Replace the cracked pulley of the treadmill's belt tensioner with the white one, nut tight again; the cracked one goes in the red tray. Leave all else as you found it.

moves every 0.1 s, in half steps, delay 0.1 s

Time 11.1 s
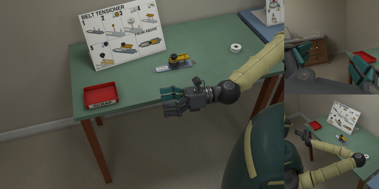C547 R505672400401507492495539592112e662653471

hold
B500500505
B500500518
R497500500 B500500535
B500500550
R498500497 B500500560
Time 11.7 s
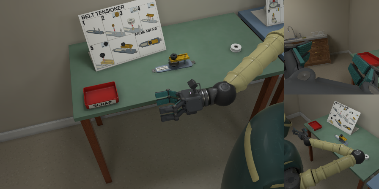C547 R500672394401506485489539591112e654653475

B500500565
R499500498 B500500566
B500500561
B500500550
B500500535
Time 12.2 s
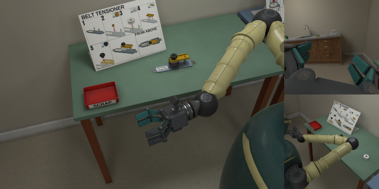C547 R487672370407507463468539586112e617653484

R501500502 B500500518
R502500503
hold
hold
hold
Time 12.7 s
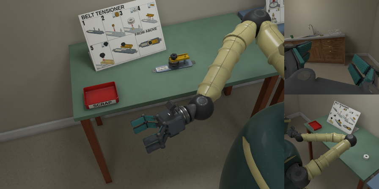C547 R485672365409506458464539585112e607653486

R505504524500504493460 B500500500
R513506550501506484460
R522510576502508476460
R525512594503512470460
R526512601502514469478
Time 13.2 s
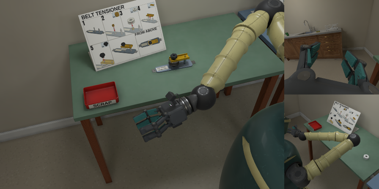C547 R488674377409519463474543587064e618643486

R526512598502512469500
R524512592502512469500
R521510584503512470500
R520510580502510473500
R520510580502510473500
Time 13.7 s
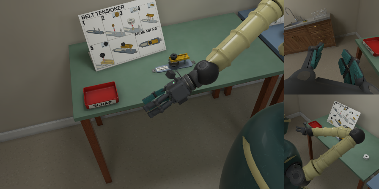C547 R495678402414543473495546589056e640610474

R521510582502512473500
R520510580504512472500
R520512583503512470500
R522514586503512470500e453380360
R524514595503512468500e433396358
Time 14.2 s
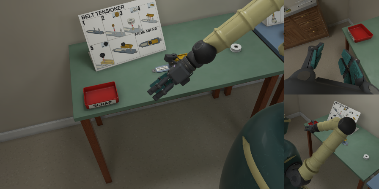C547 R501681425424562481515544588056e643577447

R527516602504514465500e412412356
R526516605504514465500e397432365
R528516607504514465500e385456384
R528516607504514465500e381476404
R529518606505514464500e379494426
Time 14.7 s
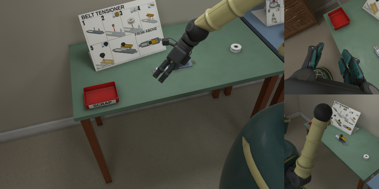C547 R509684452444582490537536586056e622558415

R529518606504514462500e379510446
R529520606502514463500
R528520607504514465500
R528522607504514465500e407542510
R528522604504512465500e442544543
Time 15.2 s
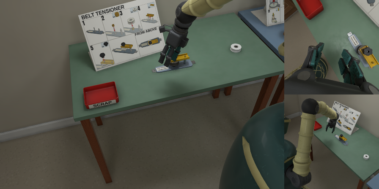C547 R517688481471596496556520580056e593561404

R528526604503512468500e464546565
R528530604503512470500e471550574
R526534595504510472500e469552568
R518534574503506480500
R512530549503502490500
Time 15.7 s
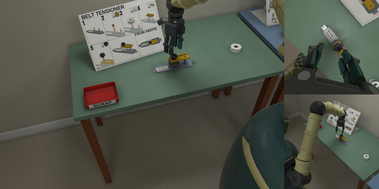C547 R524694508497600499567503574056e584573420

R505520524502500496500
hold
R500504500502500499500
R499502498
hold
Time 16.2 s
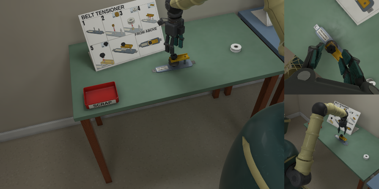C547 R525697512500600500568500573056e581578425

hold
R499500498
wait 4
R496502498501498502500
R492504499501496504500
R486506498498494507500
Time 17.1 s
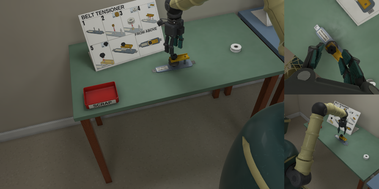C547 R525698512499600500567500574056e581578425

R482508499497492510500e511502514
R476512498500490513500e514502515
R471512494500486517500e519502518
R466514495500484520500e524504525
R465514496500484523500e529506528
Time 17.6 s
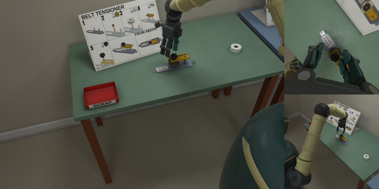C547 R518701511488599499559509580056e584579429

R461516494501482524500e532506533
R457518492505482526500e539508538
R457518492506482528500e543510540
R458518491507482530500e545514544
R458514491508482531500e550514547
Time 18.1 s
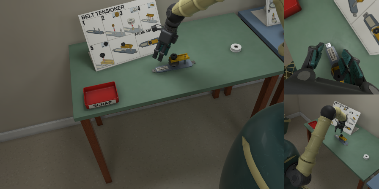C547 R507705510465594498541518589056e592581438

R457512490511484532500e554518549
R460508493514486532500e560522550
R462504493516488531500e564526552
R468496497520490530500e567526552
R472490499522492529500e570530553
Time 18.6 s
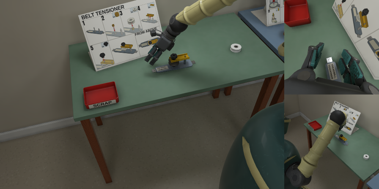C547 R496708508441581502524515596056e606586450

R477486502523494528500e572534553
R483482508524498525500e576538551
R493478510526500521500e580542550
R501474514527502520500e582546549
R510472517529506516500
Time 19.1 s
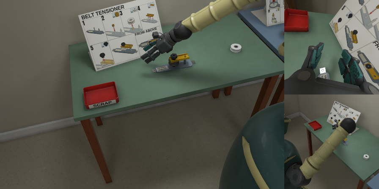C547 R492703510425564517519497598056e624595462

R520476520527508510500e583550540
R530472523528510507500e583554538
R539474526527510502500e584556535
R549474526525512496500e586556531
R558476527523514490500e582558526
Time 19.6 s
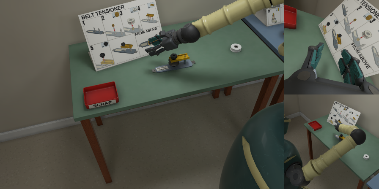C547 R499696516424553538528474592056e645607472

R562482529519518486500e575562524
R560494530510524483500e557560522
R548510527496528481500e528554521
R531524514482528479500e501548522
R520532503473528480500e483540520
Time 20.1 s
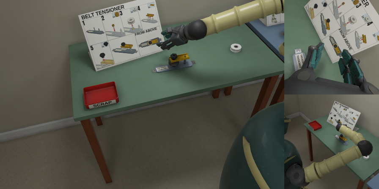C547 R515694523442560556541462583056e662622478

R516534495470526480500e476534518
R516534485467522480500e475534516
R515530476466518478500e476532515
R513526468465514476500e474530515
R513520460463510478500e475530514
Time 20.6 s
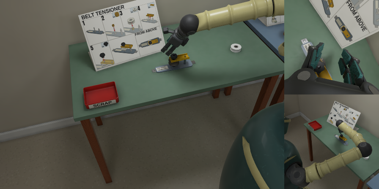C547 R520702520467584544551477583056e658632483

R513518458464508479500e477530512
R515512454466504481500e478528511
R512504453464502482500e480526510
R508500454465500484500e482524509
R507494462469500486500e476520508
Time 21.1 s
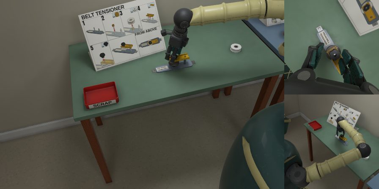C547 R525705508485598514552496585056e654640486

R505488476474504485500e475516506
R502480496479510486500e471508504
R496478515489516488500e471500502
R495478526498518491500e470492500
R496480531502518493500e476488498
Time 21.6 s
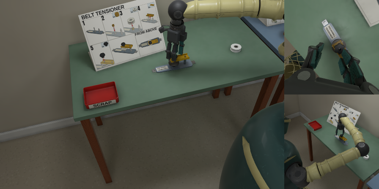C547 R526701506496600497559505581056e648643488

R496482528504514495500e483488498
R497488522505512496500e486490498
R496492515503508498500e492494499
R499496508502504499500
hold
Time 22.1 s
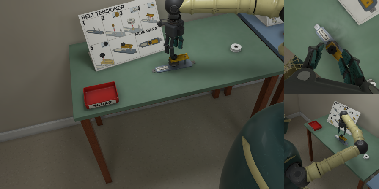C547 R525698512500600499567500574056e643641487

hold
R500498500
hold
hold
R500498500
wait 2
R500502500500500500492
R502514499
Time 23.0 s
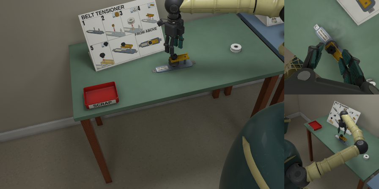C547 R525697513500600500568500574056e643641487

R502528499
R502538499
R500540500
R499534498
R499524498
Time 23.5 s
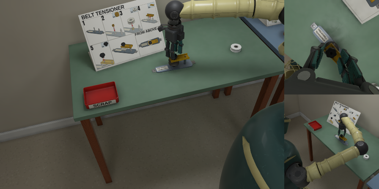C547 R526706513500600500568500574048e644644488

hold
R500502500
R500500500500500500460
R500500500500500500460
R500500500500500500460
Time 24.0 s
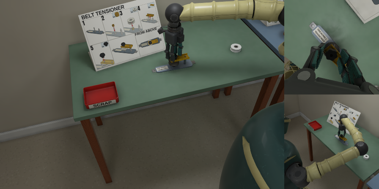C547 R525708513500600500568500574044e644645488

R500500500500500500465
hold
hold
R500500500500458500500
R500500500500418500500
R500500500500400500500e505520504
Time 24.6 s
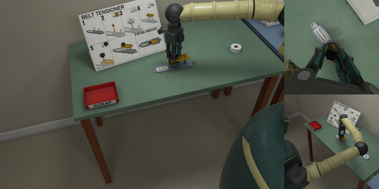C547 R525708512500600500559500581033e644646488

R500500500500398500500
R501500502500398500500
R501500502500398500500
R501500502500400500500e502518503
R501500502500400500500
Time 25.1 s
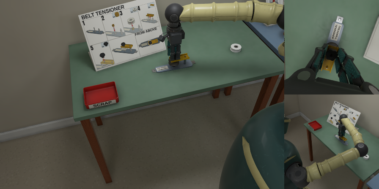C547 R525708512500600500469500595033e644650489

R501500502500398500500
R501500502500400500500
R500500503500400500500e500516503
R500500503500400500500
R500500503500400500500
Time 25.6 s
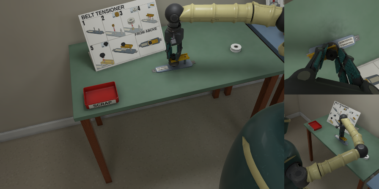C547 R525708512500600500405500531033e644654490

R500500503500398500500
R500500503500398500500e500518503
R500500503500406500500
R500500503500442500500
hold
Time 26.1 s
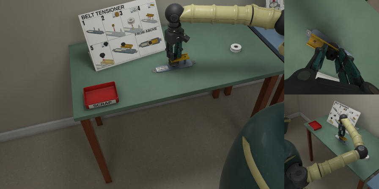C547 R526708512500600500418500443033e644657490

hold
R497500502500500500500
hold
R500500500
hold
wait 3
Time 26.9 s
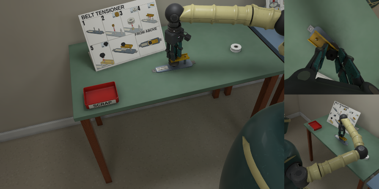C547 R526708512500600500423500436033e644657491

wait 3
R500500500500506500511e502492499
R498500501501544502500e501462494
R498500501501584502500
R497496500500602500500
R500500500500606500500
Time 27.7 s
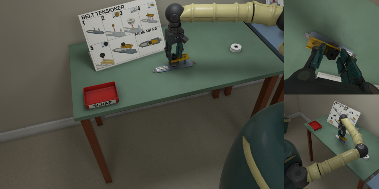C547 R525708512500600500404500472044e644652490

R500498500500606500500
R500498500500604500500
R500500500500604500500
R500500500500606500500
R500498500500606500500e502486496
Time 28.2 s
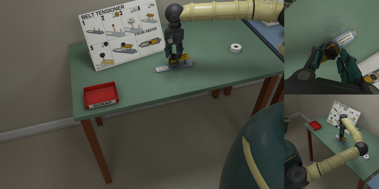C547 R525708512500600500424500565044e644646489

R500498500500606500500
R500500500500604500500
R499498498500604500500
R499498498500606500500e499484496
R500500500500606500500
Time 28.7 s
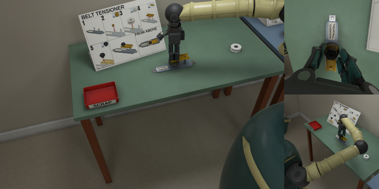C547 R525708512500600500512500599044e643641487

R500500500500606500500
R500498500500604500500
R499498498500604500500
R500500500500606500500e497478492
R500500500502606499500
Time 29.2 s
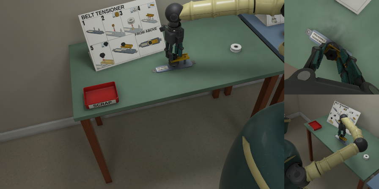C547 R525708512500600500590500544044e642635486

R499498498502604499500
R499498498500604500500
R500498500500606500500e497478492
R501500502500606500500
R500500500500606500500
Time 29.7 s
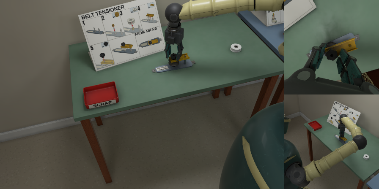C547 R525708512500600500586500449044e640629483

R499498498500600500460
R499498498500534500460
R500498500500450500460
R500500503500404500500
R500500503501394502500
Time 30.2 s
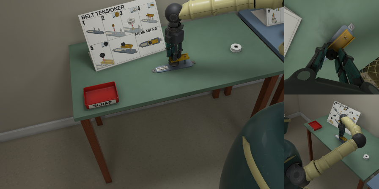C547 R525708512500600500572500430032e639625482

R500500503500392500500e512536513
R500500503500392500500
R498500501500394500500
R498500501500392500500
R500500503500392500500
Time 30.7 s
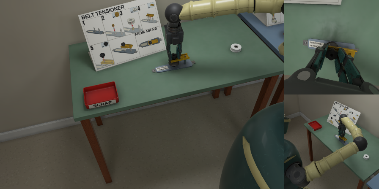C547 R525708512500600500598500521032e641633485

R500500503500392500500
R500500503500392500500e509530508
R498500501500392500500
R498500501500392500500
R498500501498394501500
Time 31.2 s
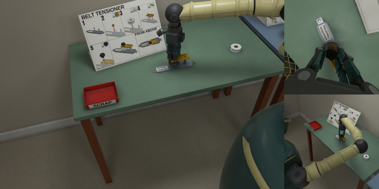C547 R525708512500600500536500593032e643639487

R498500501500394500500
R498500501500392500500e505526506
R498500501498392501500
R498500501500392500500
R498500501499392498500
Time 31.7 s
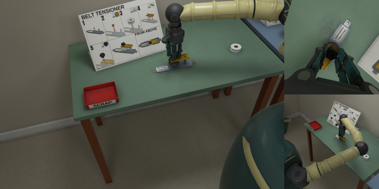C547 R526708512500600500442500581032e644645488

R498500501499392498500
R498500501499392498500e501522504
R498500501499394498500
R498500501500394500500
R498500501500392500500
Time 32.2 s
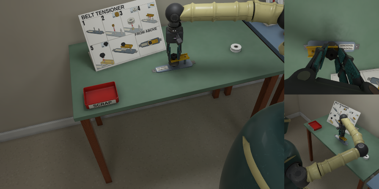C547 R526708512500600500400500496032e644649489

R498500501500392500500
R498500501500420500500
R498500501502464499500e498510501
hold
R498500501500498500500
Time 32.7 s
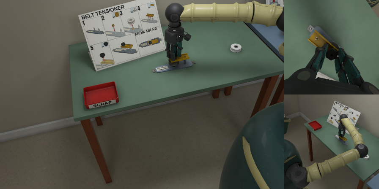C547 R525708512500600500423500436032e644652490

hold
R498500501502500499512
R498500501502526499500
R498500501500568500500
R500500500500596500500
R502498499500606500500
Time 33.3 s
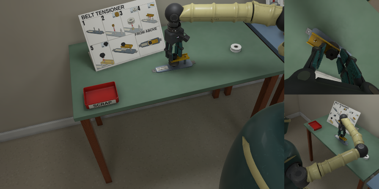C547 R525708513500600500410500456044e644652490

R499498498500606500500e499490498
R500500500500606500500
R500502500500606500500
R500498500500604500500
R499496498500604500500
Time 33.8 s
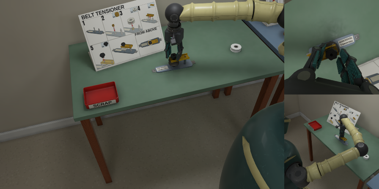C547 R525708513500600500414500551044e644647489

R500500500500606500500e500488497
R500500500500606500500
R502500499500606500500
R502498499500604500500
R500498500500606500500
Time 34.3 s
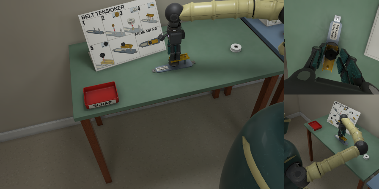C547 R525708512500600500495500600044e643643488

R498498501500606500500
R499500498500604500500e496482495
R499500498500604500500
R500500500500606500500
R500498500502606499500
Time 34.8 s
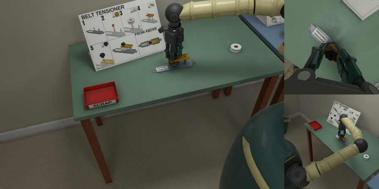C547 R525708512500600500580500560044e642637486

R499498498502604499500e494478492
R499498498500604500500
R500500500500606500500
R500498500500606500500
R500498500500606500500
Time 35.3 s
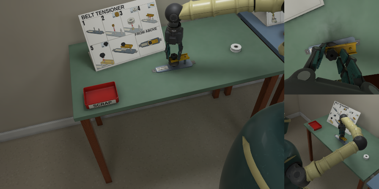C547 R525708513500600500594500465044e641630484

R500500500500606500500
R500498500500564500460e496486495
R499498498500482500460
R503500500500420500460
R500502503501398502467
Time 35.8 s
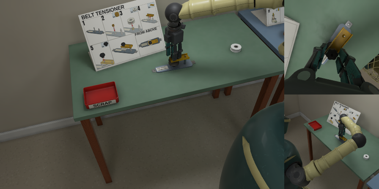C547 R525708512500600500560500420033e639625482

R498502501500394500500
R498502501500392500500
R498502501501392502500e511534512
R498502501500392500500
R500502503500394500500
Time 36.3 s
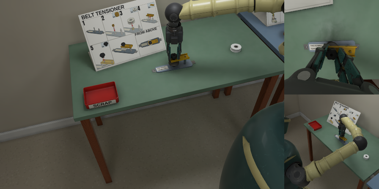C547 R525707512500600500600500504032e641632485

R498502501501394502500
R498502501500394500500
R498502501500392500500
R498502501498392501500e506530508
R498502501498394501500
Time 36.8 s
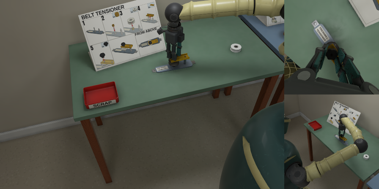C547 R525707512500600500552500586032e643638486

R498502501498394501500
R498502501498394501500
R498502501498394501500
R498502501498392501500e502524506
R498502501500392500500
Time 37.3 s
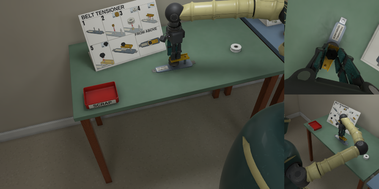C547 R525707512500600500457500590032e644644488

R498502501499394498500
R498502501499394498500e499524506
R498502501499394498500
R498502501499392498500
R498502501499392498500
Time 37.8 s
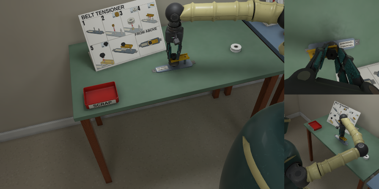C547 R526707512500600500401500514032e644649489

R498502501499394498500
R498502501500408500500
R498502501500446500500e497512502
hold
R498502501500496500500
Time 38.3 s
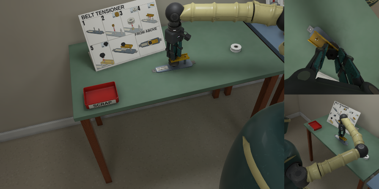C547 R526707512500600500422500437032e644652490

hold
hold
R498502501502544499512
R498502501502588499500
R498502501500604500500e499490498
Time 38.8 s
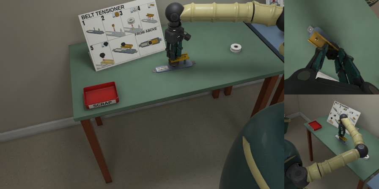C547 R526707512500600500416500446036e644652490

R500498500500606500500
R502498499500606500500
R499498498500606500500
R499500498500606500500e500488497
R500500500500604500500
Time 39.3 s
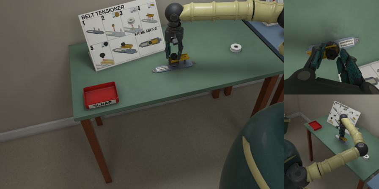C547 R525708512500600500408500540044e644648489

R502500499500604500500
R500498500500606500500
R500498500500606500500e499484496
R500500500500606500500
R500500500500604500500
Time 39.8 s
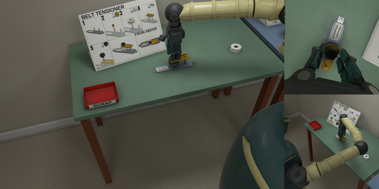C547 R525707512500600500483500599044e643643488

R500498500500604500500
R499498498500606500500e499484496
R500500500502606499500
R500500500502604499500
R499498498500604500500
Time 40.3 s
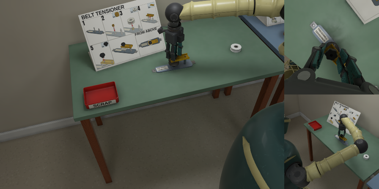C547 R526708513500600500573500568044e643638486

R499498498500606500500
R500500500500606500500
R500498500500604500500e497478492
R500498500500604500500
R500498500500606500500
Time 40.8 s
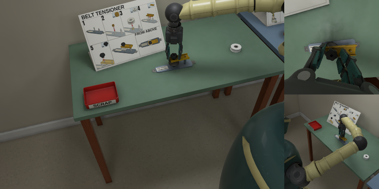C547 R525708512500600500597500477044e641631484

R499500498502606499500
R499500498502600499460e492474489
R500498500500534500460
R500498500500450500460
R500498503500406500500
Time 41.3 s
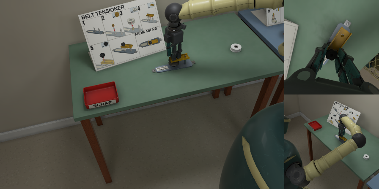C547 R525708512500600500553500415032e639625482

R500498503500394500500
R498498501500392500500
R498498501500392500500
R500498503500392500500e511534512
R500498503500392500500
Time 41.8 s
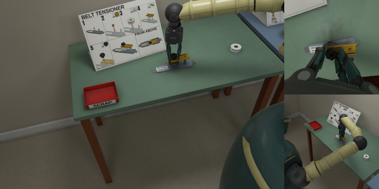C547 R525708512500600500600500491032e641631484

R500498503500392500500
R498498501500392500500
R498498501500392500500
R498498501500392500500
R498498501500392500500e503528508
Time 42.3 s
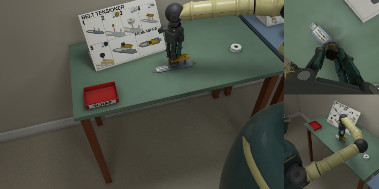C547 R525707512500600500562500579032e643638486

R498498501500392500500
R498500501500392500500
R498500501500392500500
R498500501500392500500
R498500501500392500500e499522506
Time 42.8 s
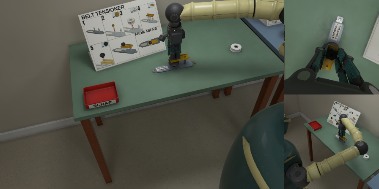C547 R526707512500600500468500595032e644644488

R498500501500394500500
R498500501500394500500
R498500501500392500500
R498500501500392500500e498520504
R498500501500392500500
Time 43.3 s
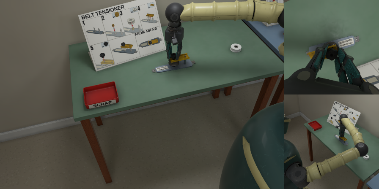C547 R526707512500600500403500526032e644648489

R498500501500392500500
R498500501502394499500
R498500501500420500500
R498500501500462500500
hold
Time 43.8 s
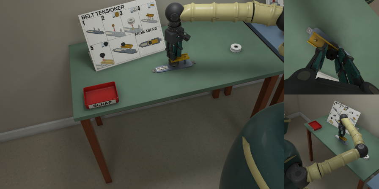C547 R526707512500600500420500439032e644652490

hold
R498500501502542499512e500500500
R498500501502586499500
R498500501500604500500
R500498500500604500500
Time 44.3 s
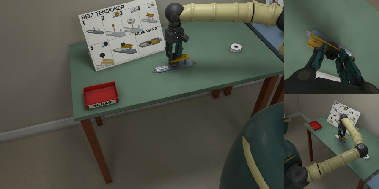C547 R525707512500600500407500463045e644652490

R502498499500604500500e499490498
R500498500500606500500
R500500500500606500500
R500498500500606500500
R499498498500606500500
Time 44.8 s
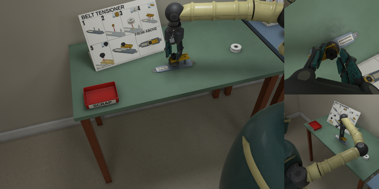C547 R525707513500600500418500557044e644647489

R500500500500604500500e498486497
R500500500500604500500
R502500499500606500500
R499498498500606500500
R499498498500606500500e498486497
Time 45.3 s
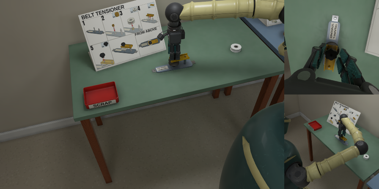C547 R526707512500600500502500600044e643642487

R500498500500606500500
R500500500500606500500
R500500500502604499500
R499498498502604499500
R500498500500606500500
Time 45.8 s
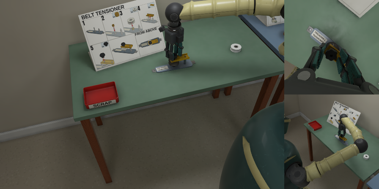C547 R525707513500600500585500553044e642637486

R500500500500606500500e497480492
R500498500500604500500
R500500500500606500500
R499498498500606500500
R500500497500604500500
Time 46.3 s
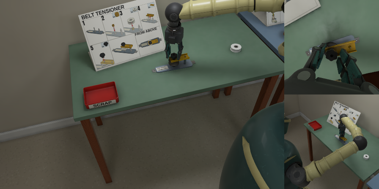C547 R525707513500600500591500458044e641630483

R500498500500598500460e496476491
R500498500500534500460
R500500500500452500460
R498500501500406500490
R498502501500394500490
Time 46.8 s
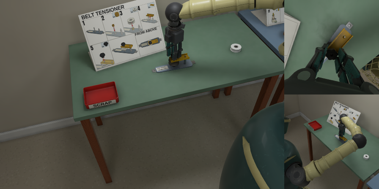C547 R526707512500600500565500424032e640626482

R498502501500392500490
R498502501500392500500
R500502500500394500500e508534511
R500502500500394500500
R500502500500394500500
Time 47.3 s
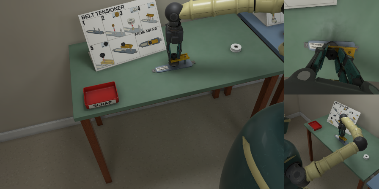C547 R525707512500600500599500512032e642634485

R500502500500392500500
R498502501500392500500
R500502500500394500500
R500502500500394500500e506528508
R500502500500394500500
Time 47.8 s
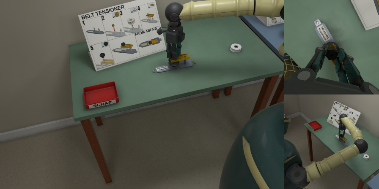C547 R525707512500600500544500590032e643639487

R501502502500394500500
R500502503500394500500
R500502503499394498500
R500502503500394500500e502526506
R500502503500394500500
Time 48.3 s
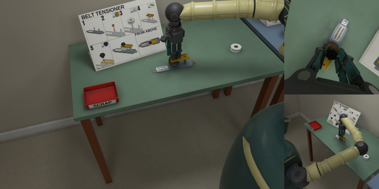C547 R525707512500600500450500586032e644645488

R500502503500394500500
R500502503500394500500
R498502501500394500500
R498502501500394500500
R498502501500394500500e498520504
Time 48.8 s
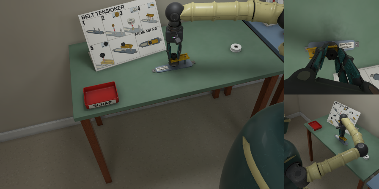C547 R526707512500600500400500505032e644650489

R498502501500394500500
R498502501500422500500
R498502501500464500500
hold
hold
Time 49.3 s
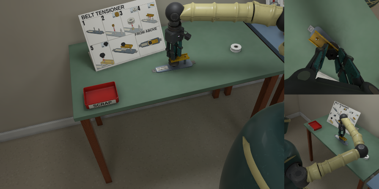C547 R526707512500600500423500436032e644653490

R500500500
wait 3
R498500501500542500512
R498502501502584499500
R498502501502600499500
R500500500500604500500
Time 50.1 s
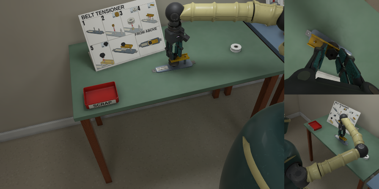C547 R525707512500600500408500461044e644651490

R500498500498604501500e499490498
R500498500500604500500
R499500498500604500500
R499498498500604500500e500488497
R500498500500604500500
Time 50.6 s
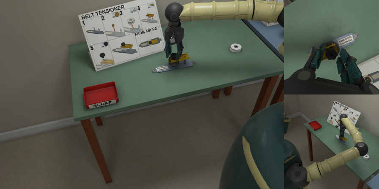C547 R525707512500600500416500555044e644647489

R501502502500606500500
R500500500500606500500
R499498498500604500500
R499498498500604500500e499484496
R500500500500604500500
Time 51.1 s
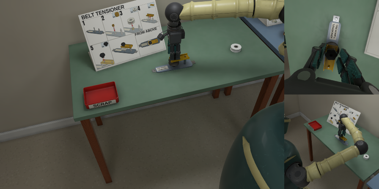C547 R525707512500600500499500600044e643642487

R500498500500604500500
R500498500500604500500
R499500498502604499500
R499498498500604500500e495480494
R499498498500604500500
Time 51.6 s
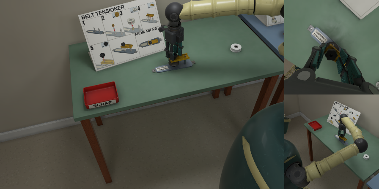C547 R525707513500600500582500557044e642636486

R501500502500606500500
R500498500500606500500
R502498499500604500500
R500498500500604500500e494476492
R500500500502604499500
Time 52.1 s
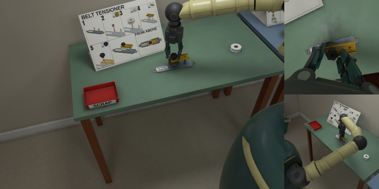C547 R525707512500600500593500463044e641629483

R499500498500604500500
R499498498500604500500
R500498500500604500460
R500498500500552500460e495488494
R499498498500468500460
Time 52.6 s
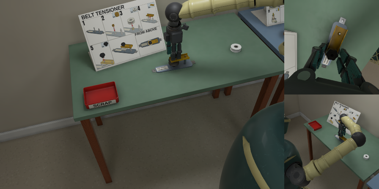C547 R525707512500600500521500402042e638621480

R500498503500414500467
R500498503500400500500
R500498503500398500500
R500498503500398500500
R498498501500398500500e510534513
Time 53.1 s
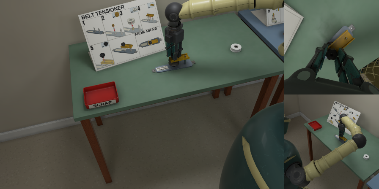C547 R525707512500600500575500434032e640626482

R498498501500398500500
R500498503500398500500
R500498503500398500500
R500496503500398500500
R498496501500398500500
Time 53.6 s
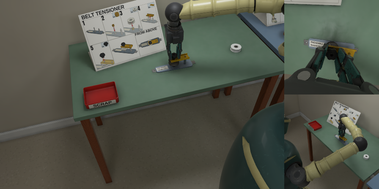C547 R525707512500600500598500521032e642634485

R498496501500398500500
R498496501500398500500e504528509
R498496501500398500500
R498496501500398500500
R498496501500398500500
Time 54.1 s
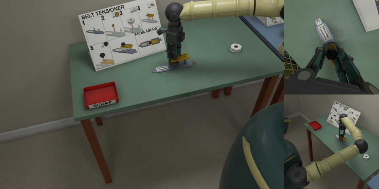C547 R526707512500600500541500591032e643640487

R498496501500398500500
R498494501500398500500
R498496501500398500500e502524506
R500500500500424500500
R500502500500466500500
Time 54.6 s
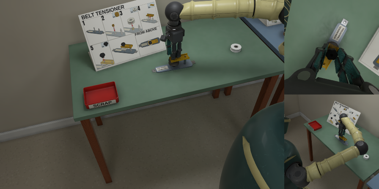C547 R525706512500600500450500587032e644645488

R500500500
R500500500500498500500
hold
hold
R499490498500502500500
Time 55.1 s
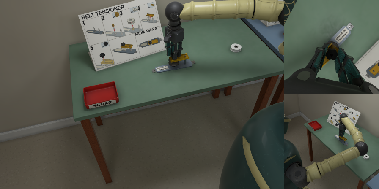C547 R525706512500600500437500578032e644646488

R496474495500504500500
R488468477500510500500
R473476450500518500500
R463490430500524500500
R460504420500528500500
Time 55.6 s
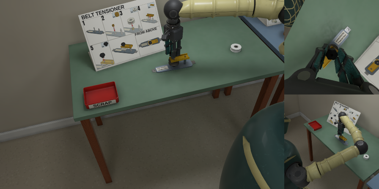C547 R523701507500600500443500582032e642642488

R464528429500530500500
R471554444500532500500
R482570463497530500500
R491572482498526501500e490532507
R497560492498518501500e496534508
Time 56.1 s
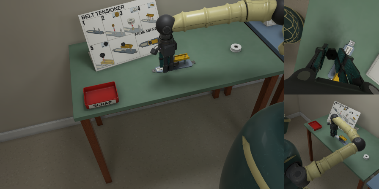C547 R514711491501600500468500595032e634642487

R499542498
R500522500
hold
hold
R500498500502500499516
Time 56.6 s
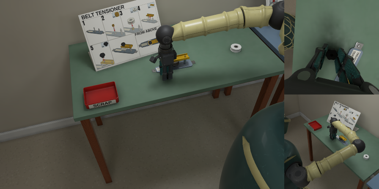C547 R514721490500600499476501597032e634647489

hold
R499500498
hold
hold
hold
R500476500499500506500
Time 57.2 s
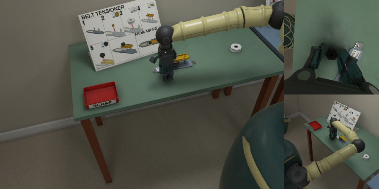C547 R514721490500600500476500597048e633647489

R502450503497500512506
R508432511494500522500
R517432522493500530500
R528444541490500537500
R541460554489500538500
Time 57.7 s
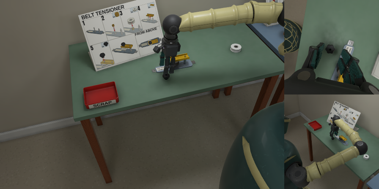C547 R516708493485599497476500597054e645646488

R552482569490500537500e610564497
R555496576490500537500e607570492
R550512570491500534500e594572489
R541518554493500530500e576564488
R523528530496500518500
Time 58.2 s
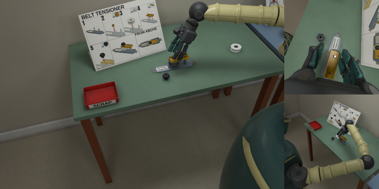C547 R528703510453588488476500597054e672661487

R507530510498500507500
R497520500
R499508498
hold
R499500498500502500460
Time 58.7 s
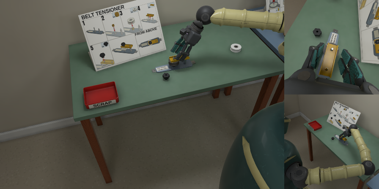C547 R531709514446583486476500597054e677667486

R499500498500500500460
R499498498500500500460
R500498500500500500462
hold
hold
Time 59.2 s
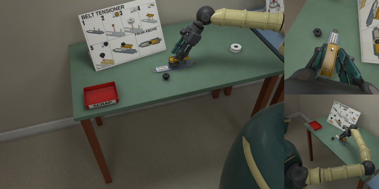C547 R531709514446583486476500597035e678667486

R500480500
R500460497
R502452483
R507460462
R514478439
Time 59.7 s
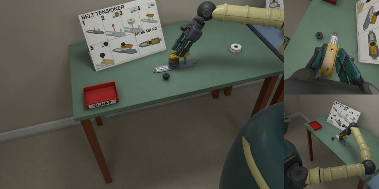C547 R532702511446583487476500597035e678664486

R520500423
R517536430
R512568449
R506584471e512538499
R505578486e507538500
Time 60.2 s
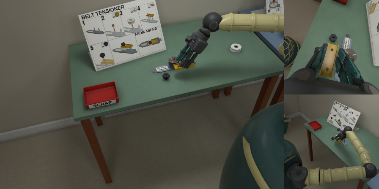C547 R536710495446583487476500597035e685664483

R504558495e503530500
R500538497
R499518498
hold
hold
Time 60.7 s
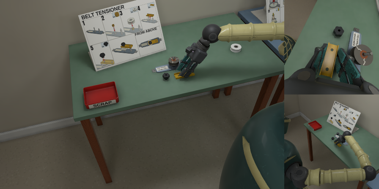C547 R536721494446583486476500597035e687671483

R500500500500500500517
hold
hold
hold
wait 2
R497482500500504500500
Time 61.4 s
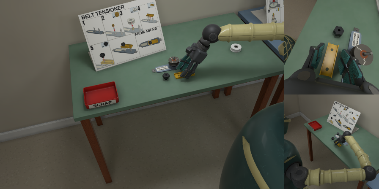C547 R536721494446583486476500597052e687671483

R497462500500508500500
R497448502501518502500
R496446508501528502516
R491446514501532502500
R483452520501534502500
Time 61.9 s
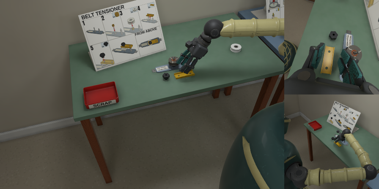C547 R536712495444583494489500599055e688665482

R477464530500534500500
R474476539500536500500e473480508
R469488548501536502500
R466498551501534502500
R466510548501534502500
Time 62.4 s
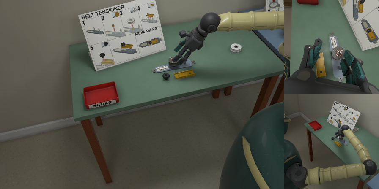C547 R530703504444582512521500598068e682657484

R472522539501534502500
R484536525501528502500
R491542512501518502500
R498542504
R500532500
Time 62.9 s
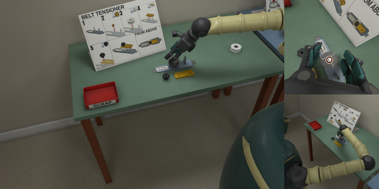C547 R524710513448581526546501589068e673656486

R500518497500502500500
hold
hold
R500500500502500499460
R500500500502500499460
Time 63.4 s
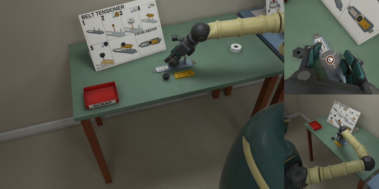C547 R524714513449581527548501588068e673658486

R500498500500500500460
R500498500500500500490
R500500500500500500490
R499500498500498500490
hold
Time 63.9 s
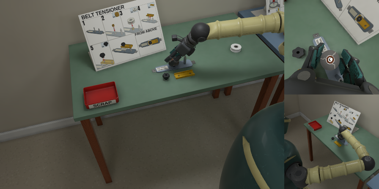C547 R524714513449581528548500588055e673658486

hold
hold
hold
R500478500
R498456501e499488498
R496440498500502500500
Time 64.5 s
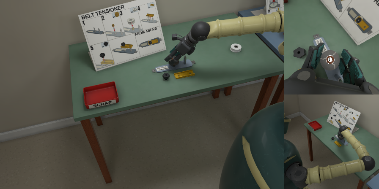C547 R524711513448581527547500588055e673657486

R487444492500504500500
R460458477500510500500
R428474461501514502500
R412488453502518499500
R409492448500518500500e398482511
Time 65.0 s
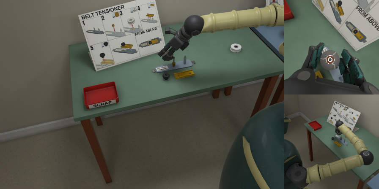C547 R513701508451581531554500584055e665650487

R408494447501516502500
R408500447501516502500
R408498447500516500500
R408498447500516500500
R409498448502516499500e388488487
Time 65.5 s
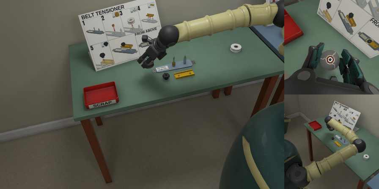C547 R488700494456581538567500575055e636645488

R410500447503516500500
R409500448501516502500
R408498447500516500500
R408498447500516500500
R408500447501516502500
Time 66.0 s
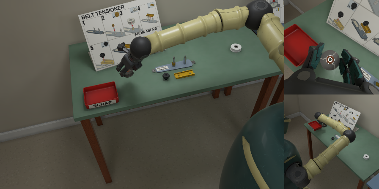C547 R464700480463582545577500563055e605641482

R410502447501518502500e389504456
R412508449501518502500
R412518449501518502500
R418526454501518502500
R442534466502516499500
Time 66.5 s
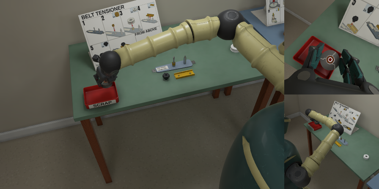C547 R439703466471581550587500549055e575642470

R468536481500510500500
R490522493501506502500
hold
hold
hold
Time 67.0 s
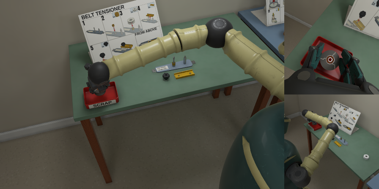C547 R433709462475581553590500543055e563646463

R501500502
hold
R500500500
R501502502
hold
hold
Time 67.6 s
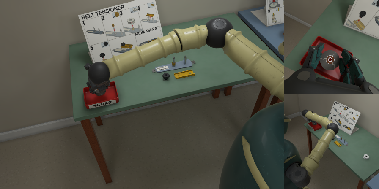C547 R433709463475581553590500543055e563646463

hold
R500516500
R500532500
R500544500
R500544500
R502536499
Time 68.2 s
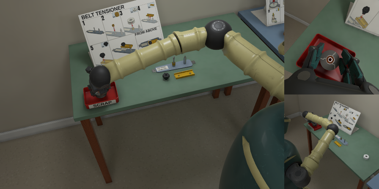C547 R433715463475581553590500543055e563649463

R502524499
R502510499
hold
hold
R500500500500500500500
hold
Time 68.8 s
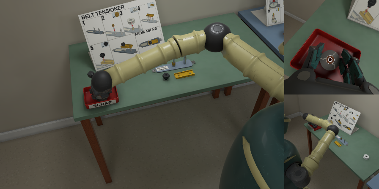C547 R433720463475581553590500543055e562652464

hold
hold
R500500500500500500513
hold
hold
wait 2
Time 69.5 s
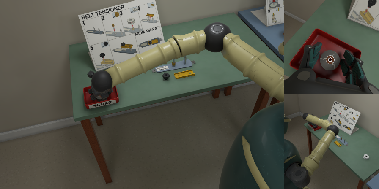C547 R433721463475581553590500543068e563652464

hold
hold
hold
R499500498
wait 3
R500476500
R502452499
R510438503
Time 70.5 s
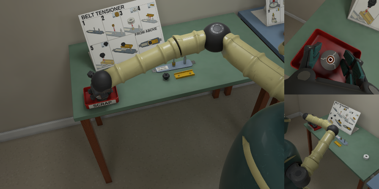C547 R433719463475581553590500543068e562651464

R523442510499500498508
R554456525499502498500
R580472537
R598486544500502500500
R600494547499504498500
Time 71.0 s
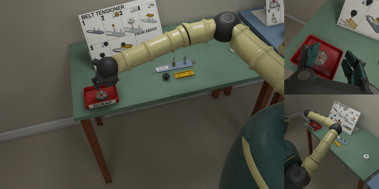C547 R444706467475581553591500542076e573643469

R600498547
R602500546499502498500
R603500548499502498500e602500539
R603500548499504498500
R602502546
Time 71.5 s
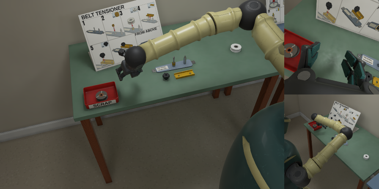C547 R471705480476581553591500541076e600640480

R602502546499504498500
R602502546
R600502547
R600500547497502500500e607508512
R602500546497504500500e606512508
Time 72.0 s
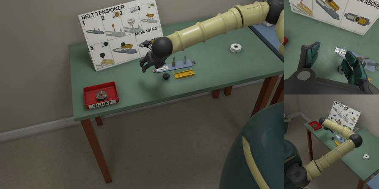C547 R499705492478581554592500539076e628639486

R602502546499504498500e604508502
R601500544e602506496
R599498546499502498500e604508492
R600500547499504498500e602512489
R600502547
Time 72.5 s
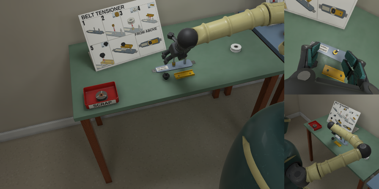C547 R526705505479582553593500536076e657641486

R601500544
R601500544499502498500
R601500544499504498500
R599500546e593522470
R599498546500504500500
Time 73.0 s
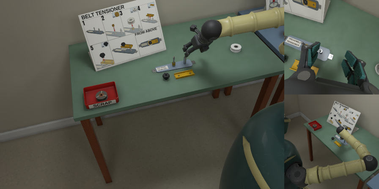C547 R553705517481582553594500534076e684644480

R600500547
R599500546500502500500
R600500543499502498500
R601500544499504498500
R599504546e569526458
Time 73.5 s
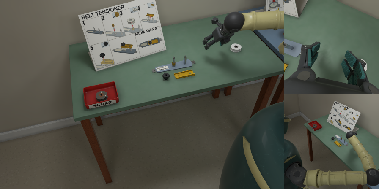C547 R581705530482583553595500532076e708650469

R599508546500504500500e566530458
R598516544e559528458
R590526540500502500500e551526462
R566534531499502498500
R538536517
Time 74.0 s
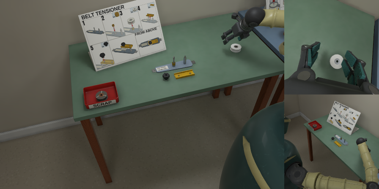C547 R607709542483583553595500530076e725657458

R515522506502502499500
R503506500
hold
hold
hold
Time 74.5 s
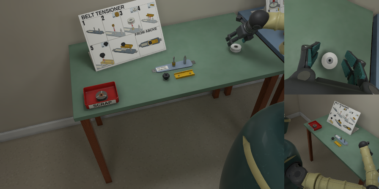C547 R613714544484583553596500529076e728659456

hold
hold
R497498500
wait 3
R502516499
R506532498
R504536499
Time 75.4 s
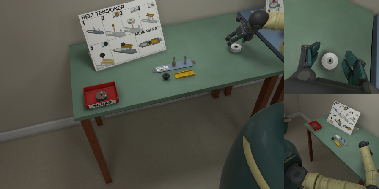C547 R612715544484583553596500529076e728659456

R502528499
R499514498
R499504498
hold
R500500500500500500460
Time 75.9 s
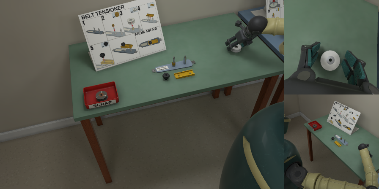C547 R613721544484583553596500529076e728661456

R500498500500500500460
R499498498500500500460
R499498498500500500460
R500500500500500500490
R500500500500500500490
R499500498500500500490
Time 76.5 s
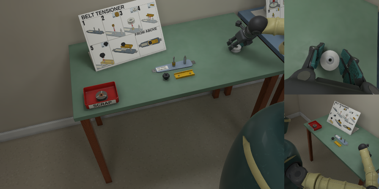C547 R613721544484583553596500529053e728661456

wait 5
R497474500500496500500
R490446497500490500500
R470422490500482500500
R448416481500476500500e484476509
R424428475500472500500e471480522
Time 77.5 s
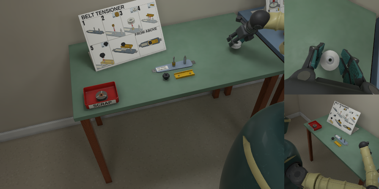C547 R611712543480583552593500536053e728658456

R407448470500472500500
R398468467500474500500
R392480463500474500500
R391492462500476500500
R392498463500478500500
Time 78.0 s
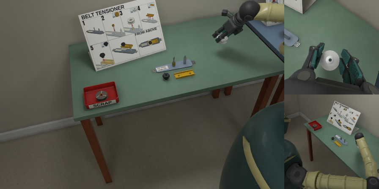C547 R586699535468583546582500558053e716651464

R394500462498478501500e433492540
R394498462500478503500e432496539
R394498465501478502500e428490537
R392498463500478500500e422488536
R393500460500478500500e421492534
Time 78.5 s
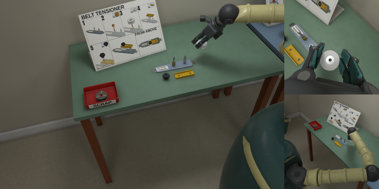C547 R557699525460583538568500573053e698647475

R394502462501478502500
R395504464501478502500
R401508464498478501500
R428514474500482500500
R458520484501490502500
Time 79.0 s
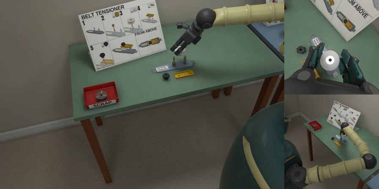C547 R529700515453583528552500586053e675645483

R484512495500496503500
R496504498
hold
hold
hold
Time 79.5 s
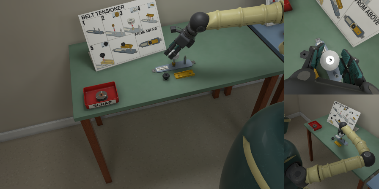C547 R523703513451583526548500588053e671646485

hold
R501500502
hold
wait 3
R502502499
R502504499
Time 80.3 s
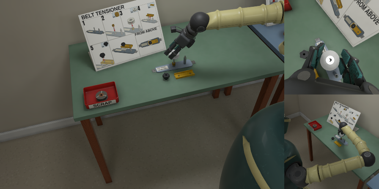C547 R523703513451583526548500588053e671646485

R500508500
R500510500
R500510500e501510502
R500510500e501510502
R500510500e498506501
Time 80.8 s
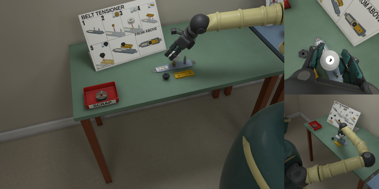C547 R524706513451583526548501588053e671648485

R499510498e498504501
R499510498e498504501
R500510500e501508502
R500512500
R500512500
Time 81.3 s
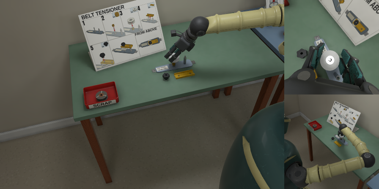C547 R524709514451583526548500588053e671650485

R499510498
R500510497
R502510499
R500512500
R500512500
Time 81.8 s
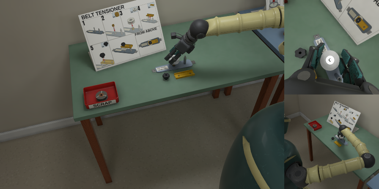C547 R524712513451583526548500588053e671651486

R500510500
R500508500
R500506500
hold
hold
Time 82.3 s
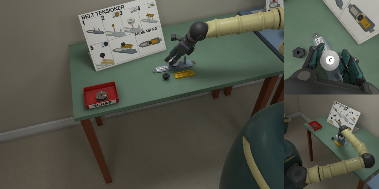C547 R524714513451583526548500588053e671652486

R500500500502500499515
hold
hold
hold
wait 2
R499478498
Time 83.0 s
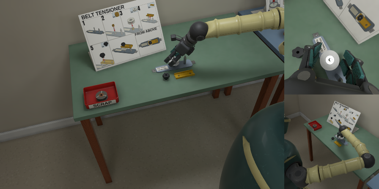C547 R524714514451583527548500588068e671652486

R500458497500498500488
R506460488500488500500
R513480480500476500500
R520494470499468498500
R526498461499464498500
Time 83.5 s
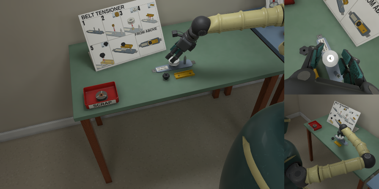C547 R525707511449583522540499592056e674650485

R526502455500462500500e540528493
R528508454498462501500
R529512458497462500500
R526514461499462498500
R519520466499464498500
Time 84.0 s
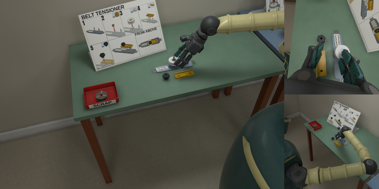C547 R532708500445583504506500600056e684655483

R515526474499464498500
R511528484500470500500
R504522492498480501500
R500512497497490500500
R499504498499496498500
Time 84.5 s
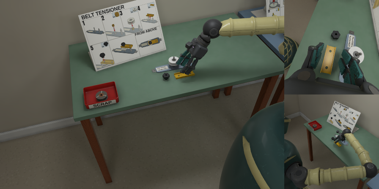C547 R536715494446584488478500598056e686662482

hold
hold
R500514500
R500526500
R500530500
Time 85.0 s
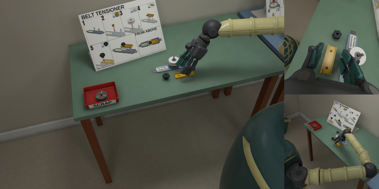C547 R536716494447584487476500597056e686663483

R500524497
R500514497
hold
hold
R500500500500500500460
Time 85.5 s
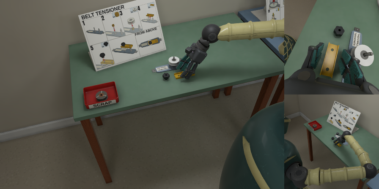C547 R536721494447584487476500597056e686665483

R500500500500500500460
R500498500500500500460
R499498498500500500462
hold
hold
hold
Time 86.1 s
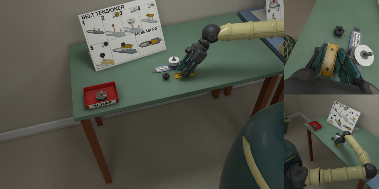C547 R536721494447584487476500597035e686665483

hold
R498478501
R500454503
R498428507
R496416515e494474499
R490420533
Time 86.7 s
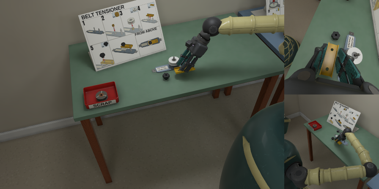C547 R536710495447584487476500597035e686661483

R487438552
R482468569
R479494576
R485516556
R493524530503500500500
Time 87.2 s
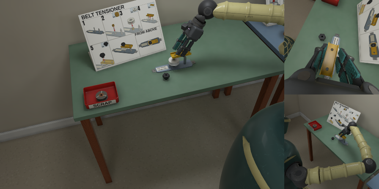C547 R532700511447584486476501597035e679658485

R498516511
hold
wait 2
R499500498
R499502498
R499504498
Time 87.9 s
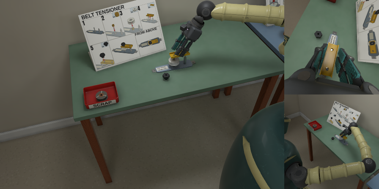C547 R532703514447584487476500597035e677659485

R499508498
R499510498
R499510498
R500510500
R500510500
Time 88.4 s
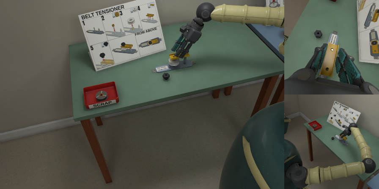C547 R531705514447584487476500597035e677660485

R500510500
R499510498
R499510498
R500510500
R500508500
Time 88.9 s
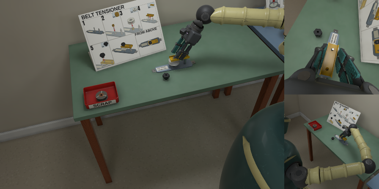C547 R531708513447584487476500597035e677661486

R500500500
hold
hold
hold
hold
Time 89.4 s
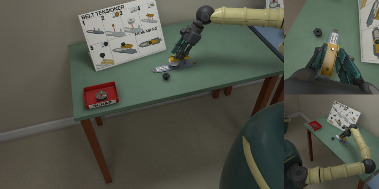C547 R532708514447584487476500597035e677661486

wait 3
R500500500
hold
R501500502
R500502500
R499504498
hold
hold
R500500500
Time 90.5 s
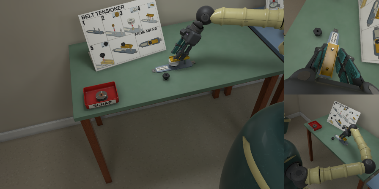C547 R532709514447584487476500597035e677662486

hold
R500500500500500500517
hold
hold
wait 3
R498482497500500497500
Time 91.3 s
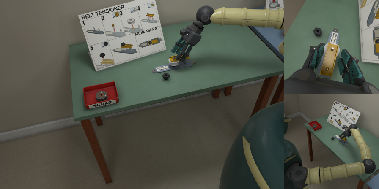C547 R532709514447584487476500597052e677662486

R494468492501498494500
R481470474506494485503
R465484454509488476503
R453492440513486470500
R449498436513486468500
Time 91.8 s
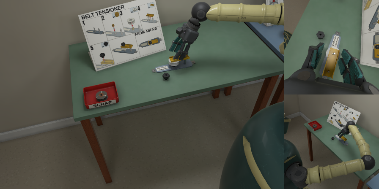C547 R528704509456589488471499596055e670654487

R452504436513486468500
R456514441512486466500
R464526452510488467500
R472536463512488469500
R486538478509490476500
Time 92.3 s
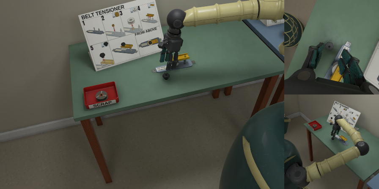C547 R516707493486599495459499591055e644641487

R493532490507492482500
R498520497
hold
hold
hold
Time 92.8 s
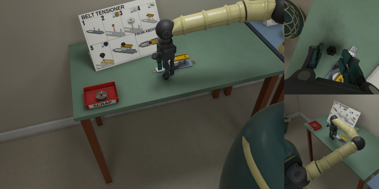C547 R514714490500600500454500589055e633639487

R500518500
R502534499
R500538500
R500528500e496520505
R499516498
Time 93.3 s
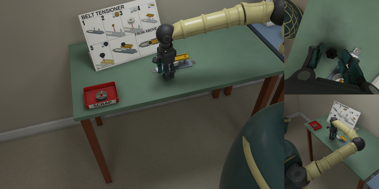C547 R514720490500600500454500589055e633642487

hold
hold
R500498500502500499460
R500500500502500499460
R500500500500500500460
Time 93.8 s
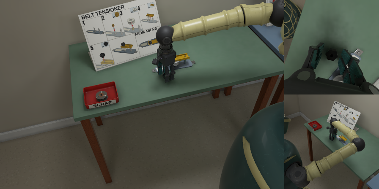C547 R514721490500600500454500589049e633643488

R500500500500500500461
hold
hold
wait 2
R500482500500492500500
R500466500500484500500
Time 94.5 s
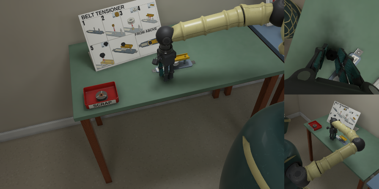C547 R514722490500600500454500589033e633643488

R500454500500476500500
R501452502500468500500
R503450508500462500500
R506452511500460500500
R508458514499462498500
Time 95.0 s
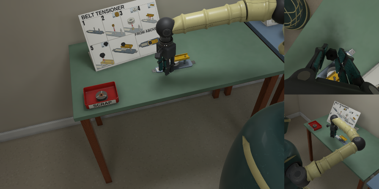C547 R514710491500600500433500574033e634639487

R509462518499462498500
R512468523500462500500
R516474528500462500500
R518482534500462500500
R518490541500462500500
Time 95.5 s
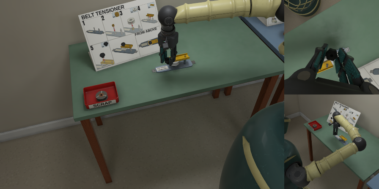C547 R518700496500600500411500546033e638638486

R523496548500462500500
R526502548500462500500
R525506546502462499500e516520505
R520510540502464499500e514522505
R512516526500474500500
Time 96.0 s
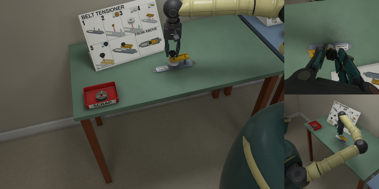C547 R524700509500600500401500511033e642642488

R507518512500484500500
R502512503
hold
hold
hold
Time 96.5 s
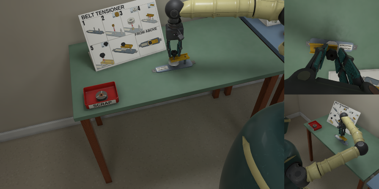C547 R526703512500600500400500497033e644645488

hold
R499502498
R500506500
R500510500500498500500
R500512500
R499512498
R500514500
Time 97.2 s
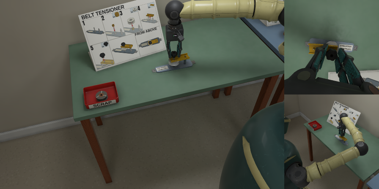C547 R526705512500600500400500496033e644646488

R500510500
hold
hold
R500500500500508500500
R500500500500544500500
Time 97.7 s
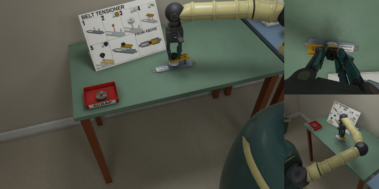C547 R526707512500600500400500497033e644647489

R500500500500582500500
R501498502502600499500
R501498502502602499500e498484497
R501498502502604499500
R500498500502604499500
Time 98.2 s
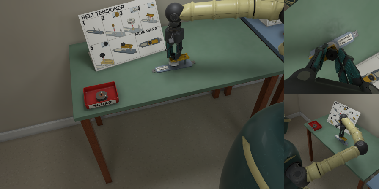C547 R525707512500600500421500561033e644643488

R500498500500604500500
R500498500500604500500
R500498500502604499500
R500498500500604500500e496484495
R500498500500602500500
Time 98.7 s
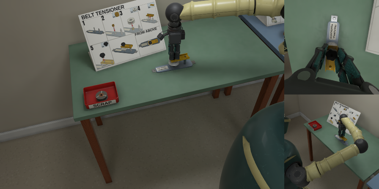C547 R525707512500600500506500600033e643637486

R500498500499602498500
R500498500499604498500
R500500500500604500500
R500500500500604500500
R500498500500602500500
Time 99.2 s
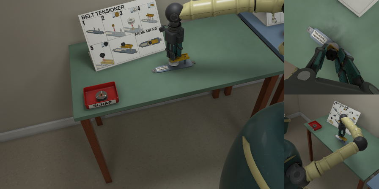C547 R525707512500600500586500552033e642631484

R500498500500602500500
R500498500500604500500e490474490
R500498500500604500500
R500498500500602500500
R500498500500602500500
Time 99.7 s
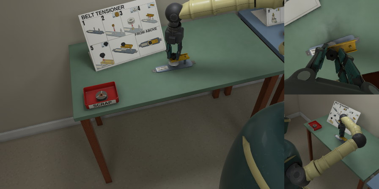C547 R525708512500600500591500459033e639623481

R500498500500604500500
R500498500500604500500
R500498500500596500500
R500498500500560500500e493484490
hold
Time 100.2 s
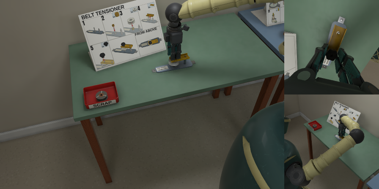C547 R526708512500600500520500402033e635614477

hold
R500498500500500500500
R500498500500494500511
R500498500500454500500
R500498500500412500500
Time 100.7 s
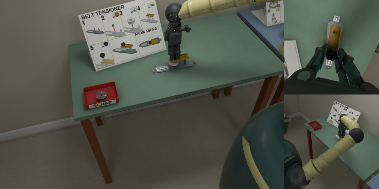C547 R526708512500600500512500401034e635614476

R500502500500396500500
R500502500500394500500
R499500498500394500500
R499500498500394500500
R500500500500394500500
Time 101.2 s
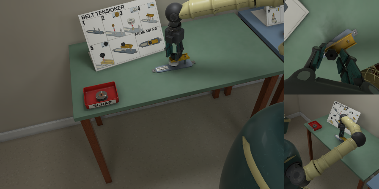C547 R526707512500600500586500449044e639622481

R500500500500396500500e509536516
R499500498500396500500
R499502498500394500500
R500500500500394500500
R500498500500394500500
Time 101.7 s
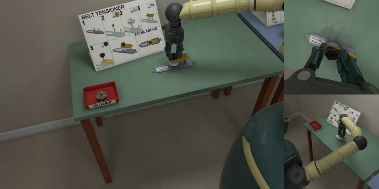C547 R525707512500600500590500544044e641631484

R500498500500394500500
R499502498500396500500
R499500498500396500500
R499500498500394500500e502528509
R500500500500394500500
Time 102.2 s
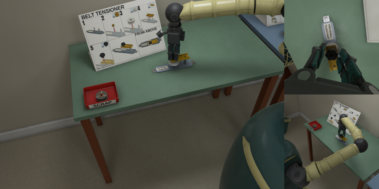C547 R525707512500600500513500599044e643637486

R500500500500396500500
R500500500500396500500
R499498498500394500500
R500500500500394500500
R500500500500394500500e502524506
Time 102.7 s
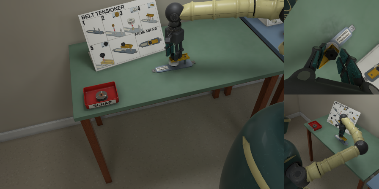C547 R525707512500600500424500565044e644643488

R500500500500396500500
R500500500500396500500
R499500498502404499460
R499500498502474499460
R499498498500556500460e499494498
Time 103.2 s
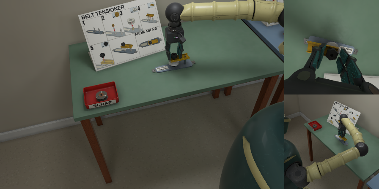C547 R526707512500600500403500475043e644648489

R500498500500596500490
R500498500500604500490
R500498500500606500490
R500498500500606500500e498484497
R500498500500606500500
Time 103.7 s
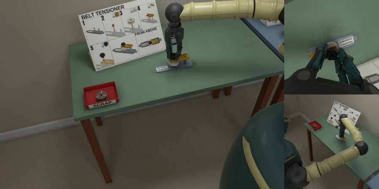C547 R525707512500600500413500549032e644644488

R500498500500606500500
R500498500500606500500
R500498500500606500500
R500498500500606500500e498482494
R500498500500606500500
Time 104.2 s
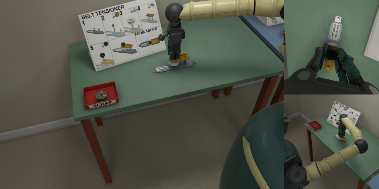C547 R525707512500600500493500600032e643638487

R500498500500606500500
R500498500500606500500
R500498500500604500500
R500498500500604500500e494476492
R500498500500606500500
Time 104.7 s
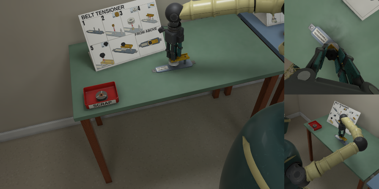C547 R525708512500600500580500561032e642632484

R500498500500606500500
R500498500500606500500
R500498500500606500500e492472489
R500498500500606500500
R500498500500604500500
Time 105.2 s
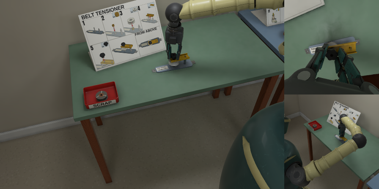C547 R525708512500600500594500466032e640625482

R500498500500604500500
R500498500500606500500
R500498500500606500500e485468484
R500498500500574500500
R500496500500532500500
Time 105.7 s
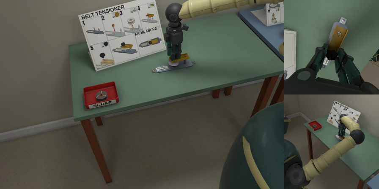C547 R525708512500600500524500403032e636616477

hold
hold
R500498500500454500512
R500498500500408500500
R500500500500392500500
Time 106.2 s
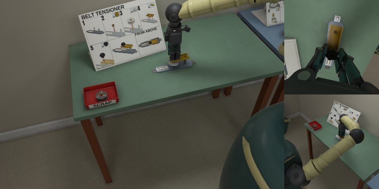C547 R525707512500600500523500403037e636616477

R500500500500392500500
R499500498500394500500
R499500498500394500500
R500502500500394500500e509536516
R500500500500396500500
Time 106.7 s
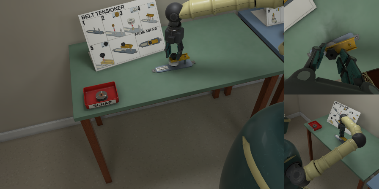C547 R525707512500600500595500467044e640624482

R500500500500396500500
R499500498500394500500
R499502498500394500500
R500500500500396500500
R500498500500396500500e507530510
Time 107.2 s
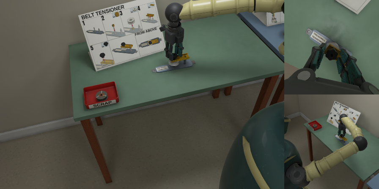C547 R525707512500600500579500561044e642632485

R499500498500394500500
R499502498500394500500
R499500498500394500500
R500498500500394500500
R500500500500396500500
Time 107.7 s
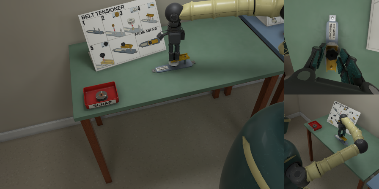C547 R525707512500600500493500600044e643639487

R500502500500396500500
R500500500500394500500e505526506
R500500500500394500500
R499500498500394500500
R499500498500396500500
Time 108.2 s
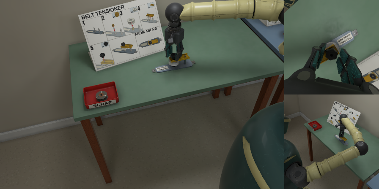C547 R526707512500600500413500549044e644645488

R499500498500396500500
R500500500500404500460
R500500500500474500460
R499498498500556500460e502496499
R499498498500596500500
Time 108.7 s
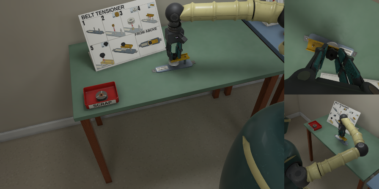C547 R525707512500600500403500477032e644648489

R499498498500606500500
R499498498500606500500
R499498498500606500500
R499498498500606500500e498486497
R499498498500606500500
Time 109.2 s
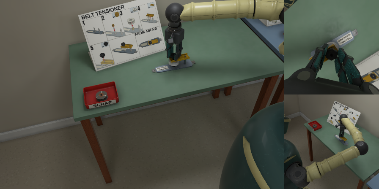C547 R526708512500600500424500566032e644643488

R499498498500606500500
R499498498500606500500
R500498500500604500500
R500498500500604500500
R500498500500606500500e494482495
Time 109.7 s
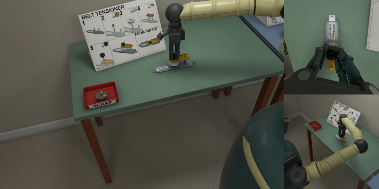C547 R526708512500600500513500599032e643638486

R498498501500606500500
R498498501500606500500
R498498501500606500500
R500498500500606500500
R500498500500606500500
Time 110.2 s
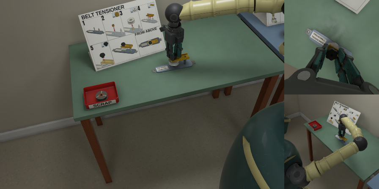C547 R526708512500600500590500543032e641631484

R500498500500606500500
R500498500500604500500e493476490
R500498500500604500500
R500498500500606500500
R500498500500606500500
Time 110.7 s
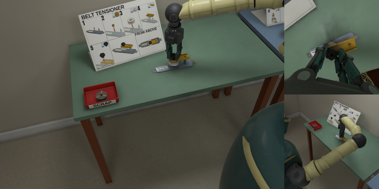C547 R525708512500600500586500449032e639624481

R500498500500606500500
R500498500500604500500
R500498500502574499500
R500498500502532499500
hold
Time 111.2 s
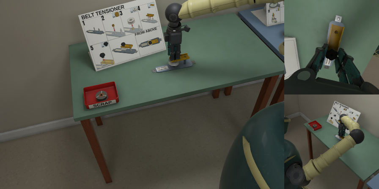C547 R525708512500600500514500401032e635615477

hold
R500498500500456500512e513520510
R500498500500412500500
R500498500500394500500
R499500498500394500500
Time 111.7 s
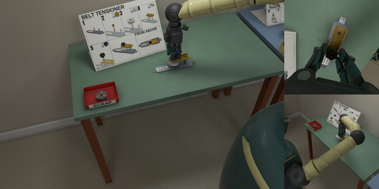C547 R526708512500600499541499409045e637618479

R499502498500396500500
R500500500501394502500
R500500500501394502500
R499500498500394500500
R499502498500396500500e510534513
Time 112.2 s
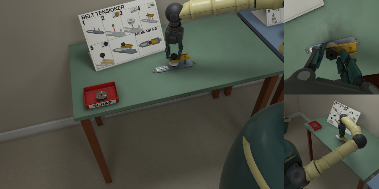C547 R525707512500600500599501485044e640627483

R500500500500396500500
R503500500500394500500
R500498500500394500500
R499500498500396500500
R499500498500396500500
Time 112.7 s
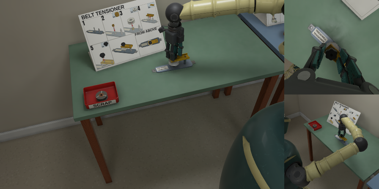C547 R526708512500600500567500574044e642634485

R500500500500394500500e506528508
R499500498500394500500
R500502500500396500500
R500500500500394500500
R500500500500394500500
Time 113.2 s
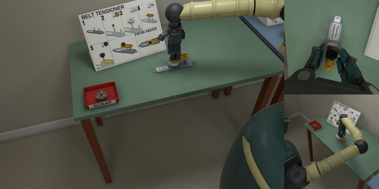C547 R525708512500600500476500597044e643641487

R500500500500396500500
R499500498500396500500e502524506
R499500498500394500500
R500500500500394500500
R500500500500394500500
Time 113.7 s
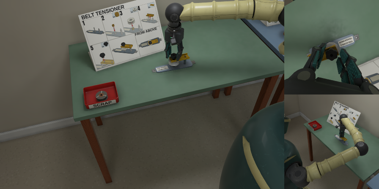C547 R526708512500600500406500533044e644646489

R499500498500400500460
R499500498500466500460
R500498500502550499460e499494498
R500498500502594499490
R500498500500604500490
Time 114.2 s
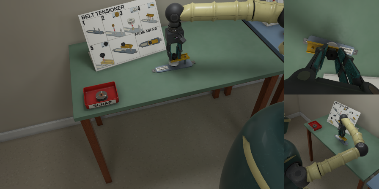C547 R526708512500600500400500491032e644648489

R500498500500606500490
R500498500500606500500e498484497
R500498500500606500500
R500498500500606500500
R500498500500606500500
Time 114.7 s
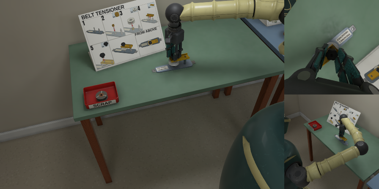C547 R525708512500600500437500578032e644643488

R500498500500606500500
R500498500500606500500e496484495
R500498500500606500500
R500498500500606500500
R500498500500604500500
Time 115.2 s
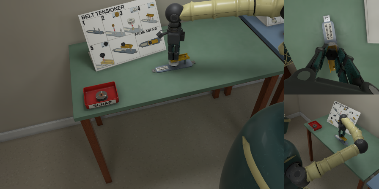C547 R525708512500600500531500595032e643638486

R500498500500604500500
R500498500500606500500
R500498500500606500500e495480494
R500498500500606500500
R500498500500606500500
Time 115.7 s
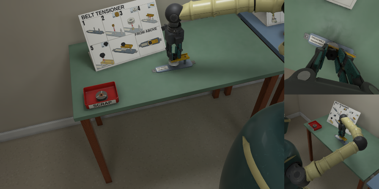C547 R525708512500600500596500527032e641631484

R500498500500606500500
R500498500500604500500
R500498500500604500500
R500498500500606500500
R500498500500606500500
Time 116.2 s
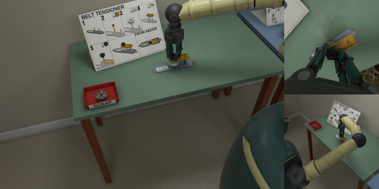C547 R525708512500600500576500435032e639623481

R500498500500606500500e489470486
R500498500500578500500
R500498500500536500500
hold
hold
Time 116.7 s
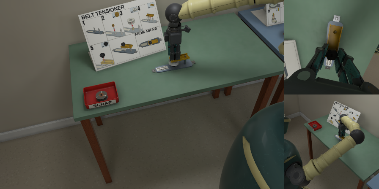C547 R525708512500600500511500401032e636616478

hold
R500498500500492500512
R500498500500456500500
R500498500500416500500
R500500500500398500500
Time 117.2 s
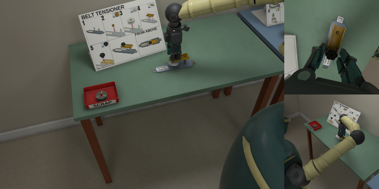C547 R526708512500600500532500405044e637617478

R499502498500396500500
R499500498500394500500
R500500500500394500500
R500500500500394500500e511536514
R499500498500396500500
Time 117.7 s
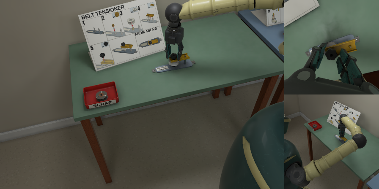C547 R526708512500600500597500475044e640626482

R499502498500396500500
R500500500500394500500
R500500500500394500500
R500500500498396501500
R499502498500396500500
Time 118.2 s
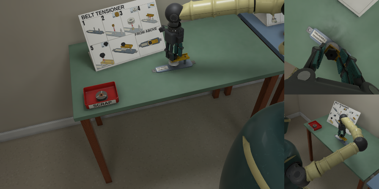C547 R525708512500600500574500567044e642633485

R499500498500394500500e504530509
R499500498500394500500
R500500500500394500500
R500498500500396500500
R500500500500396500500
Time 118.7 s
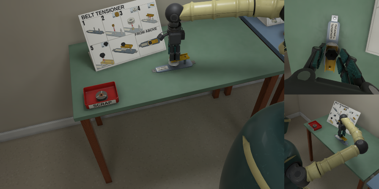C547 R525708512500600500485500599044e643640487

R500500500500394500500
R500500500500394500500
R499500498500394500500e499522506
R499500498500396500500
R500500500500396500500
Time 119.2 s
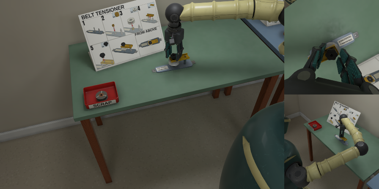C547 R525708512500600500409500542044e644645488

R500500500500394500500
R499500498500400500460
R499500498500466500460e497510502
R500498500502548499460
R500500500502594499490
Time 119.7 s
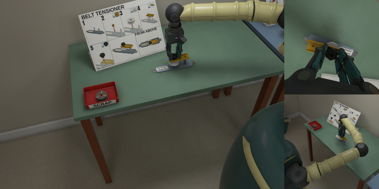C547 R526708512500600500402500482033e644649489

R500500500500606500490
R500500500500606500490e498486497
R500500500500606500500
R500500500500606500500
R500500500500606500500
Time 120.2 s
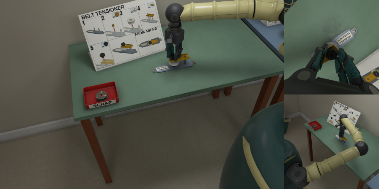C547 R526708512500600500430500571033e644645488

R500500500500606500500
R500500500499606498500e495484496
R500500500500606500500
R500500500500604500500
R500500500500606500500
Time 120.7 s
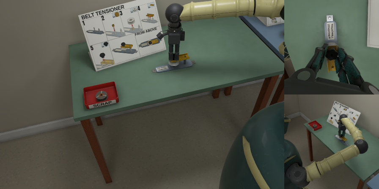C547 R526708512500600500521500598033e643639487

R500500500500606500500
R500500500500606500500e495480494
R500500500500606500500
R500500500500604500500
R500500500500604500500
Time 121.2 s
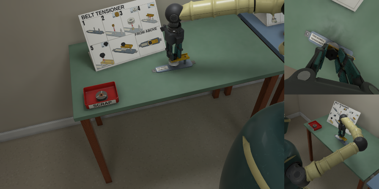C547 R525708512500600500593500536033e642633485

R500500500500606500500
R500500500500606500500
R500500500500606500500e493476490
R500500500500606500500
R500500500500606500500
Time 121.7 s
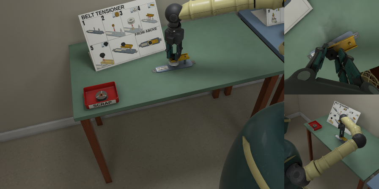C547 R525708512500600500582500442033e639625482

R500498500500606500500
R500498500500604500500
R500498500500578500500
R500498500502536499500
hold
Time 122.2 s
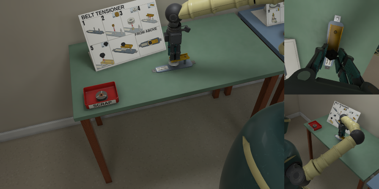C547 R525708512500600500511500401033e636617478

hold
hold
R500498500500492500511
R500498500500456500500
R500498500501416502500e515532516
R500500500501398502500
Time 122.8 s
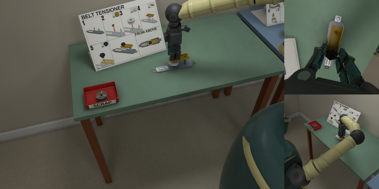C547 R525708512500600499524499403044e637618479

R500502500500396500500
R499500498502396499500
R499502498502394499500
R500500500500394500500
R500502500500396500500e510534513
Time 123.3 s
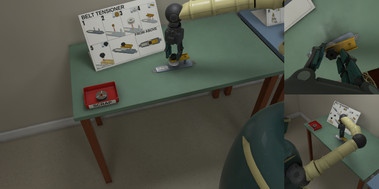C547 R525708512500600500594500465044e640626482

R499500498500396500500
R499500498500408500460
R500498500500478500460
R500500500500556500460
R499500498500592500500
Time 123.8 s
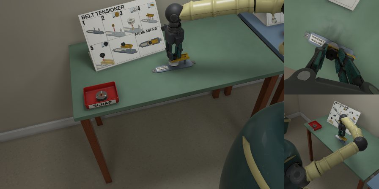C547 R525708512500600500593500536032e642632485

R499500498500598500500e494480492
R499500498500598500500
R500500500500594500500
R499500498500576500500
R499500498500556500500
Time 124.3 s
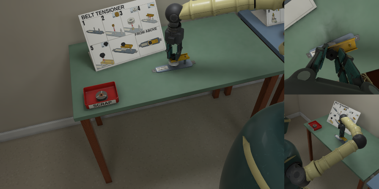C547 R526708512500600500588500452032e640626482

R499500498500546500500
R499500498500546500500
R500500500500546500500
R500500500500542500500
R500500500500530500500
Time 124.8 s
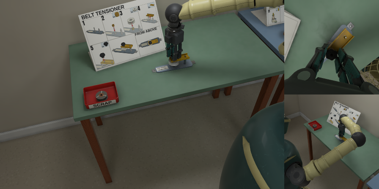C547 R525708512500600500558500419033e638622480

hold
hold
R500500500500506500516
hold
hold
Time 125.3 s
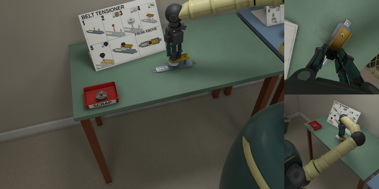C547 R525708512500600500550500413033e638620480

R500498500500504500500
hold
hold
hold
R499480498
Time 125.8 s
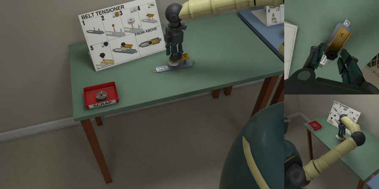C547 R526708512500600500547500412049e638620480

R499460498503498500500
R504446495511488504500e524476489
R507446490517480510540
R514448482521476512540
R521452472523476510540
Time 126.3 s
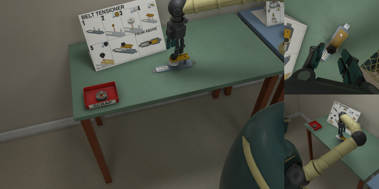C547 R527697511495599509555510417061e643615477

R527454462524474509540
R530460457524474512500
R535466454524474512500
R537470452522476509500
R529476458518480507500
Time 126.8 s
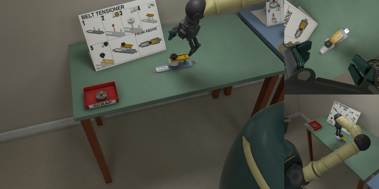C547 R535686500480594529571534438112e661606470

R518484471512486506500
R509492486
hold
hold
hold
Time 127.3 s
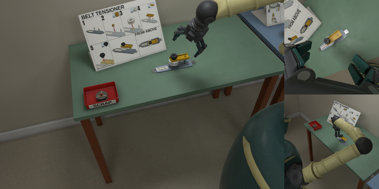C547 R538683495475591534574541447112e670604467

hold
hold
hold
hold
hold
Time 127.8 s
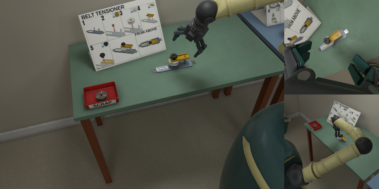C547 R538683495475591534574540447112e670604467

hold
hold
hold
hold
hold
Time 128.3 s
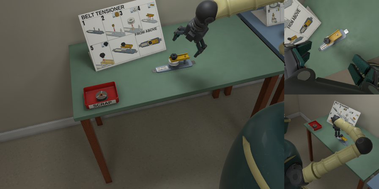C547 R538683495475591534574540447112e670604467

done
